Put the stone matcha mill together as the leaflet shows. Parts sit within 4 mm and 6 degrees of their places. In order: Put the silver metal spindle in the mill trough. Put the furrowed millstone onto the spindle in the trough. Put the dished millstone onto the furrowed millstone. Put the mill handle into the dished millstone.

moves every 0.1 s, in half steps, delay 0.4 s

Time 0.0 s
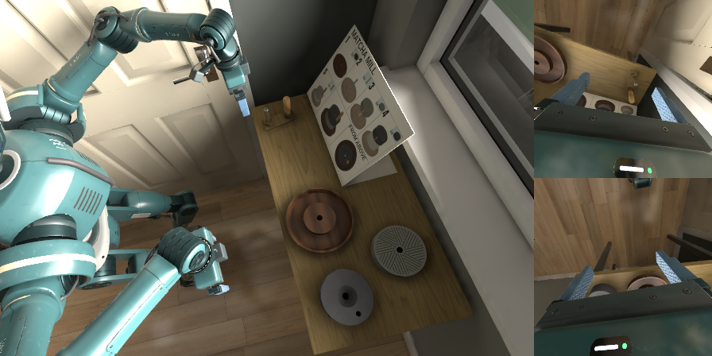C565 R448667269500600500467500594110e407592210 L462651380500600500467500594110e391608404

hold
R502496491503510503500
R506490477508524506500
R511486466512536511500
R513484457515544515500
R514480454516548514500
R514478454515550516500
R513482459513546515500
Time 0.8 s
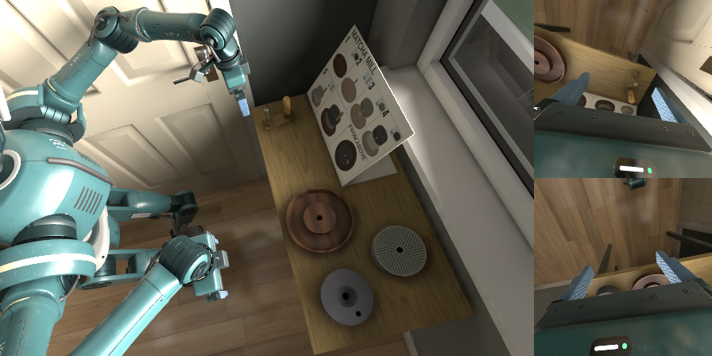C565 R449666266497600505479495598110e406593207 L462651380500600500467500594110e391608404

R513486465512538511500
R508490477509526508500
hold
hold
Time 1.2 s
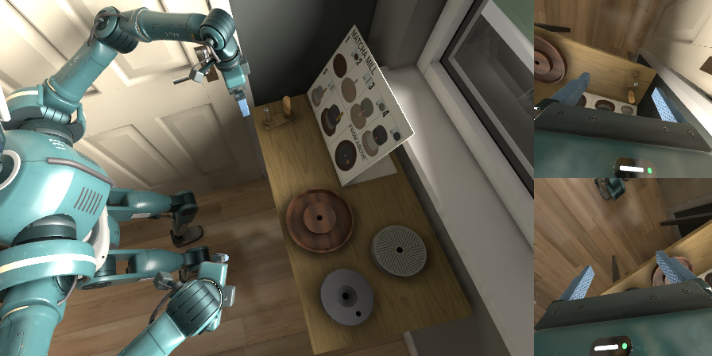C565 R452661256489598519517483597110e401600199 L462651380500600500467500594110e391608404

hold
R500500500
hold
B501498501
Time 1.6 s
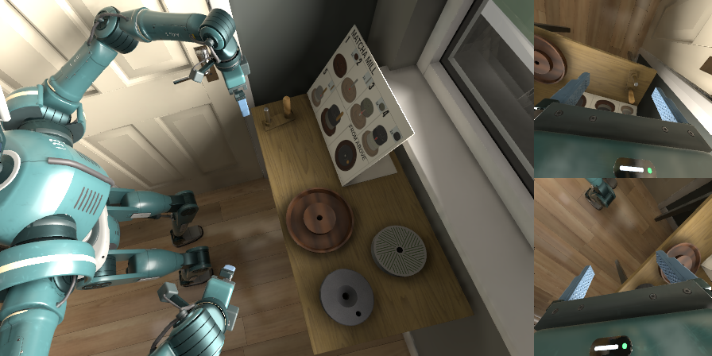C565 R454659252488596526533479592110e398604195 L462651380500600500467500594110e391608404

B503495503
B505491505
B507487507
B509484509
B510481510
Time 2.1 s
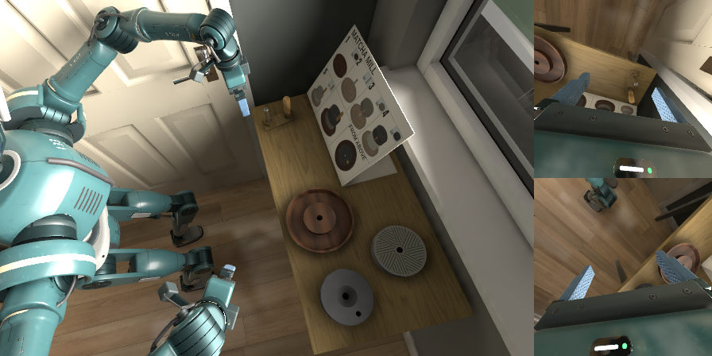C565 R454659252488596526532479592110e398604195 L462651380501600500466500594110e391608404

B512478512
B513475514
B515473515
B516471516
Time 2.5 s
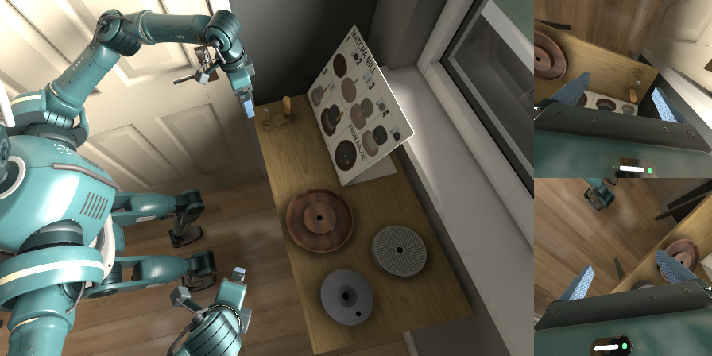C565 R461659250487596525530479593110e405604193 L465651378501600500464500593110e394608401

B517468518
B519466519
B520465519
B520465519
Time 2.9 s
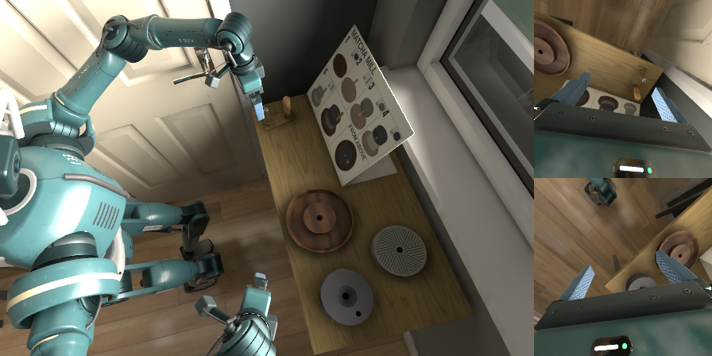C565 R473659247486596525526479594110e419604187 L472651375501600500460500592110e399608395

B520464520
B520463521
B521462521
B521462521
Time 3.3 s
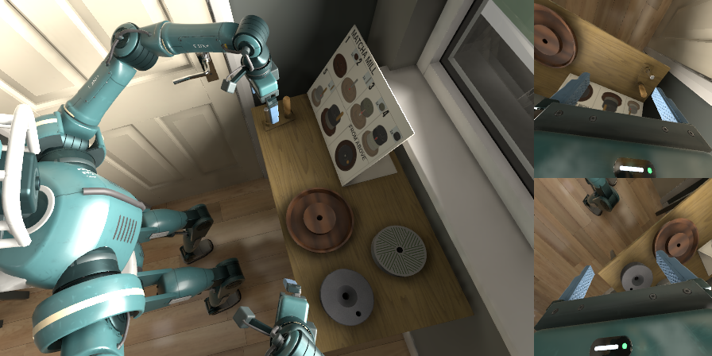C565 R489659243485596524520479596110e439604181 L481651372500600500455500589110e407608387

B521463521
B520464520
B519466519
B518467518
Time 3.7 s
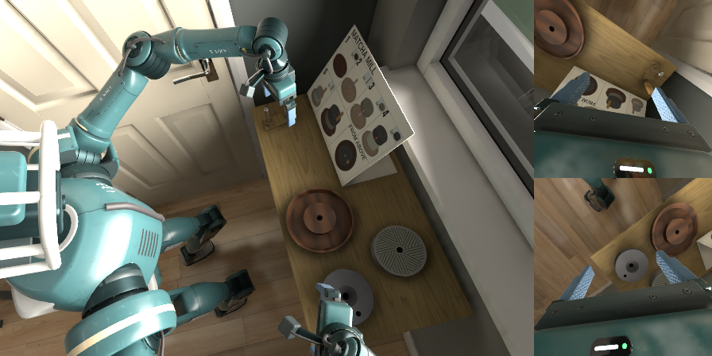C565 R508659241483596523514479597110e461604176 L491651368500600500449500586110e416608379

B517468518
B516470517
B515473515
B514475514
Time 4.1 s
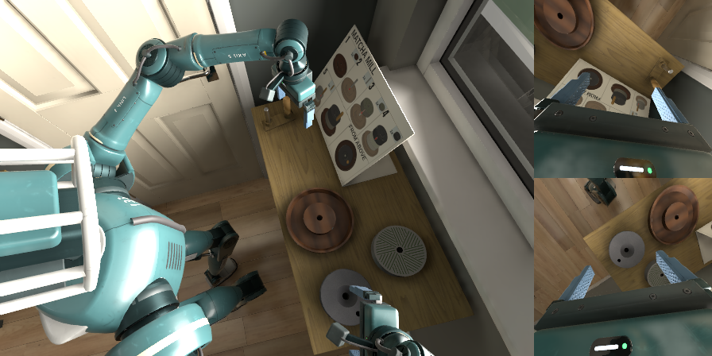C565 R525659240482596522508479598110e483604172 L500651366500600501444500583110e425608372

B512478512
B511481511
B509484509
B507487507
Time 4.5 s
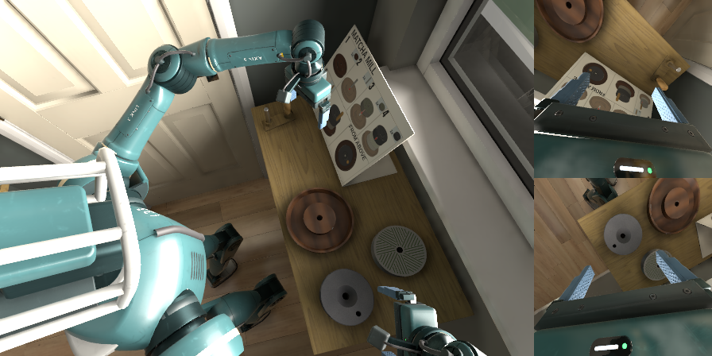C565 R539659239481596521503479598110e502604169 L508651364500600501440500580110e433608366

B505490505
B503494503
hold
hold
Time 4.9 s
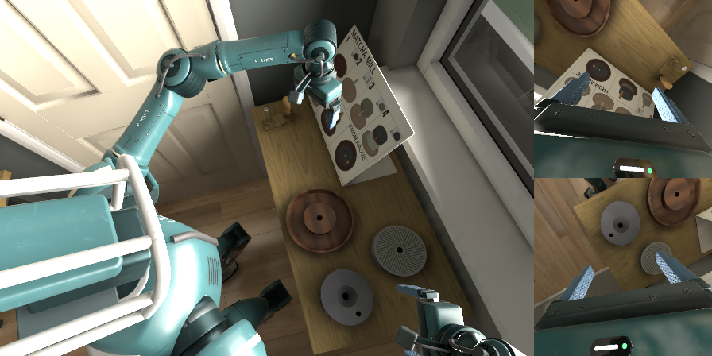C565 R549659240480596520500479598110e514604168 L514651364500600500437500578110e439608363

hold
hold
hold
R500502500 L500502500
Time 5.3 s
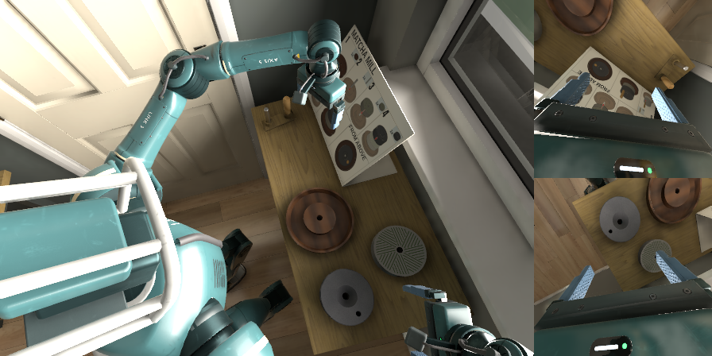C565 R551659240480596520499479598110e518604168 L515651363500600501437500577110e441608362

R500510500e500510500 L500510500e500510500
R500524500e500524500 L500524500e500524500
R500536500e500536500 L500536500e500536500
R500546500e500542500 L500546500e499542502
R500552500e502544499 L500552500e499546502
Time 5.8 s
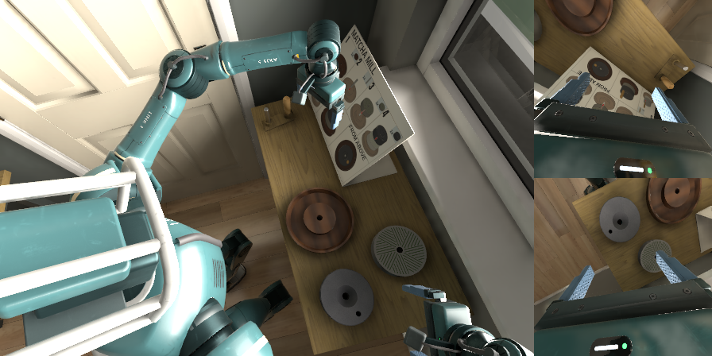C565 R551660240480596520499479598110e518604168 L515651363500600501437500577110e440608362

R500546500e500542500 L500546500e501542502
R500538500e500540500 L500538500e500540500
R500536500e500540500 L500536500e500538500
R500540500e500540500 L500540500e500538500
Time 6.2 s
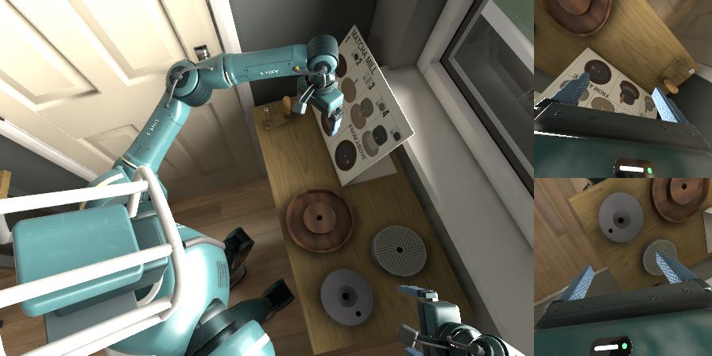C565 R551669240480596520499479598110e518611168 L515660363500600501437500577110e440615362

R500540500e500540500 L500540500e500540500
R500540500e500540500 L500538500e500540500
R500538500e500540500 L500538500e500540500
R500538500e500540500 L500540500e500540500
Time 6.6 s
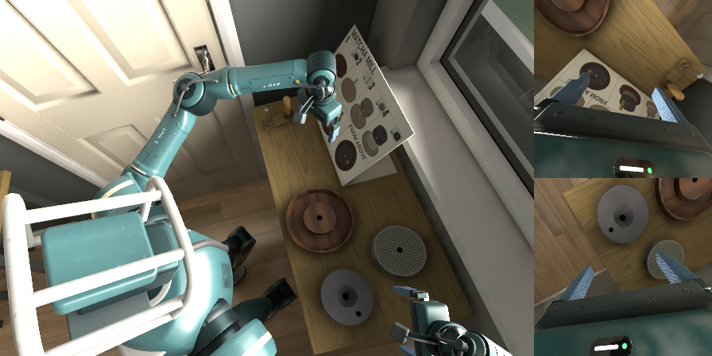C565 R551678240480596520499479598110e518621168 L515670363500600501437500577110e440624362

R500538500e500540500 L500540500e500540500
R500540500e500538500 L500538500e500538500
R500538500e500538500 L500536500e500536500
R500530500e498534501 L500530500e499534498
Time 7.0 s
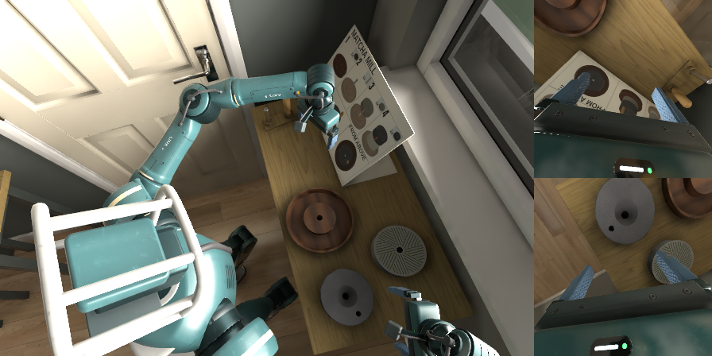C565 R551687240480596520499479598110e518630168 L515678363500600501437500577110e440633362

R500518500e496528501 L500520500e501528496
R500506500
hold
hold
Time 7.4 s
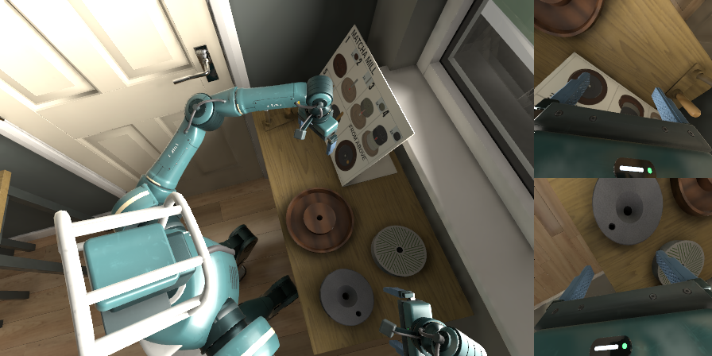C565 R551696240480596520499479598110e518638168 L515687363500600501437500577110e440642362

hold
hold
R502502501501506502500 L491502505495486497500
R504500505502512506500 L482500511490472494493
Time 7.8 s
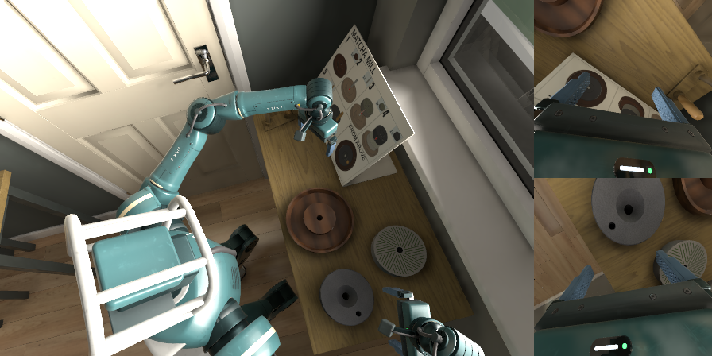C565 R551697240480596520499479598110e518642168 L515688363500600501437500577110e440645362

R507498509504518507500 L476500517488462493500
R509496510505524509500 L472500518485454492500
R510496512505528511500 L470498519485450492500
R510496514505528511500 L471498521485452490492
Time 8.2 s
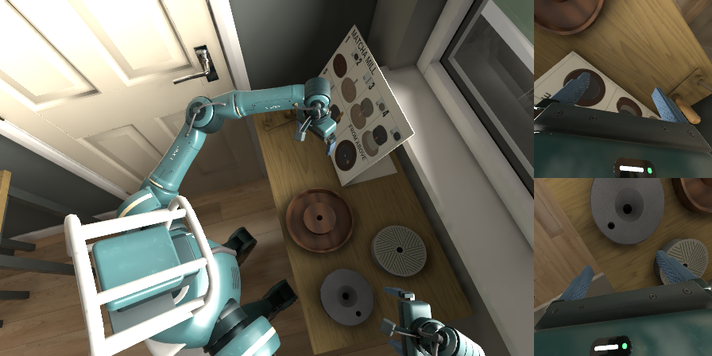C565 R551697240479596521502479598110e518642168 L514689364502600498431503572110e439646363

R512496513507528510500 L473500520485452490500
R510496512507528510500 L473500522483452492500
R512496511505528511500 L473498522483452492500
R512496513505528511500 L471500523485452492491
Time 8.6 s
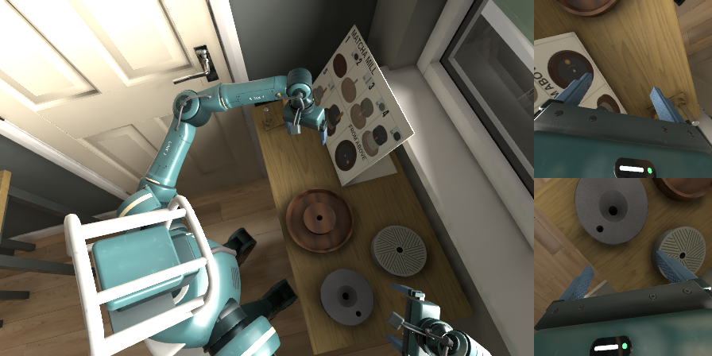C565 R553696243477593529522476595110e518642169 L507688368511599490411514543099e429647370

R510496514505528511500 L471500523485452490500e438502518
R510496512505528511500 L473498522485452490500
R512496513507528510500 L471498523485452492500
R514496513507528510500 L472500525483452492492
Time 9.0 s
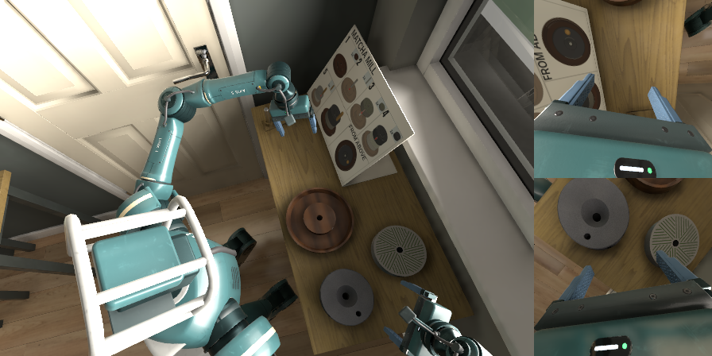C565 R555695245476589538544475586110e519643168 L501688373523596484403524506091e417649376

R514496513505528511500 L472498525483452492500
R512496511505526511500 L472498525485452492500
R512496511505526511500 L472498525485452490500
R512496513505528511500 L472498525485452490492
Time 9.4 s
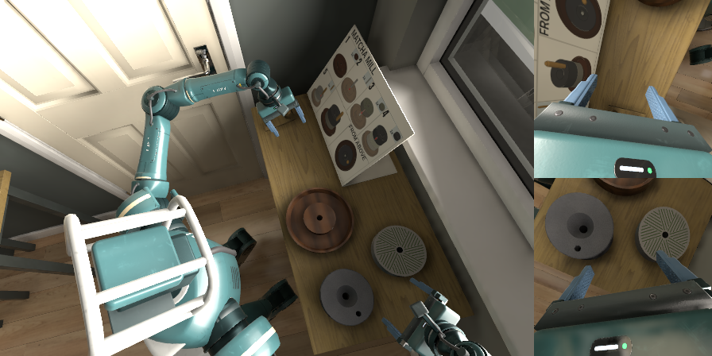C565 R558694248478585547564476573110e519643168 L495688378536592484410530467082e403650380

R512496513505528511500 L470500527485452492500
R513496511505528511500 L470500527485450492500
R513494511507528510500 L472500525483450492500
R512494513507528509500 L472502525483452492491e454508492
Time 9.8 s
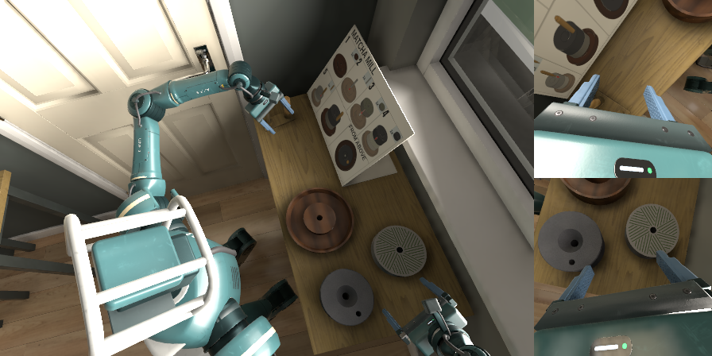C565 R561693251481582555580480557110e518644168 L488687384548587489432530433074e390653381

R512496513505528511500 L472506527485452492500e458508491
R513496511505528511500e494488502 L474508526485452490500e460512493
R515496510505528511500 L474514524485452490500
R513494511505528511500 L473518522485452492489
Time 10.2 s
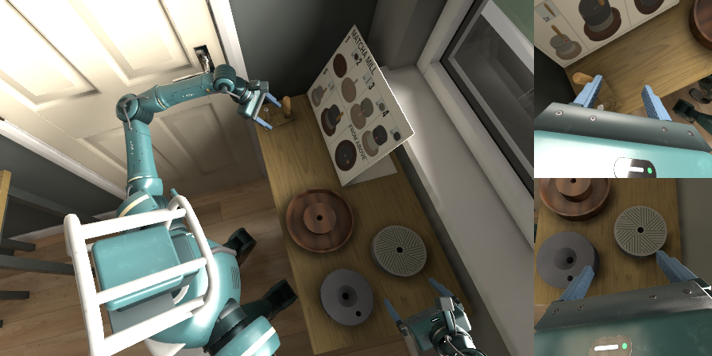C565 R564692254487578562592485537110e518644167 L482687390557582499464523410066e379656380

R513496511505528511500 L475522522483452492500
R513496511505526509500 L477522521485452492500
R510498507504520507500 L478522519488458493500
R507498504504514505500 L484518515490468494500
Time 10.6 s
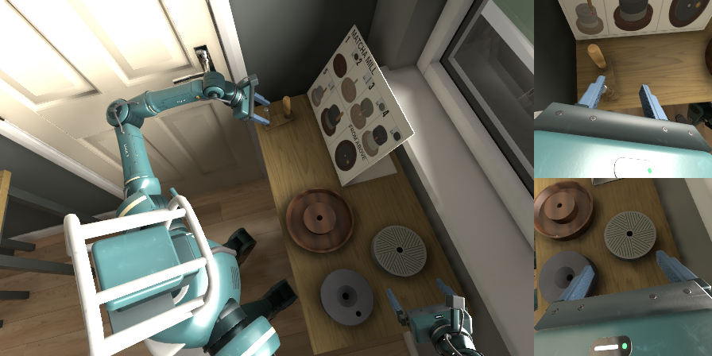C565 R567691256495574567598493516110e517642167 L476690395561578512501514401057e370659378

L492510509493482496500
R501500502 L497502503498494499500
L500500500
hold
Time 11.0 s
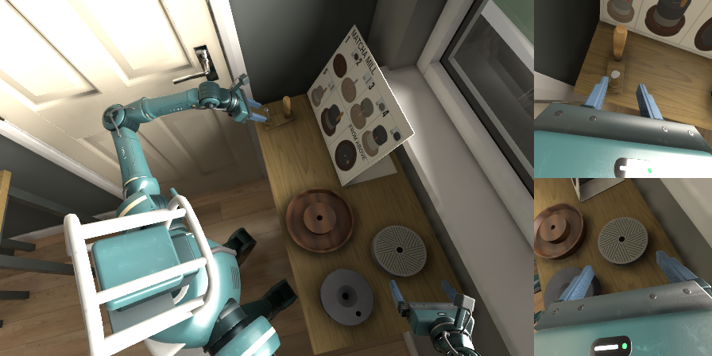C565 R569690258502572570600500498110e516640167 L471694400560577524535502406050e365663377

L502502499
L508510506
L516520512500500500488
L529536521
L536546525
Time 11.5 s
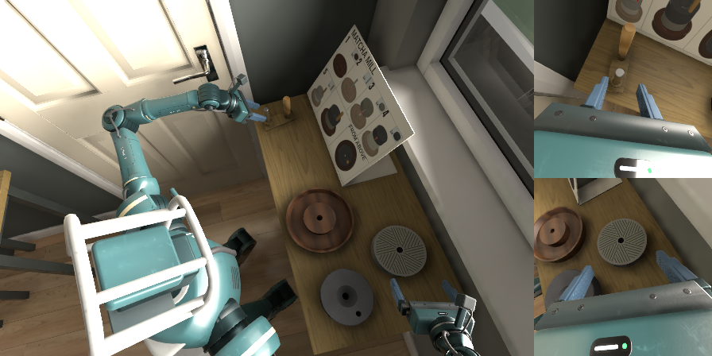C565 R569690259502572570600500497110e516639168 L470695400559576526539500408050e364663377

L531540522
L521526515
L510512507e513492502
hold
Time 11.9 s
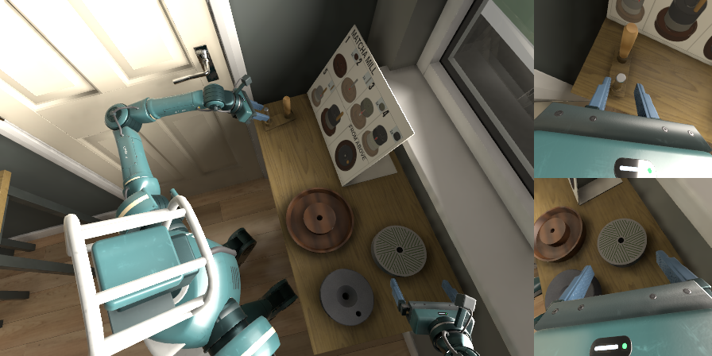C565 R569690259502572570600500497110e516639168 L474700403559576526539500408038e367663378

hold
L500500500500500500462
L500500500
hold
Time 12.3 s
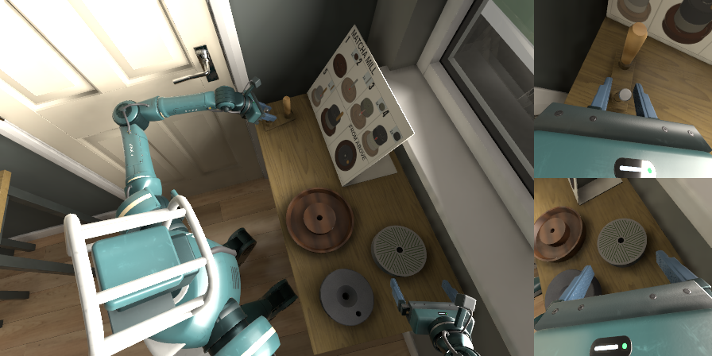C565 R569690259502572570600500497110e516640168 L479706407559576525539500408038e372662380

hold
hold
hold
hold
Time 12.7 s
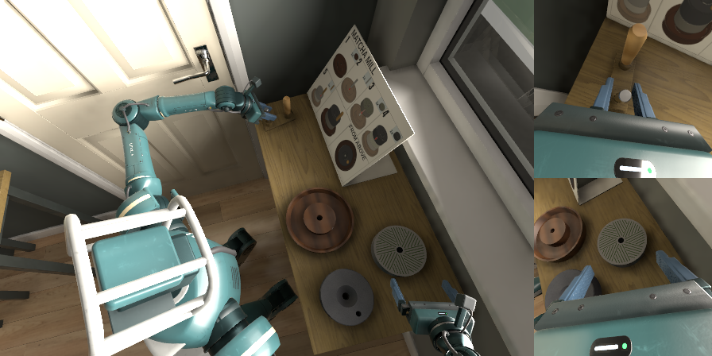C565 R569690259502572570600500497110e516640168 L479706407559576525539500408029e373662380

hold
L500484500
L501468496
L510456476
L520454453500502500500
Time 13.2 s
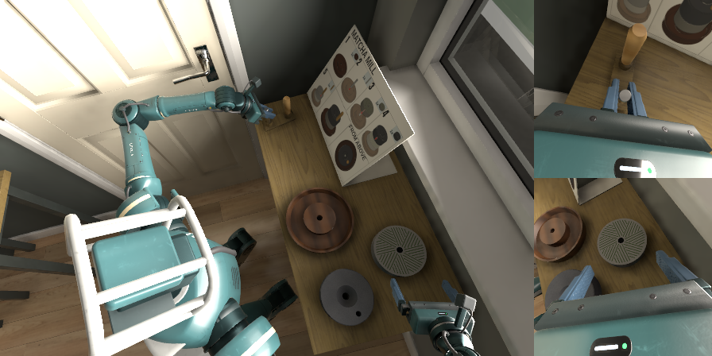C565 R569690259502572570600500497110e516640168 L479706407559576526539500408015e373662380

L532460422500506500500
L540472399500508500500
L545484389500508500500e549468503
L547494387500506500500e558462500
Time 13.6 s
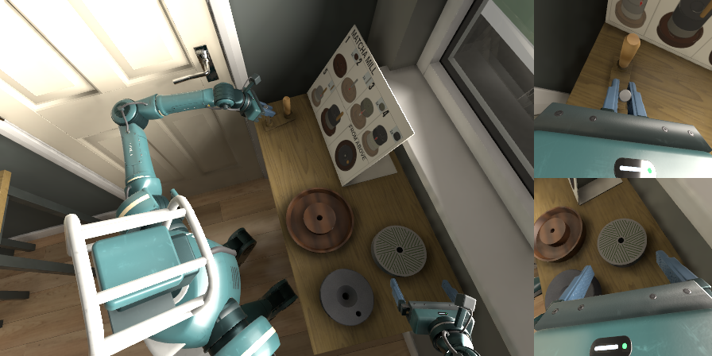C565 R569690259502572570600500497110e516640168 L480700405559576525539500408015e373660379

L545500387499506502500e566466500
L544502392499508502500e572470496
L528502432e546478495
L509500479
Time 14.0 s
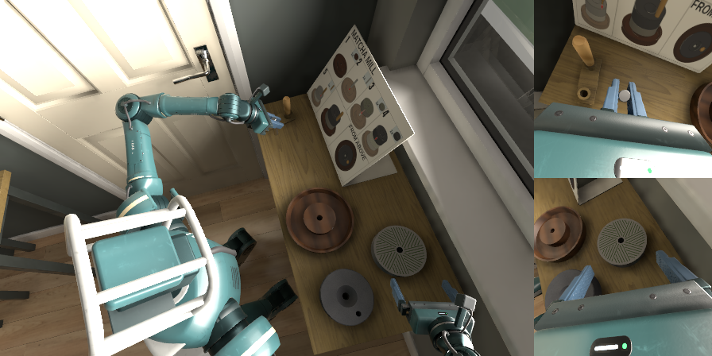C565 R569690259502572570600500497110e516639168 L489694384561576523535500406016e381655380

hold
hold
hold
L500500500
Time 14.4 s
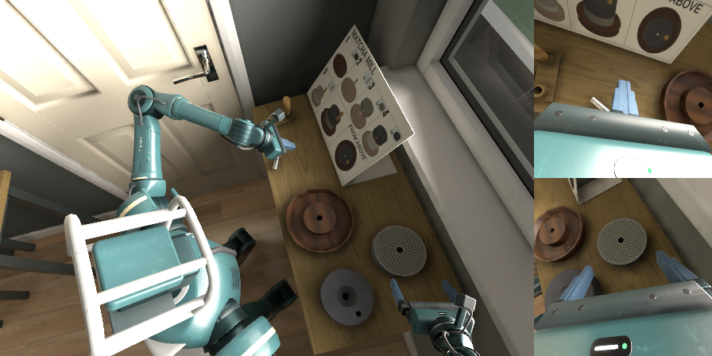C565 R570691258502572570600500497110e516640168 L498694363561577520531500405000e394648379

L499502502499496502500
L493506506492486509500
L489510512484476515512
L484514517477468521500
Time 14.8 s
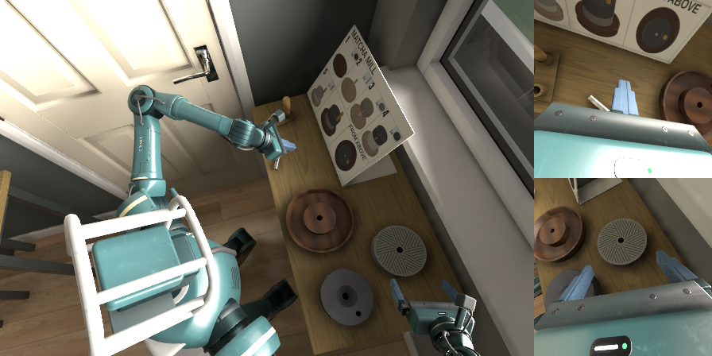C565 R569690259502572570600500497110e516640168 L498694363561577520530500405000e394648379

L481518520474462524519
L483516519474460526500
L482516518474460526508
L482516516472460527500
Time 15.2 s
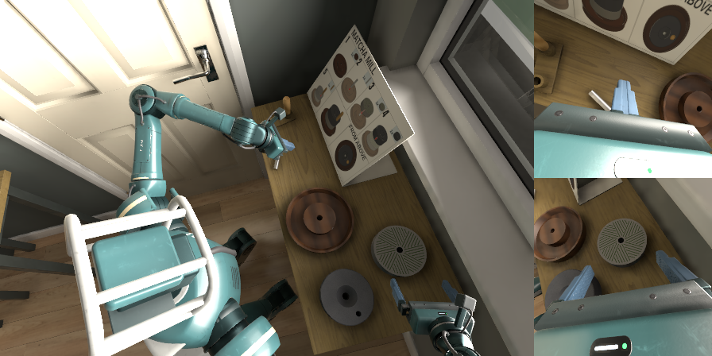C565 R569690259502572570600500497110e516640168 L496695364554582520540496408000e396647379

R500498500 L480516518472462525507
L482514518474462524500e524498495
L482514516474460526512
L483512513474460526500
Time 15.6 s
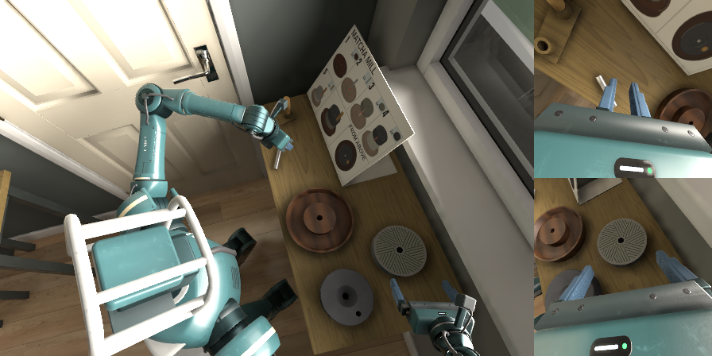C565 R569690259502572570600500497110e516640168 L492699368532594515567489426027e402646378

L484512515476462524500
L487510512479468521500
L490508509484476515500
L495506504490488509500
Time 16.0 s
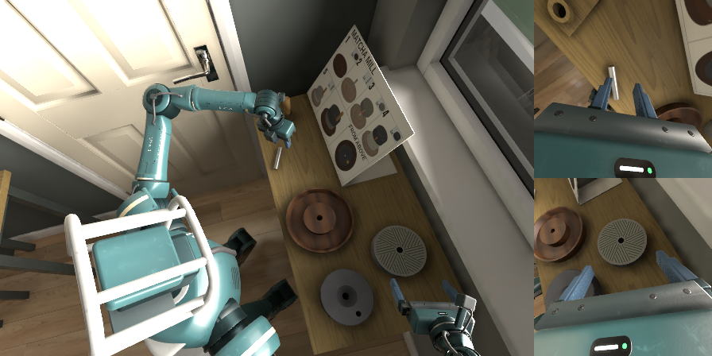C565 R569690259502572570600500497110e516640168 L488702372511599500587491452042e407646378

hold
hold
L499510498
L499522496
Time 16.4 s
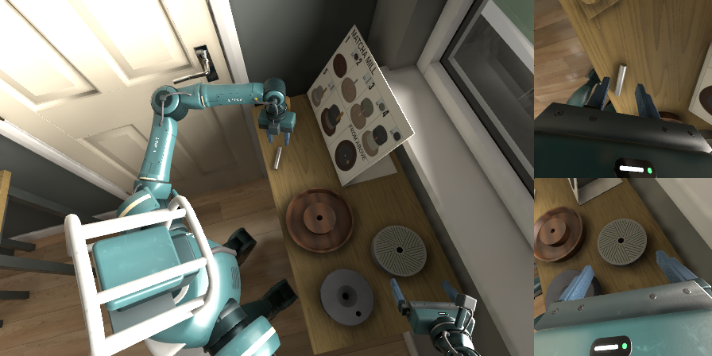C565 R569690259502572570600500497110e516640168 L485704374497599484597499477046e411649378

L498540494
L497552490500500500494
L498548492
L498536494
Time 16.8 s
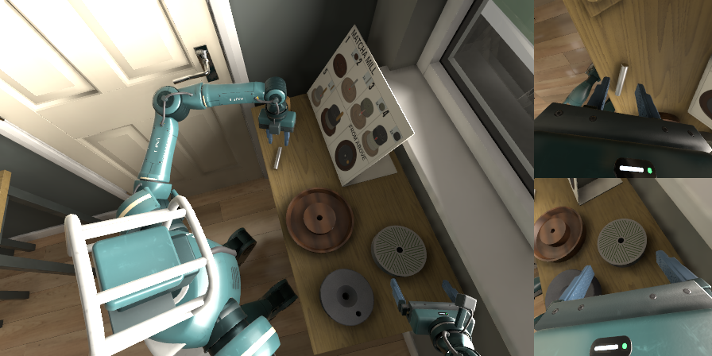C565 R569690259502572570600500497110e516640168 L484705374496598483598500478046e412649378

L498524494
L499520496
L499510498
hold
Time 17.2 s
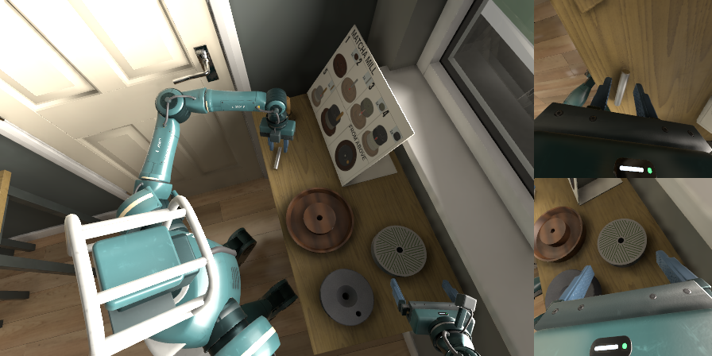C565 R569690259502572570600500497110e516640168 L484715373496598483597500478040e412653379

L500500500
L500500500500500500461
hold
hold
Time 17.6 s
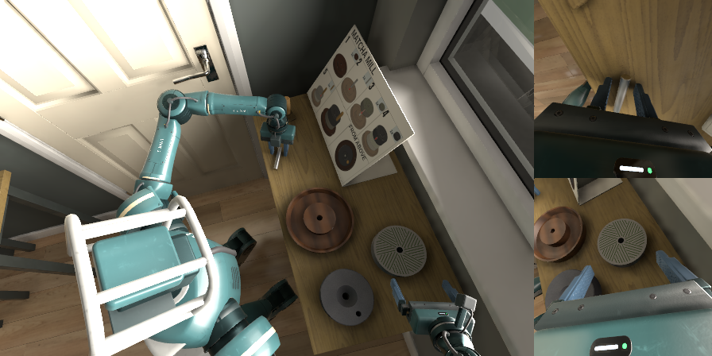C565 R569690259502572570600500497110e516640168 L484720372496598483597500478040e412655379

hold
hold
hold
hold
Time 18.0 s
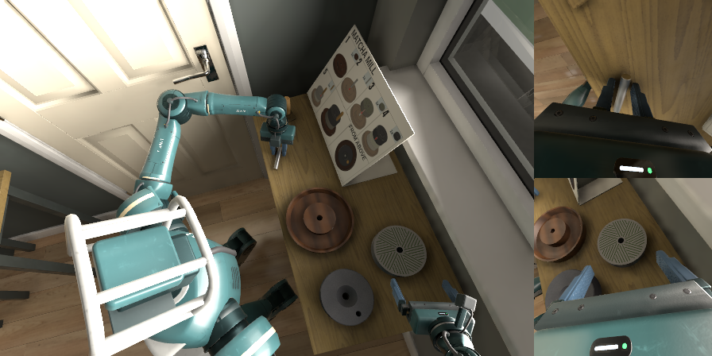C565 R569690259502572570600500497110e516640168 L484720372496598483597500478025e412655379

hold
L500484500
L500468500
L502450499
L503442497501504498500e496472493
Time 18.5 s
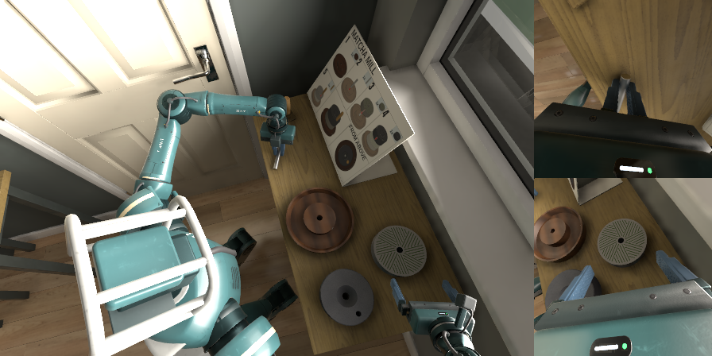C565 R569690259502572570600500497110e516640168 L484720372496598483597500478015e412655379

L512448484506514484500e484474496
L518462470511524472500e473482499
L523470462513528467500
L525472457513532465500
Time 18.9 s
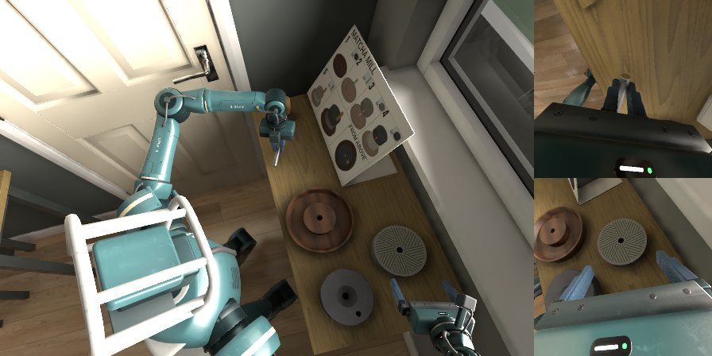C565 R569690259502572570600500497110e516640168 L484712372496599483597500478015e411653379

L527474457512532463500
L527476457514532463500
L525476457514532463500
L525476456514532463500
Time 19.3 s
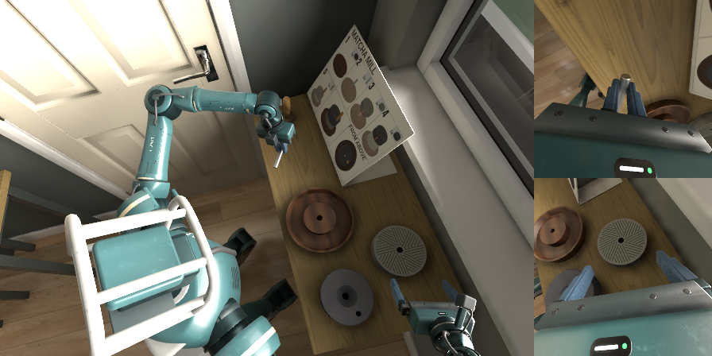C565 R569690259502572570600500497110e516640168 L488703365515599491590483459015e406648378

L525478456514532463500
L526480453512532463500
L526484451512532463500e488506503
L528486451514532463500
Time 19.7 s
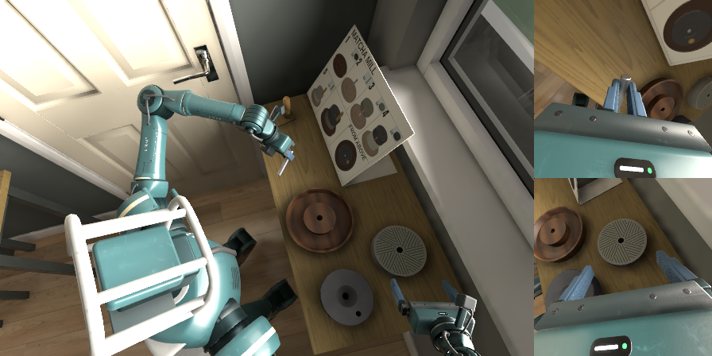C565 R569690259502572570600500497110e516640168 L494698355541591495569466436015e401648379

L526488451514532463500
L525490449514534463500
L524490447514534463500
L524492445514532463500
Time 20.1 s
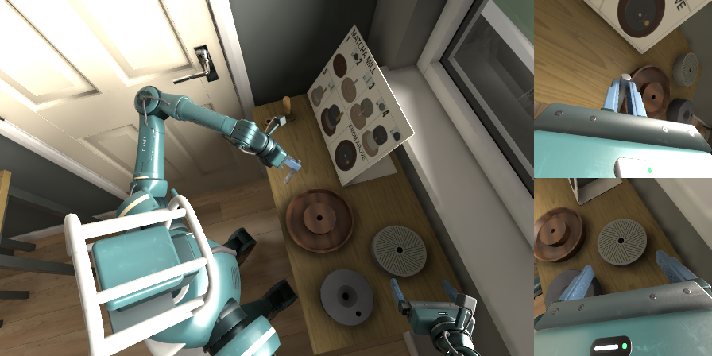C565 R569690259502572570600500497110e516639168 L500694345563577492539459418015e397650380

L522494446514532463500
L522494446514532463500
L520494446514532463500e518536505
L520496446514532463500e522542504
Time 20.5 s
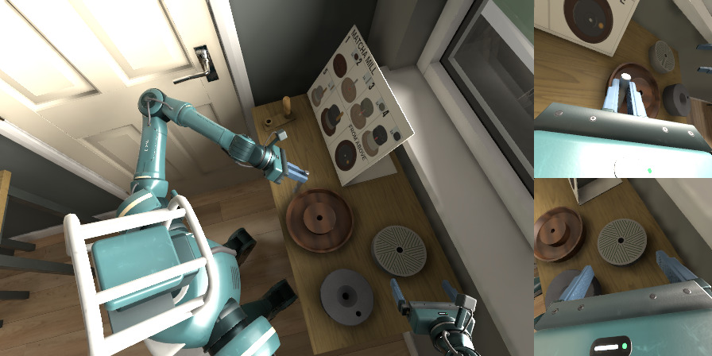C565 R569690259502572570600500497110e516639168 L506691333579558482505463407015e398654381

L518500445512532463500e529550500
L518500447513532465500e529562500
L515502456512528470500
L512502468509520474500
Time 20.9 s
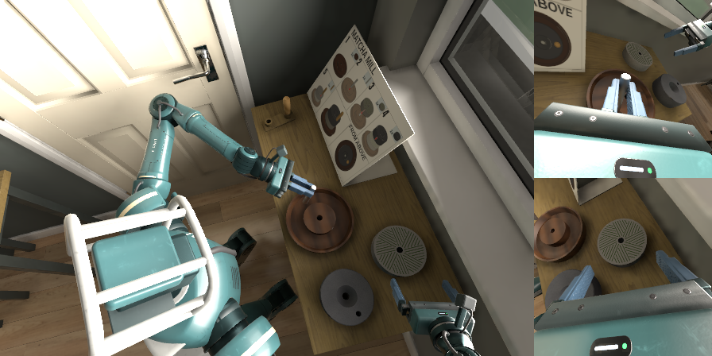C565 R569690259502572570600500497110e516639168 L511690321587537466473478406015e402662382

L505502480506512484500
hold
hold
L500500500
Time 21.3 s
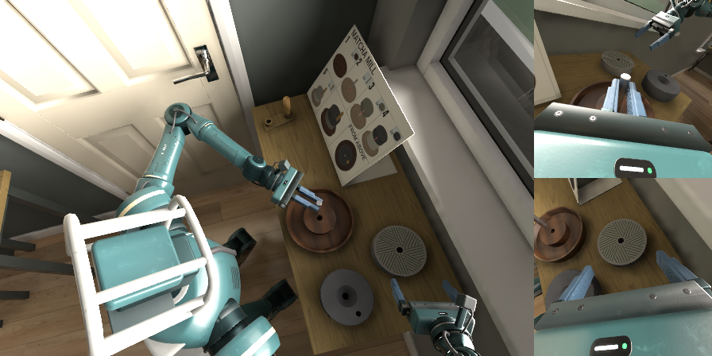C565 R569690259502572570600500497110e516639168 L515691310584520450449497414015e408673382

L501502498
L505506496
L505508496
L503508497e500522500
L500510500
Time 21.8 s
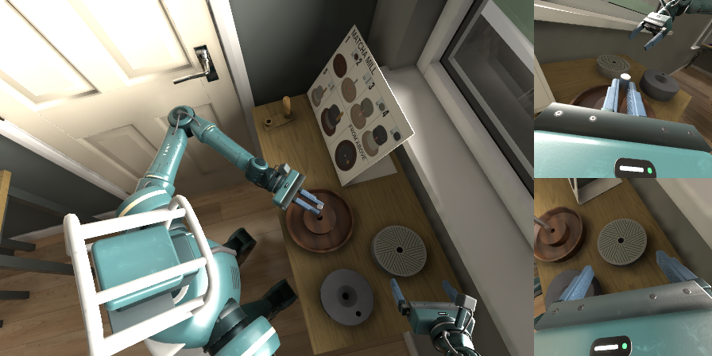C565 R569690259502572570600500497110e516639168 L515691309583517447447501415015e409677382

L500510500
L500508500
L500510500
L501512502e496520499
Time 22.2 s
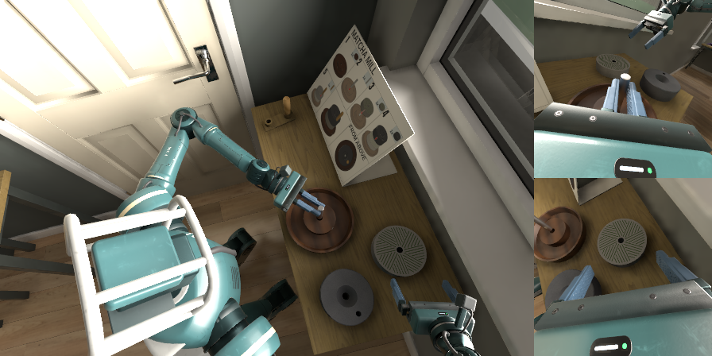C565 R569690259502572570600500497110e516640168 L516693308583517447447500415015e410680382

L501514502e498516499
L500512500
L498512501
L499510502
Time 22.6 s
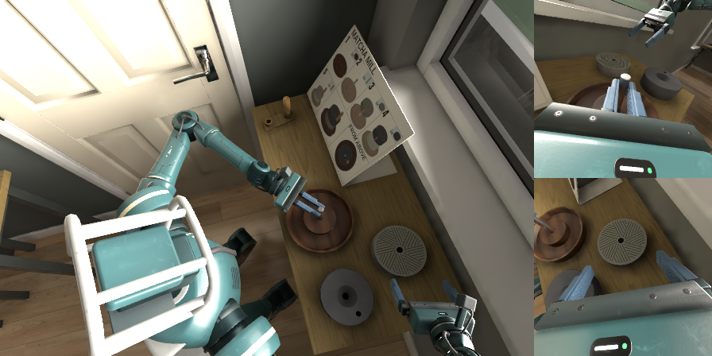C565 R569690259502572570600500497110e516640168 L516695308583517447446500416015e410683381

L501510502
L501508502
hold
hold
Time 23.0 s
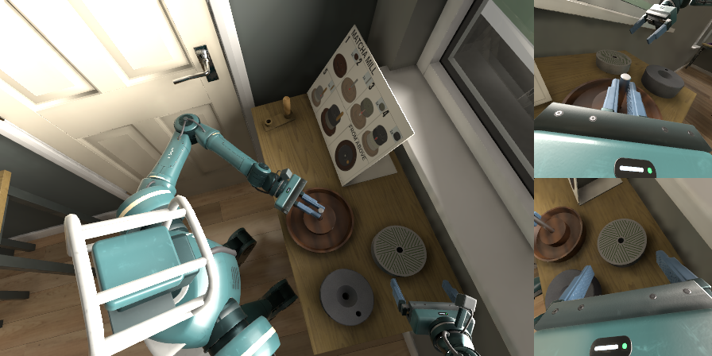C565 R569690259502572570600500497110e516640168 L516698308583517447447500415015e410686381

L498500501500500500515
hold
L500500500
hold
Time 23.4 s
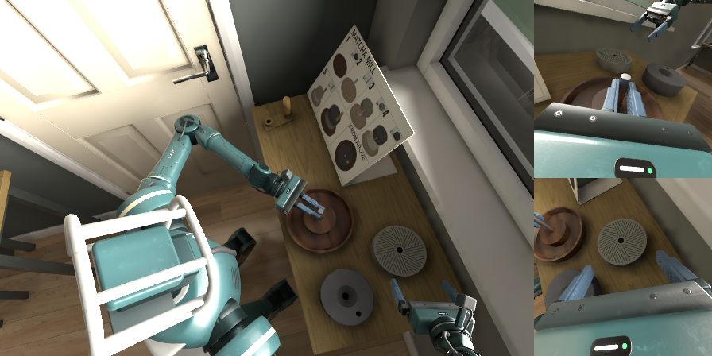C565 R569690259502572570600500497110e516640168 L516699308583517447446500416015e410687381

L500502500500500500505
L491498505
R501502502500498500500 L480492512500500500514
R503506503500496500500 L471478523502498501500
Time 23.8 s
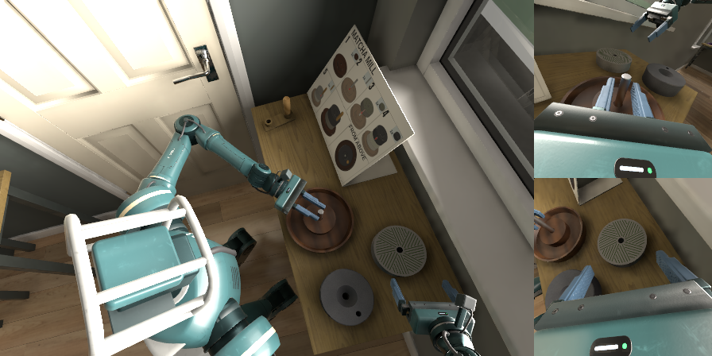C565 R569690259502572570600500497110e516640168 L516700308583517447446500416030e410687381

R505512503502496499500 L468462532504496505515
R505516503502492499500 L495446526510494512500
R505518505502490501500 L539430514515490516500
R508522506502490501500 L569438501519490522514
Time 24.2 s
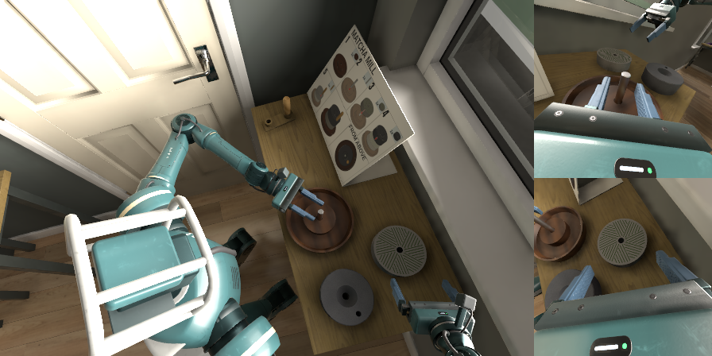C565 R570691259502572570600500498110e516640168 L513698310583517448447500415048e407686381

R508524506504488501500 L577460495520494526500
R508524506504486501500 L581474493520494527520e583392441
R508528506504486501500 L588496481521500531500e601460444
R510530507504486499500 L593524463523508535518
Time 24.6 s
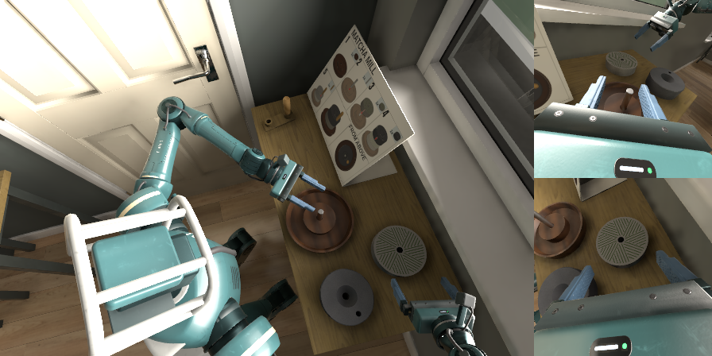C565 R571694260497570571600500504110e519643169 L516685314584529454452502412063e406666382

R510528507504486499500 L588550450518514532500
R508522506504488501500 L575566443512518528514
R505518505502490501500 L562576449506520521500
R505514503502492499500 L551580454504518515500
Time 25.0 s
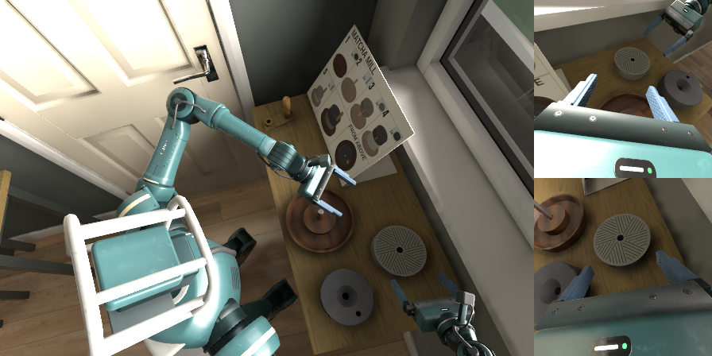C565 R573700261489568572599500514110e524647172 L535682311575555462452506413092e426644371

R503510503 L536564467503512510500
R502504501500498500500 L521538479500508506500
R501502502 L510520493
hold
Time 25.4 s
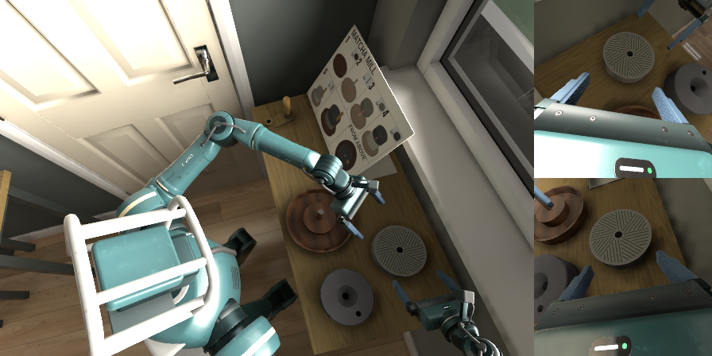C565 R574705262482567573597500523110e528649176 L551697299556571458439502421110e450654356

hold
hold
R497512503 L505514495
R494524508 L509530489
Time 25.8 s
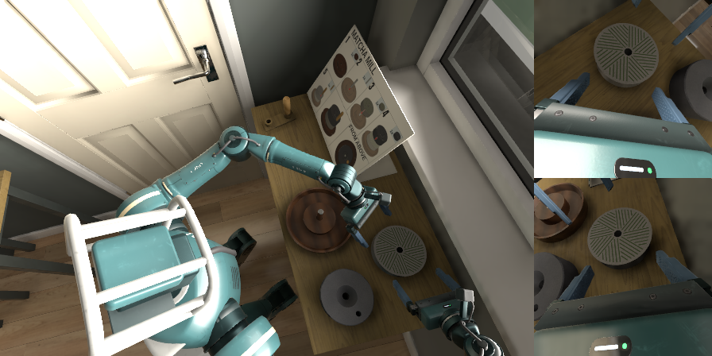C565 R575706263481566572597500525110e529650177 L556705296551574456435500424110e458662349

R493538512 L513544486
R492544517 L515546485
R494538516 L515538485
R496524516 L513524486
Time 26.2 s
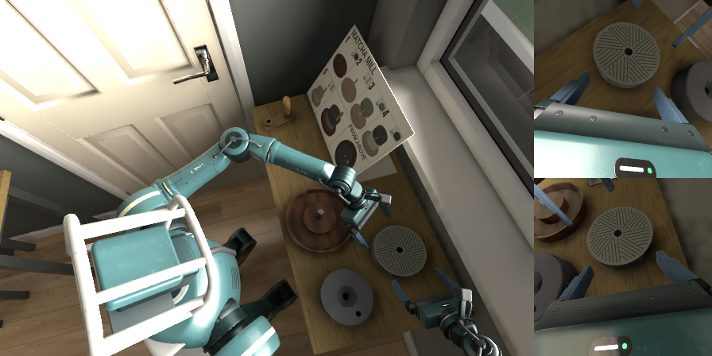C565 R574708263481566572597500525110e529650177 L556707295551574456435500424110e459663348

R491510519500498500500 L510512483499502498500
R485504521502496501500 L510504476498504499500
R479500523503494503500 L508500469495506497500
R472500527503490503500 L506500457495508497500
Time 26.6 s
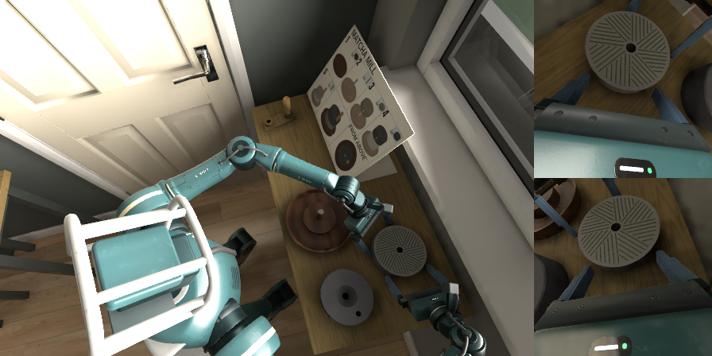C565 R573716267481566572597500525110e531652180 L559716292551574456435500424110e462668344

R471500529 L508500454495510497500
hold
hold
R473486529505488505500 L506484457493510496500
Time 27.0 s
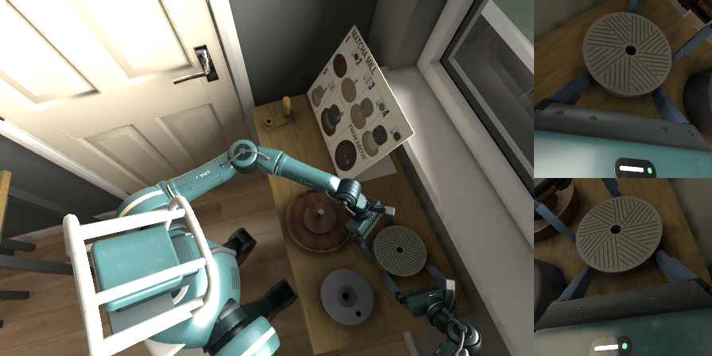C565 R573717269482566573597500524110e532653181 L561717290551574456435500424110e463670342

R471470529 L505468459492508494500
R463446531 L498446463
R452428537507490502500 L485428469
R439422542 L471424477
R430422545 L462422482493508491500
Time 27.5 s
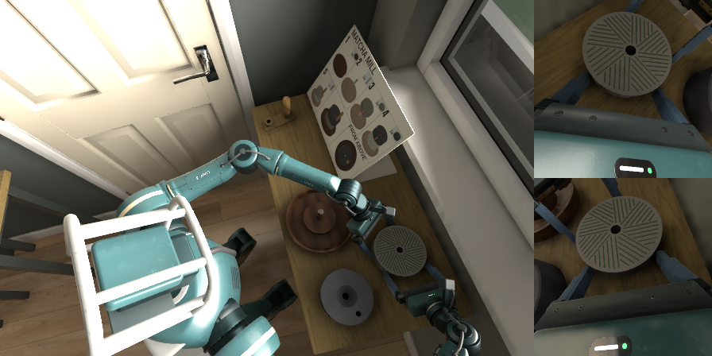C565 R572717269482566573597500524110e532652181 L561717290551574456435500424110e463669342

R424420549 L456420485
R424420547507490502500 L455420488e465460531
R422422547 L453424488494508493500e464460527
R420428548 L449428490
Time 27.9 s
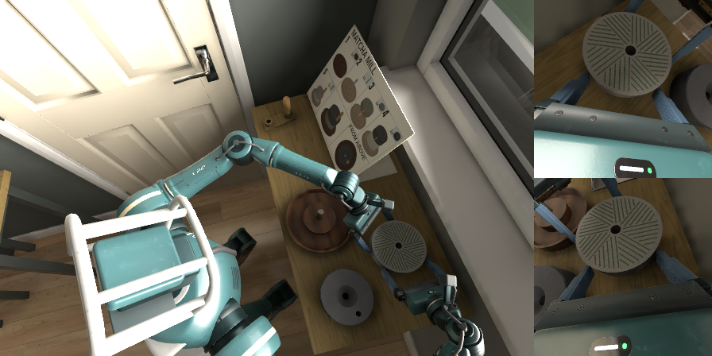C565 R568706271481566573597500524110e529648179 L556706293551574456435500424110e459662347

R412440550507490502500 L443438496
R407454554 L435454500494508493500
R403470555 L430468501494506493500
R403482555 L430480503
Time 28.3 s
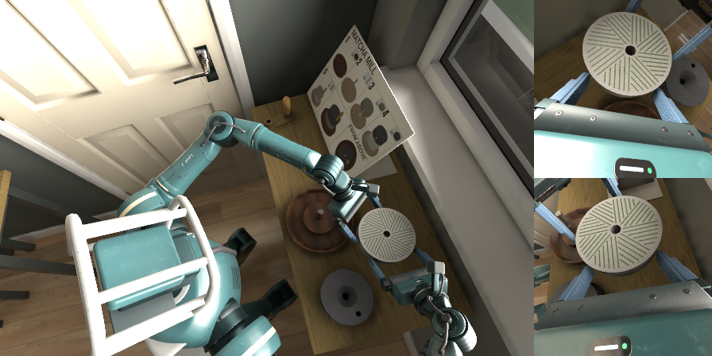C565 R557692276481567572597500525110e524641177 L545691298551574457436500424110e449652356

R403490555 L429490506
R403496555 L429496506
R410504550 L434504502
R421510545506492500500 L445508497e450510522
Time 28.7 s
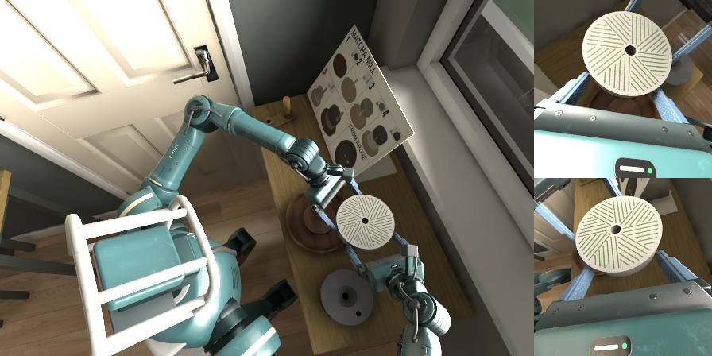C565 R541684284481567572597500526110e520633177 L529683305552574457436500423110e435646366

R440510538 L464508490496508493500e465506514
R456504529 L481500483e484512509
L495494474
R480494518 L504492472
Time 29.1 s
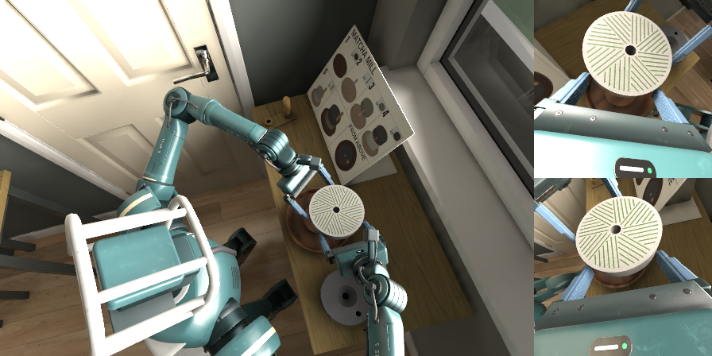C565 R524685291480567572596500526110e517627182 L512684313552574457437500423110e419648375

hold
hold
R482494518 L508492471
R483496519509494502500 L508494469
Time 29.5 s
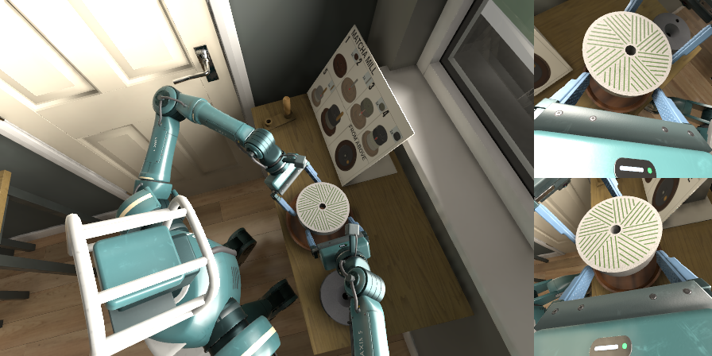C565 R518688294480567572596500527110e517624186 L505687316552574458437500422110e412649377

R483498519 L510496468
R483500519 L510498468
R482504518 L510502468
R483510519 L510508468
R485522519506492500500 L510520468
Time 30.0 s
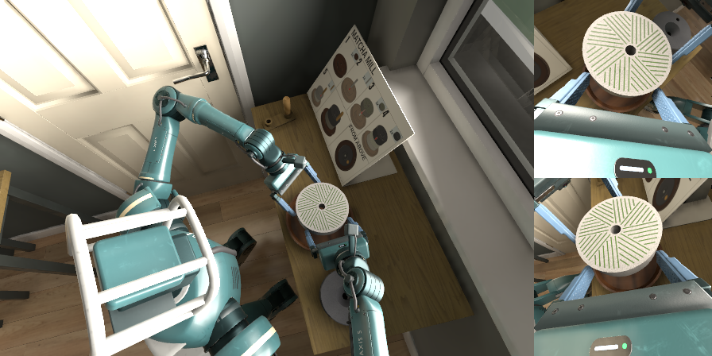C565 R517689294480567572596500527110e518624186 L505688316552574458437500422110e412649378

R484532517 L510528468
R482536518 L510532468
R482536518 L510532468
R482536518 L510532468
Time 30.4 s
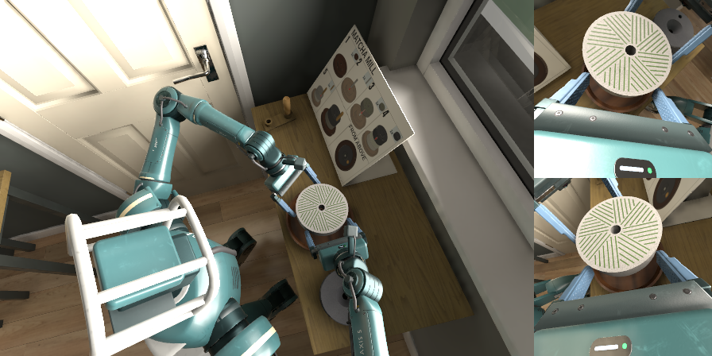C565 R517691294480566572596500527110e519625186 L505691316552574458437500422110e412650378

R482534518 L509530466
R482526516504492501500 L509522466
R480512516 L509510466494508493500
R480502518 L510500468
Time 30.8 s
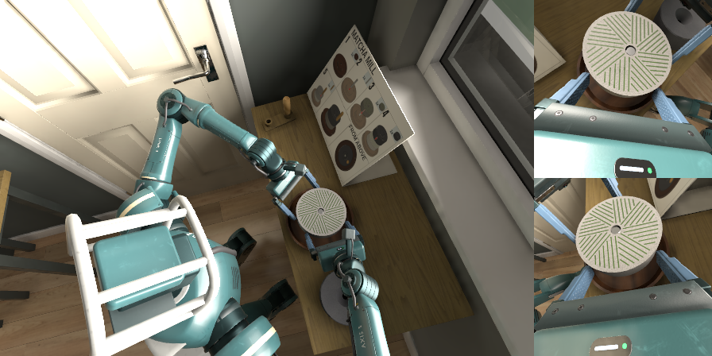C565 R517701295480566572596500527110e523628189 L505700316552575458437500422110e413654379

L510496468
hold
hold
R491498507502496501500 L502496485497506497500e506498498
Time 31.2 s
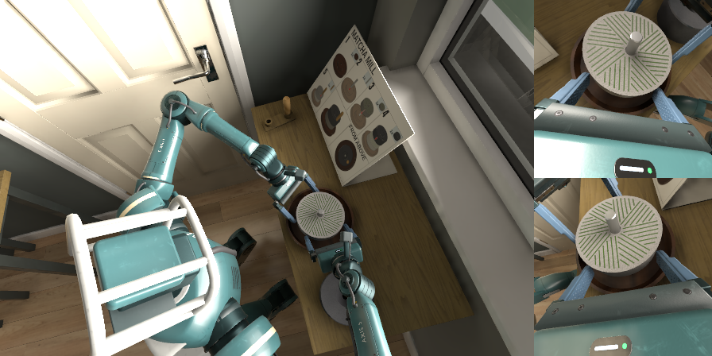C565 R517707294480567572596500527110e526631191 L505707316552575459437500422110e414656379

R501494496500498500500 L494494502500502500500
R504486491 L490484507
R504478484 L488470508
R509462474 L487450499
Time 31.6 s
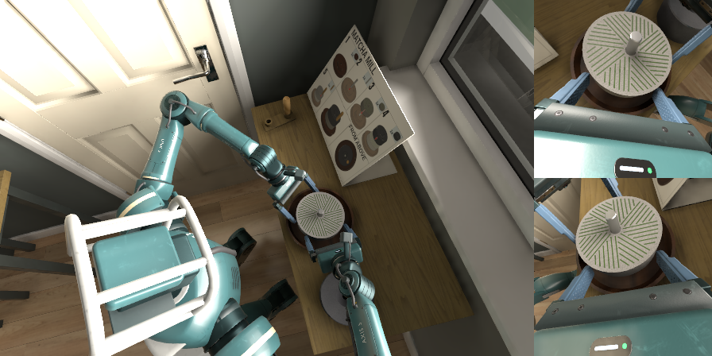C565 R517707294480566572596500527110e526631191 L505707316552574458437500422110e414657379

R514452463501494502500e470502446 L487434485500498500500
R523462441501486502500e476530430 L500434450500494500500
R534482422500478500500e484558421 L514444417500492500500
R541496411500472500500e489574426 L521454398499492498500
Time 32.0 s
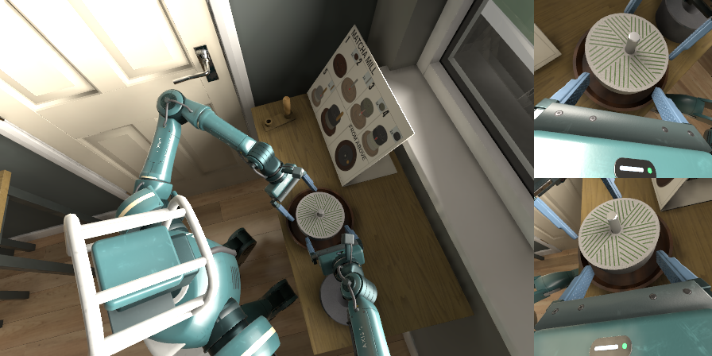C565 R518705292479566572596500528110e524631188 L503703317552574458437500422110e411655379

R542502407501470502500e489572439 L520464396498492499500
R542506407501470502500 L520488396498492499500
R542506407500470500500 L521514398499492498500e570444424
R542510405500468500500 L520542403499490498500e573458419
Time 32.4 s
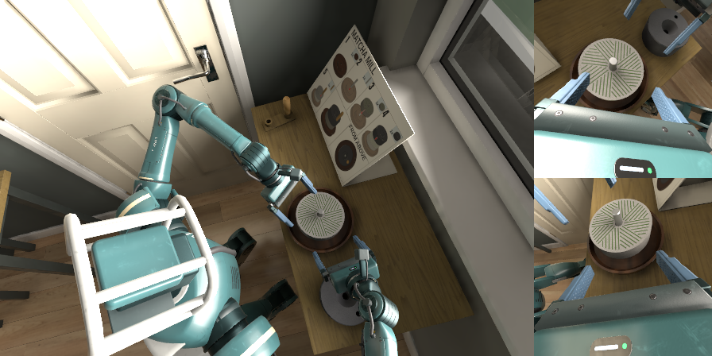C565 R523697280472566570593500537110e519637173 L503690307554574460440500420110e415645375

R540514407500468500500 L517562412499490498500
R537524419498472501500 L515568423498492499500
R528530432498476501500 L516560431498492499500
R520526453500482500500 L510544449
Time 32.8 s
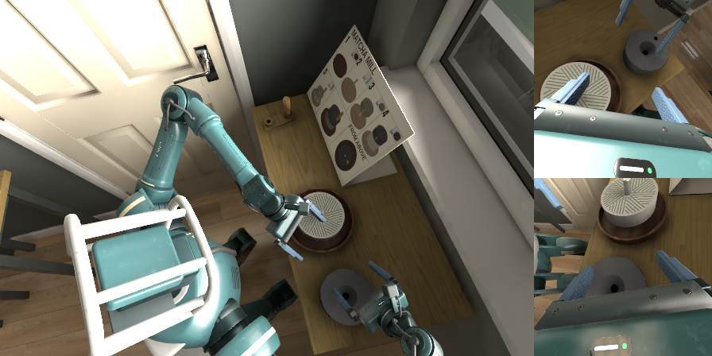C565 R532698260457565563582500557110e517652162 L508687283557573463445500416110e430632361

R511518472500490500500 L506526469
R505508488 L502512487500498500500
R501502496498498501500
hold
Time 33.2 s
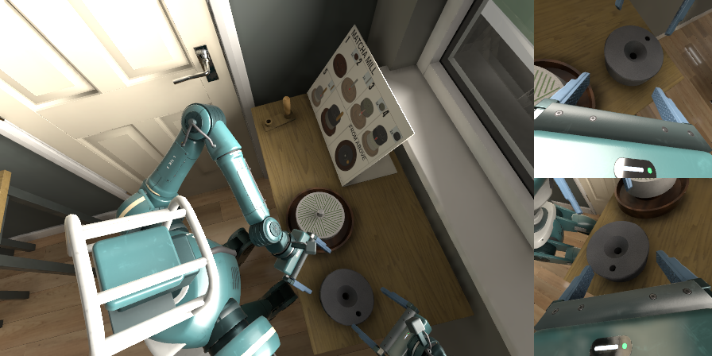C565 R540702242444564552568500573110e518660161 L512701265560572466451500413110e447632345

hold
R499514504 L505512496
R498528507 L510526491
R494540508 L514538490e523524487
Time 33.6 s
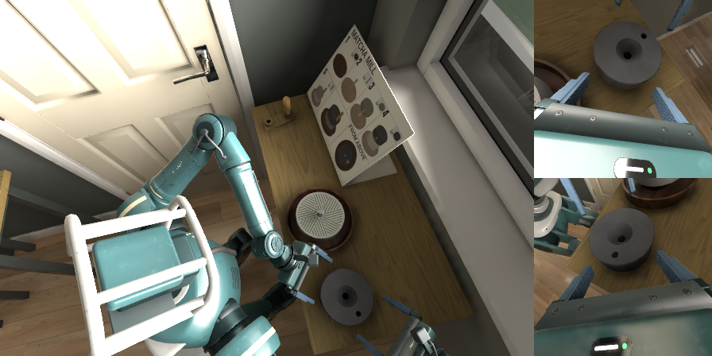C565 R542705238441564549565500576110e519661161 L513704261561572467452500412110e451634341

R491546511 L516542489e525528487
R487538512 L516536489e521528488
R487524512 L514524492499500498500e516520489
R484512511 L516510491
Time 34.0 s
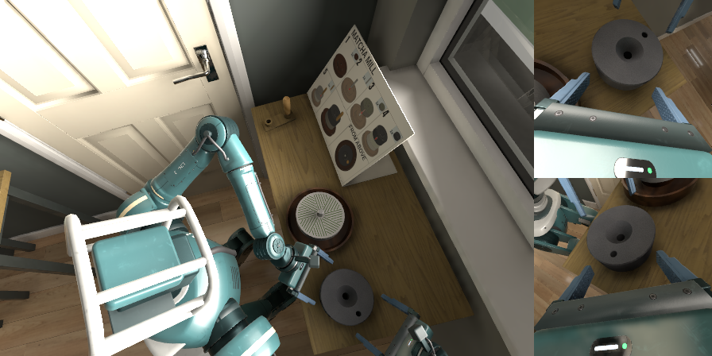C565 R542708239441564549564501576110e519661162 L514707260561572467452500412110e453637341

R480506512502498501500 L520502490499502496500
R477502513503496503500 L522498490
R469502515504494505500 L527494486496502495500
R467502516504494507500 L529494485
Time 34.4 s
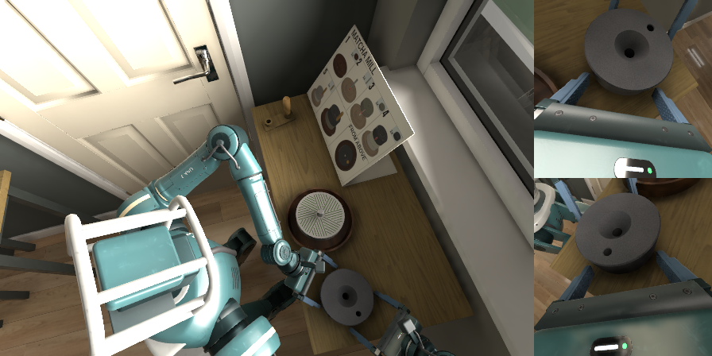C565 R539716242441564549564500576110e520662162 L517715257561572467452500412110e458642338

R465502516
hold
hold
R469488515 L529480485495502491500
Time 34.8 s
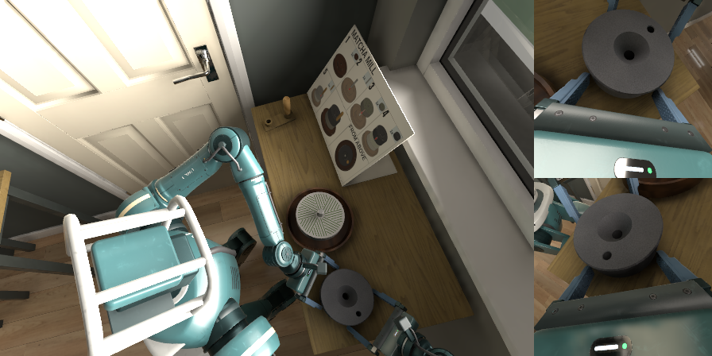C565 R538716242442564549565500576110e520663162 L518715257561572467452500412110e458643337

R471474516 L526464490
R469452523506496507500 L524442497495504489500e485476506
R463438531506498507500 L519428507495508489500e473464514
R459430545506502507500e497470505 L515420523495510489500e460460528
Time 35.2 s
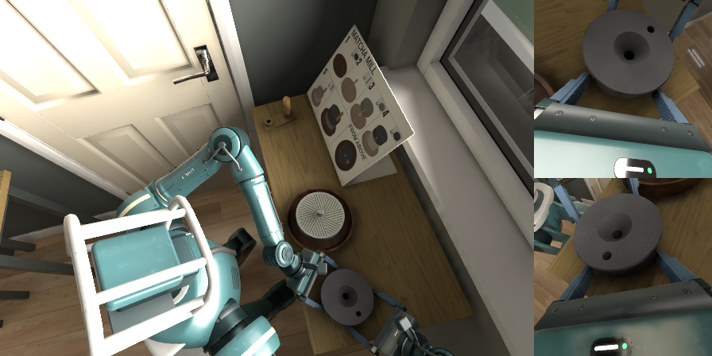C565 R538716243441564549564500576110e520663162 L518715257561572467452500412110e458642337

R458426556506502507500 L512416534493512490500e450462537
R455424563506504507500 L511414538493512490500
R457424562506504507500 L509416539493512490500
R456424565507504504500 L510416541493512490500
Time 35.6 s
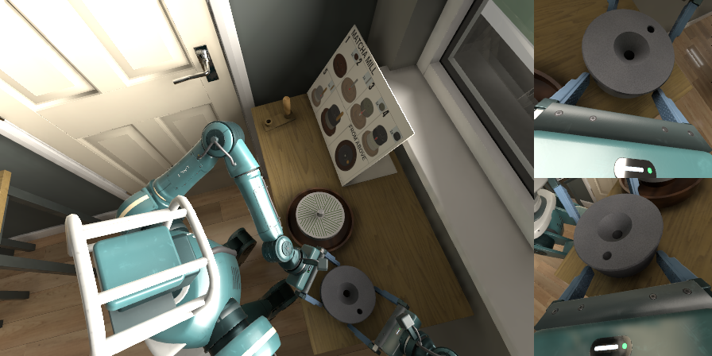C565 R537709245442564550566500575110e520661162 L518708259560572466451500413110e454637339

R457430568507504504500 L508420543495512489500
R455440575507504504500 L506430550492512488500
R453454584505506505500 L502444558492514488500
R451470591505504505500 L499462563493512490500
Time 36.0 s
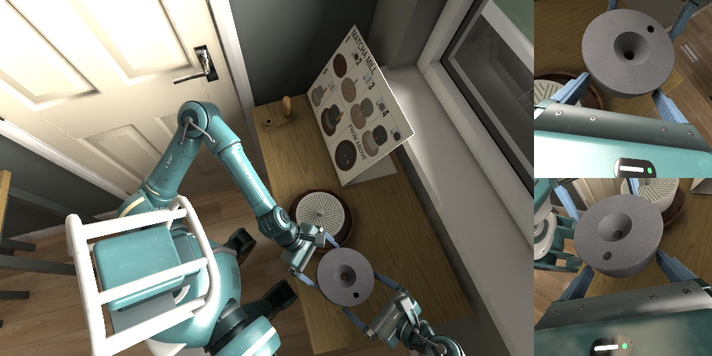C565 R534694255446564554571501570110e519651165 L516694271558572461445500417110e441629349

R452480593507504504500 L498476565495512489500
R454490594507504502500 L498486565495512491500
R454496592507504502500 L495494562493512491500
R456502585507504502500 L496502553493512491500e465544531
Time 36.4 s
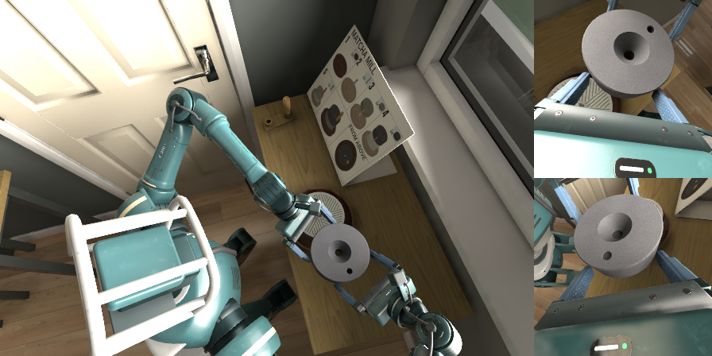C565 R529683268450564558577501564110e520640171 L513683287555572457438500422110e430636364

R460508578507502502500 L498506544493510491500
R465506560507500502500 L503504524493508491500
R470500540507498502500 L505498505495506491500
R474494526 L509492487
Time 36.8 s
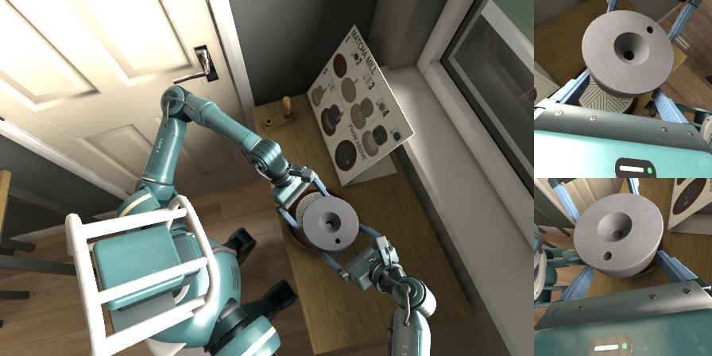C565 R524683286455564562581501558110e522632183 L509682306551572453432500426110e419647375

L511488480
R480488516507496502500 L512486478493504491500
hold
L512484476
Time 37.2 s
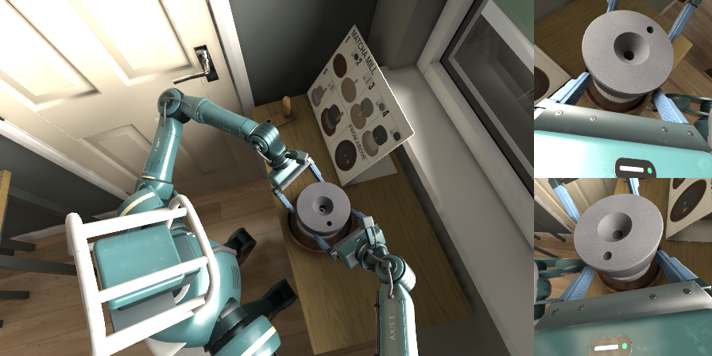C565 R521687296458565564584501555110e524629192 L507686317549572450429500429110e413653379

hold
R476490517 L513486473
R474492520507494504500 L515488471496502493500
R474496520 L515490471
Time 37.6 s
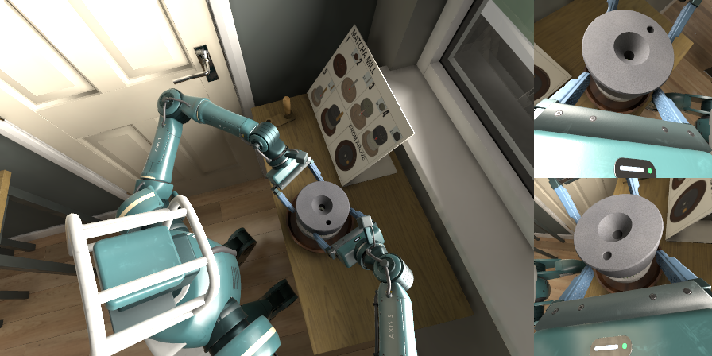C565 R521687296458564564584501554110e524629192 L506687317549572450429500430110e413654379

R474498518 L515492471
R472502518507496502500 L515498471
R473506520 L515502471
R474510520 L517504470
R474512520 L517506470
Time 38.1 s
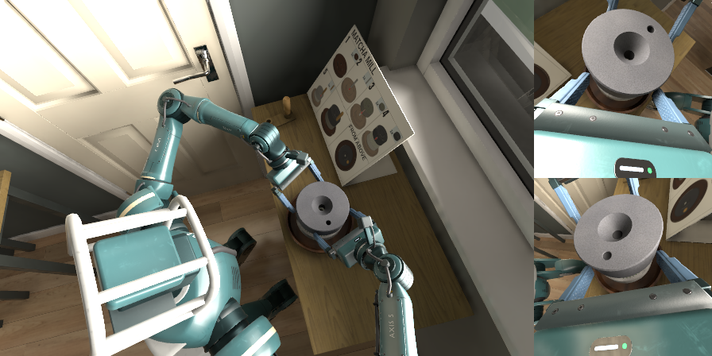C565 R521688296458564564584501555110e525629192 L506688317548573451429500429110e413653379

R474512518 L515506471
R472512518 L514506469
R472512518 L514508469493504491500
R472510518505494503500 L514506469492504494500
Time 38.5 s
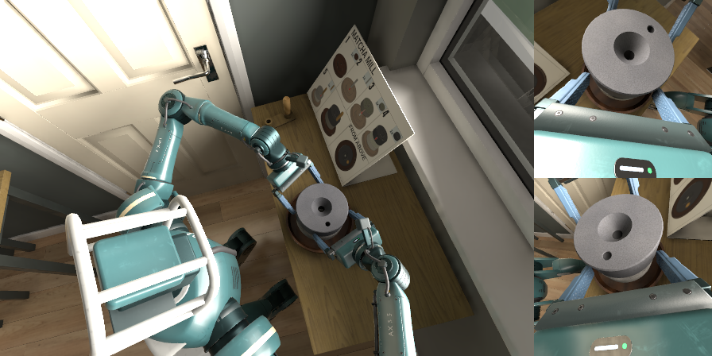C565 R521692296458564564584500554110e526630193 L506692317548573452429500430110e413655379

R474500518
L514494469
hold
hold
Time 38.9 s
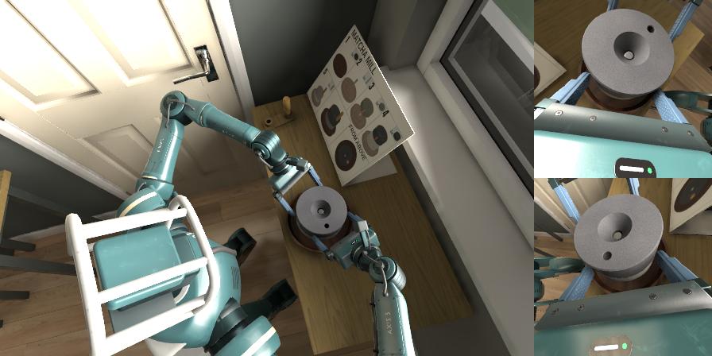C565 R521697296458564564584501554110e528632193 L506697317548573452429500430110e413657379

R489496505502496501500e500498506 L504494486497502497500
R501494496502498499500e497496497 L496492501498500499500
R506490492 L493480510498500499500
R507488494 L490466515
R505482495 L485450529500496500500
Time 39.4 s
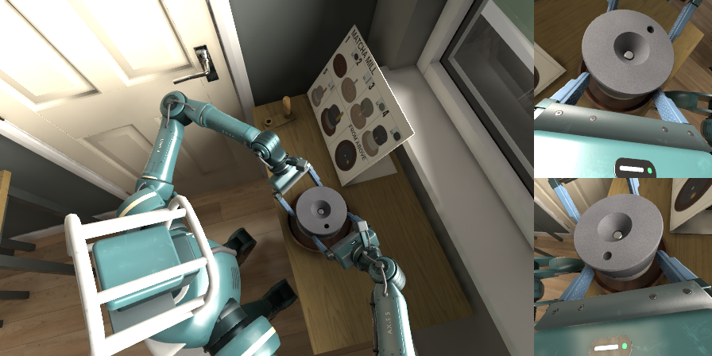C565 R521697296458564564584501554110e528633194 L506697317548573451429500430110e413657379

R504474493 L480438547500488500490
R507464488 L479456581500474500500e439484505
R510458485 L484480611501462502482e429492506
R512456482 L485496623501456502500e433504505
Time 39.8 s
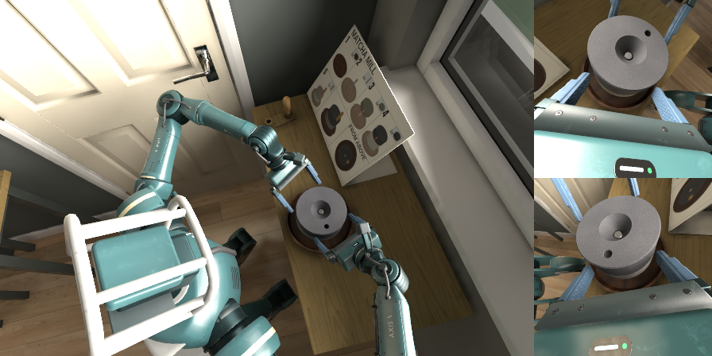C565 R522695295458564564584500555110e527632192 L504691320549572451429500429110e411656380

R513456480 L484500625501454502492e438504501
R516456477 L484500625501454502500
R519454472 L484498625501454502491
R522454469 L484500625501456502500
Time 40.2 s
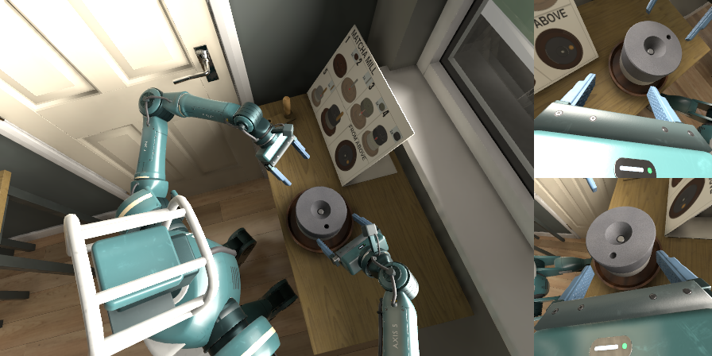C565 R523687292458564565584500555110e524630189 L500683340558573464447500415092e399653381

R524454466 L482502628502454501491
R520458469498500499500 L482506628502454501500
R517462472 L481512624500454500490e485500498
R514470477 L483528615500456500500
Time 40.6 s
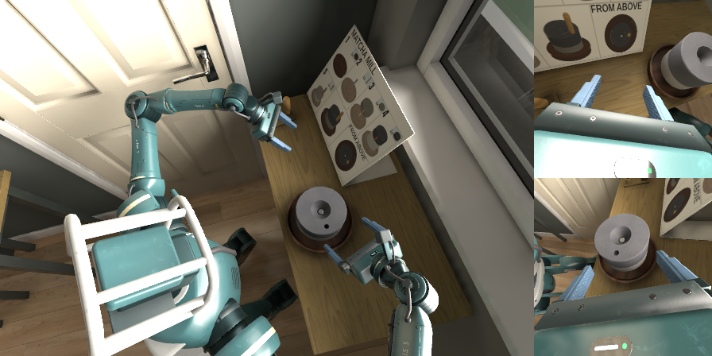C565 R527677286458564565584500555110e521629184 L496683368566573486480499402075e387655381

R512478482 L485538600502460501500
R509484489 L489536572502470501500
R505490495 L493524541500480500500
R501496498 L497512518500490500500
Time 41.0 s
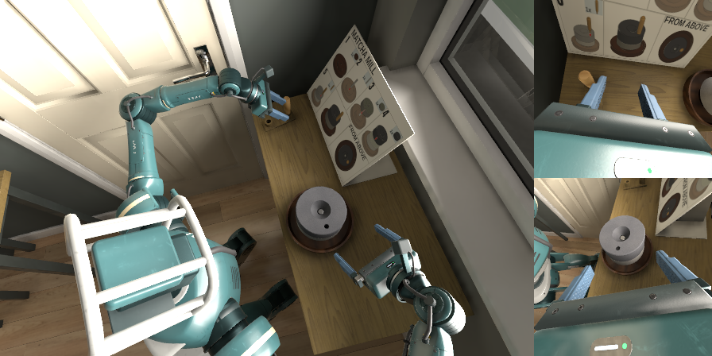C565 R532668280458565564584500555110e518629179 L492685396567574510515499401056e382656381

L499504504
hold
hold
L507510502
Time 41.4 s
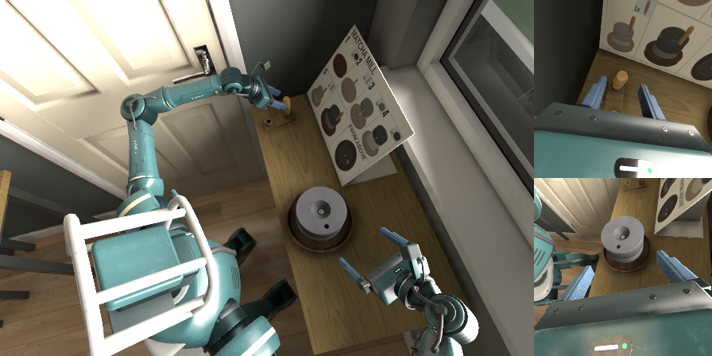C565 R533665277458565564584500555110e517629178 L489692410563574523535499406056e381658381

L517522508500500500488
L529538513
L535544515
L530538512
L521526509
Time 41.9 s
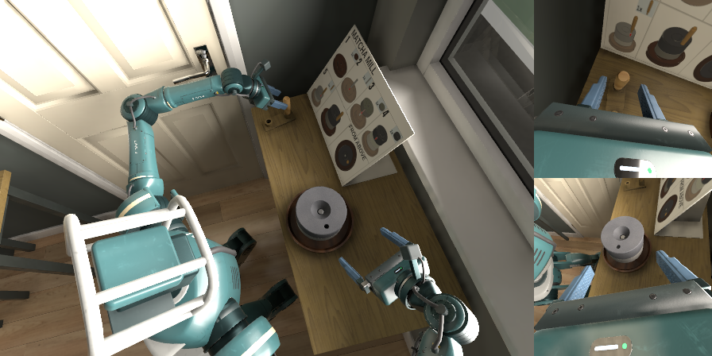C565 R533665277458565564584500555110e517629178 L490693410563574523535500406056e382658381

L509512504
L502504501
hold
L500500500500500500460
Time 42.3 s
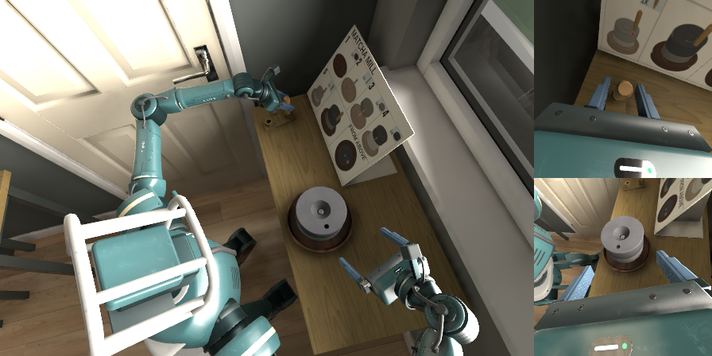C565 R533665277458565564584500555110e517629178 L496702413563574523535500406044e389660382

L500500500500500500460
L500498500500500500460
L500498500500500500466
hold
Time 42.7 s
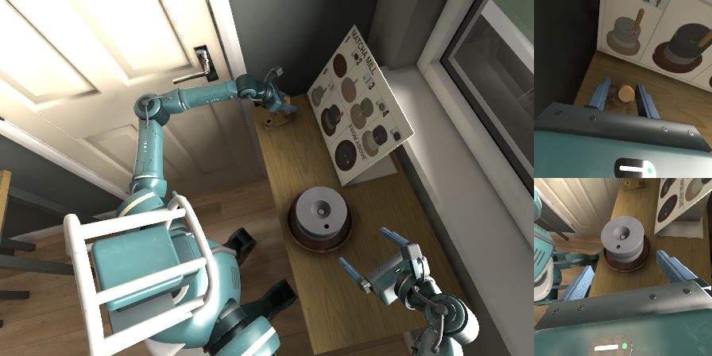C565 R533665277458565564584500555110e517629178 L498703414563574523535500406044e390661382

L500500500
hold
hold
L500484500
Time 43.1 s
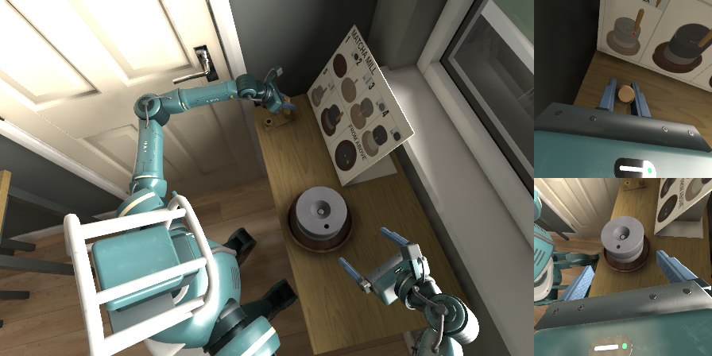C565 R533665277458565564584500555110e517629178 L498703414563574523535500406024e390661382

L499468498e499482496
L503454482500502500500
L507446460501506502500
L514442432501510502500
L520440409500512500500
L523438400500512500500
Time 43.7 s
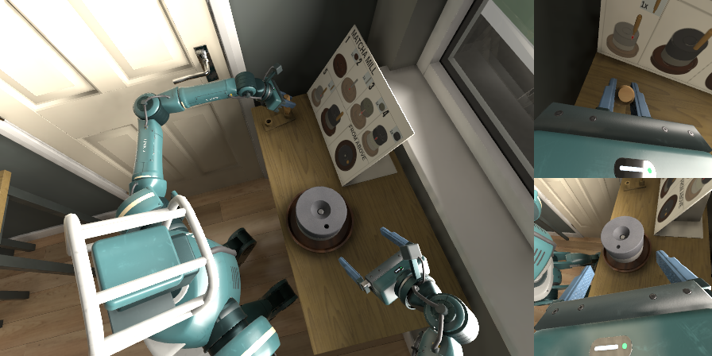C565 R533665277458565564584500555110e517629178 L498700414563574523535500406024e390659382

L521440398500512500500
L521440398500512500500e521460488
L521442398498512501500e527456484
L522448396498514501500
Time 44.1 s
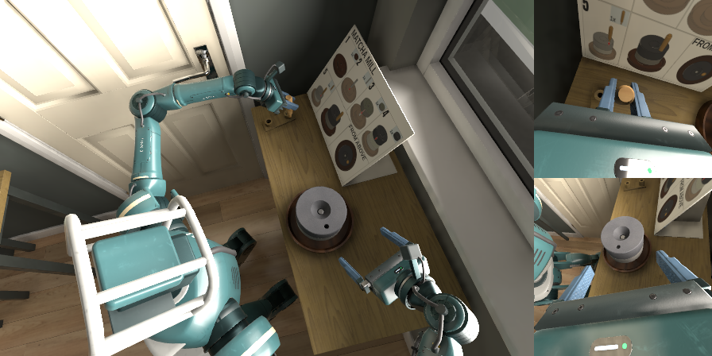C565 R533665277458565564584500555110e517629178 L501687400564574520529500404024e391654381

L523458391500514500500
L524474387500512500500
L525488383500512500500
L525498383500514500500e547468476
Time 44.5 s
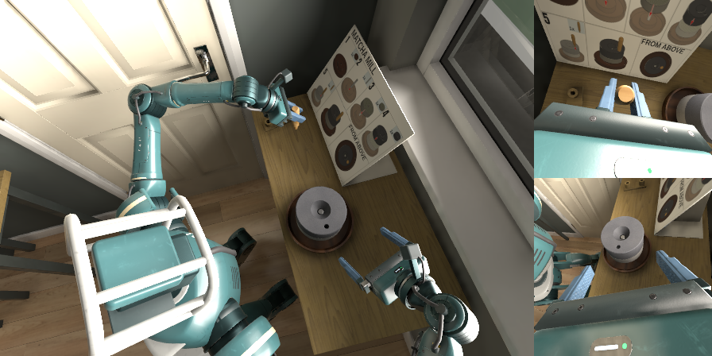C565 R533665277458565564584500555110e517629178 L506674377566574514520500402024e396645378

L523500383500514500500e550466471
L523500383500512500500e555470468
L525500383500512500500e560472462
L525506383500514500500e561474458
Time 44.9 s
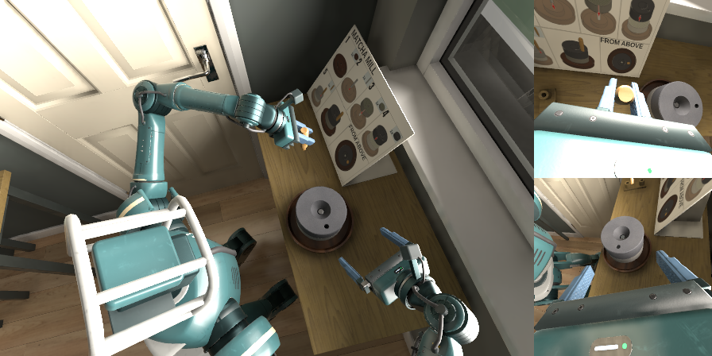C565 R533665277458565564584500555110e517629178 L511667351567574507510500401024e405638374

L523510385498514501500e562478455
L523516391498512501500
L521522405500510500500
L513518430499508498500
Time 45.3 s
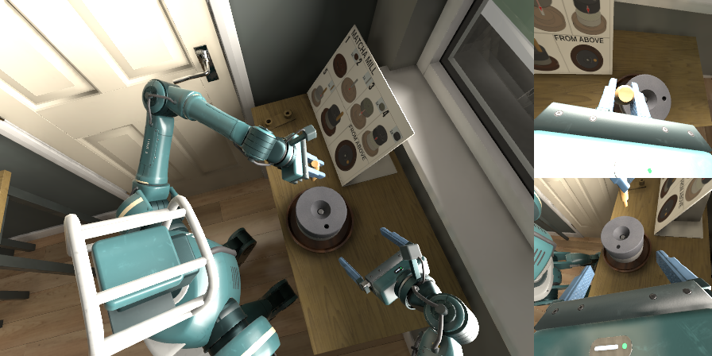C565 R533665277458565564584500555110e517629178 L517667325567574501501501400024e418631367

L508512456499506498500
L503506480
hold
hold
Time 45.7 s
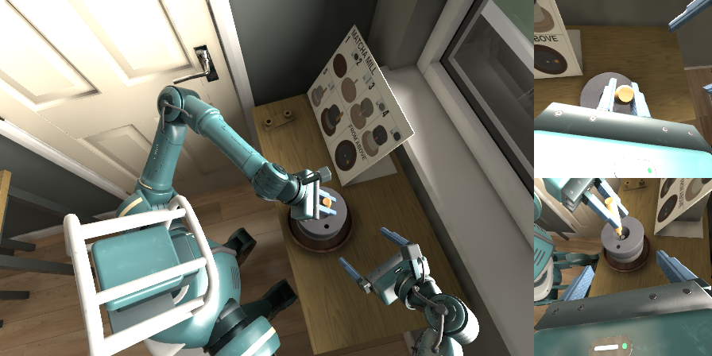C565 R533665277458565564584500555110e517629178 L522671301566575495491500400024e431627356

hold
hold
L500500500
L501500498
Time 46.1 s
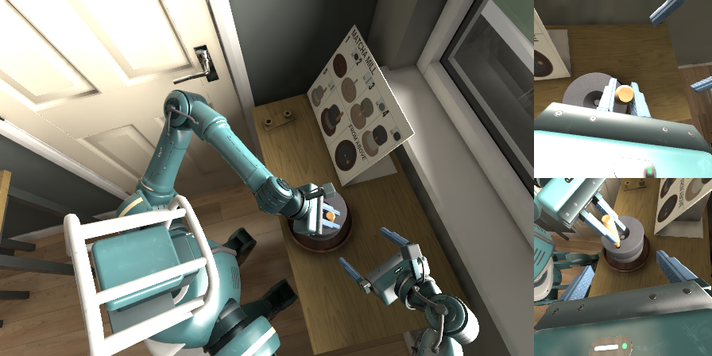C565 R533665277458565564584500555110e517629178 L523672295567574493489500401024e435627353

hold
L501504498
L500506500
L500510500
L500512500
L500512500
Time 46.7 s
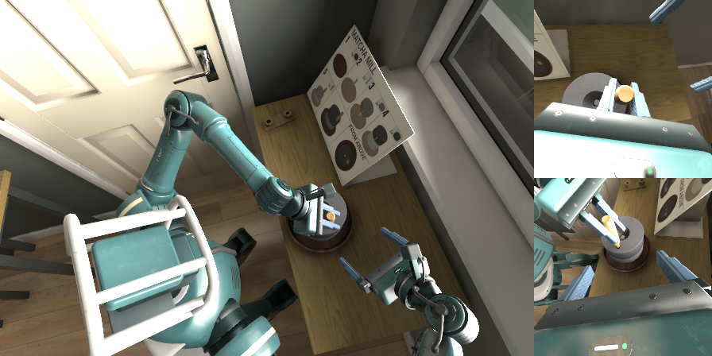C565 R533665277458565564584500555110e517629178 L523673295567574493489500401024e435627353

L500510500
L500510500
L500512500
L500512500
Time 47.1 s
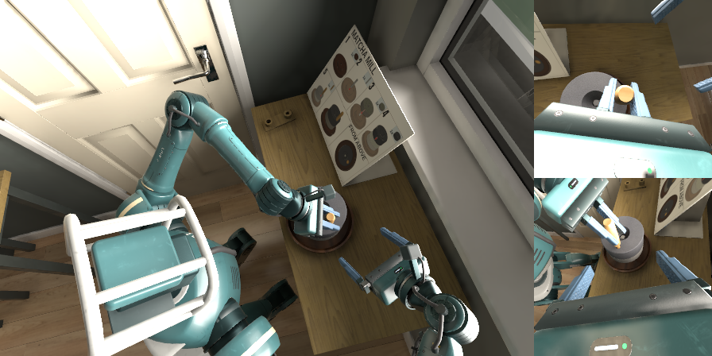C565 R533665277458565564584500555110e517629178 L523675294567574493489500401024e436627353

L500512500
L500510500
L500508500
hold
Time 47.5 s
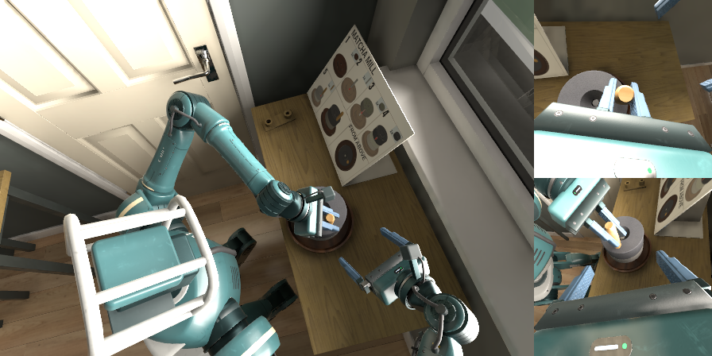C565 R533665277458565564584500555110e517629178 L523677295567574493489500401024e436628354

L500504500
hold
hold
L500500500
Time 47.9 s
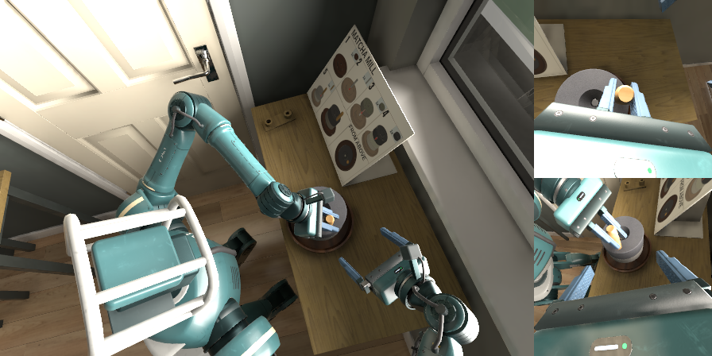C565 R533665277458565564584500555110e517629178 L523679295567574493489500401024e436629354

hold
hold
hold
L500500500500500500512
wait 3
L496496501500500500506
L486484502
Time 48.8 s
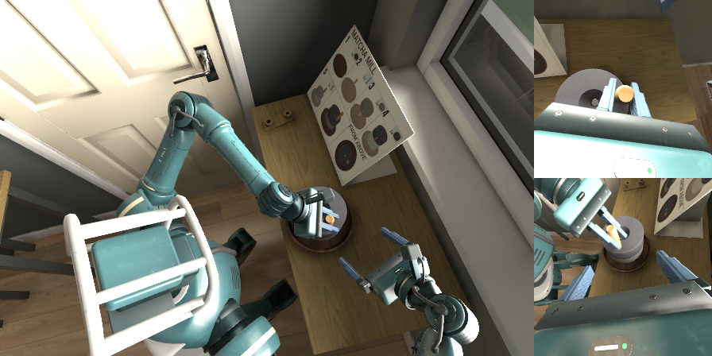C565 R533665277458565564584500555110e517629178 L523679295567574493489500401029e436629354

L474466503500500500512
L460444505
L448424507500500500520
L443412506
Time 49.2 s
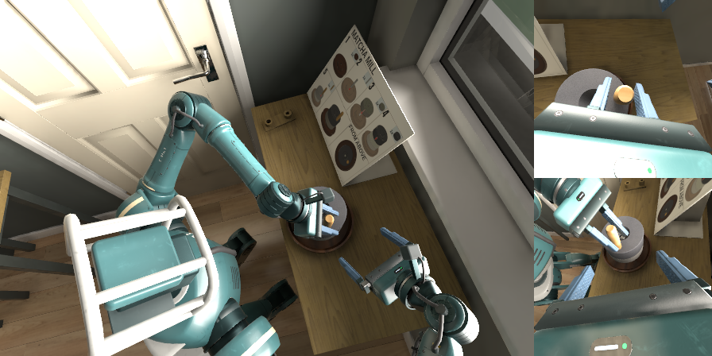C565 R533665277458565564584500555110e517629178 L523679295567574493489500401042e436629354

L449418504
L464440504
L480464502
L492484500
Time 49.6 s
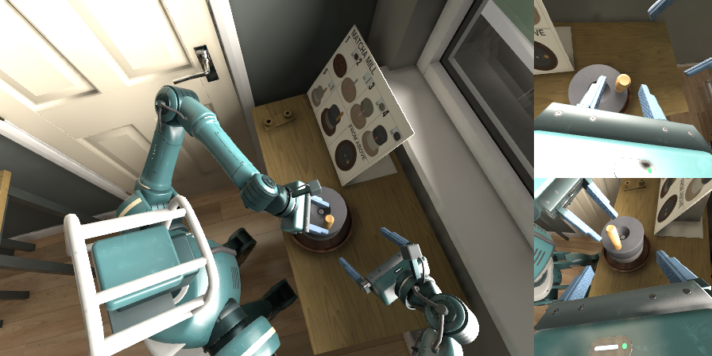C565 R533665277458565564584500555110e517629178 L514667296567574493489500401063e428624356

hold
hold
hold
hold
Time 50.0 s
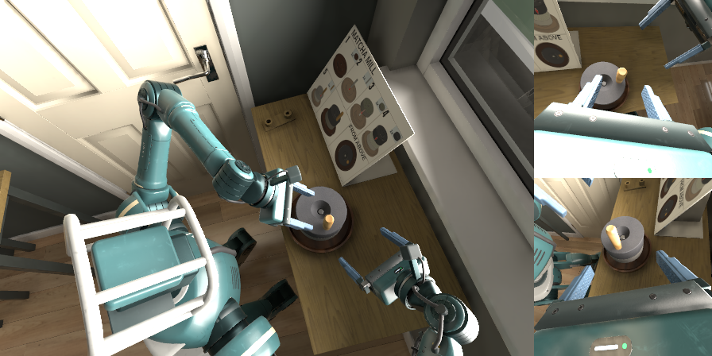C565 R533665277458565564584500555110e517629178 L506653296567574493489500401071e420621357

hold
hold
hold
hold
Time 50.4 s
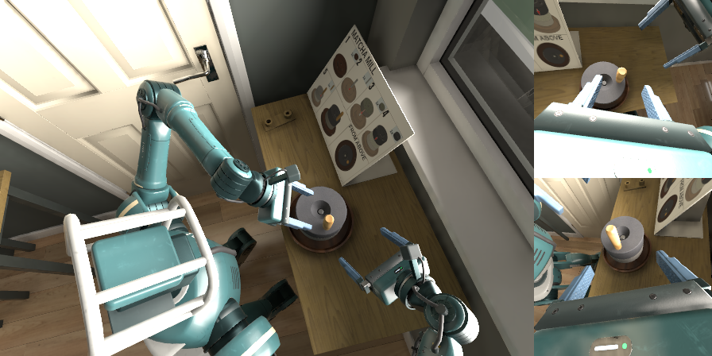C565 R533665277458565564584500555110e517629178 L506652297567574493489500401071e420621357

hold
hold
hold
hold
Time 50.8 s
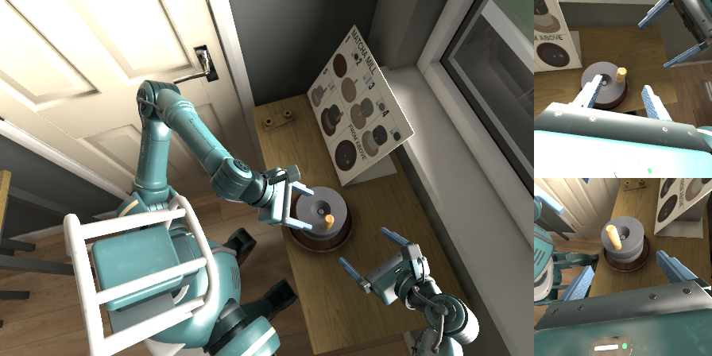C565 R533665277458565564584500555110e517629178 L506652296567574493489500401071e420621357

done
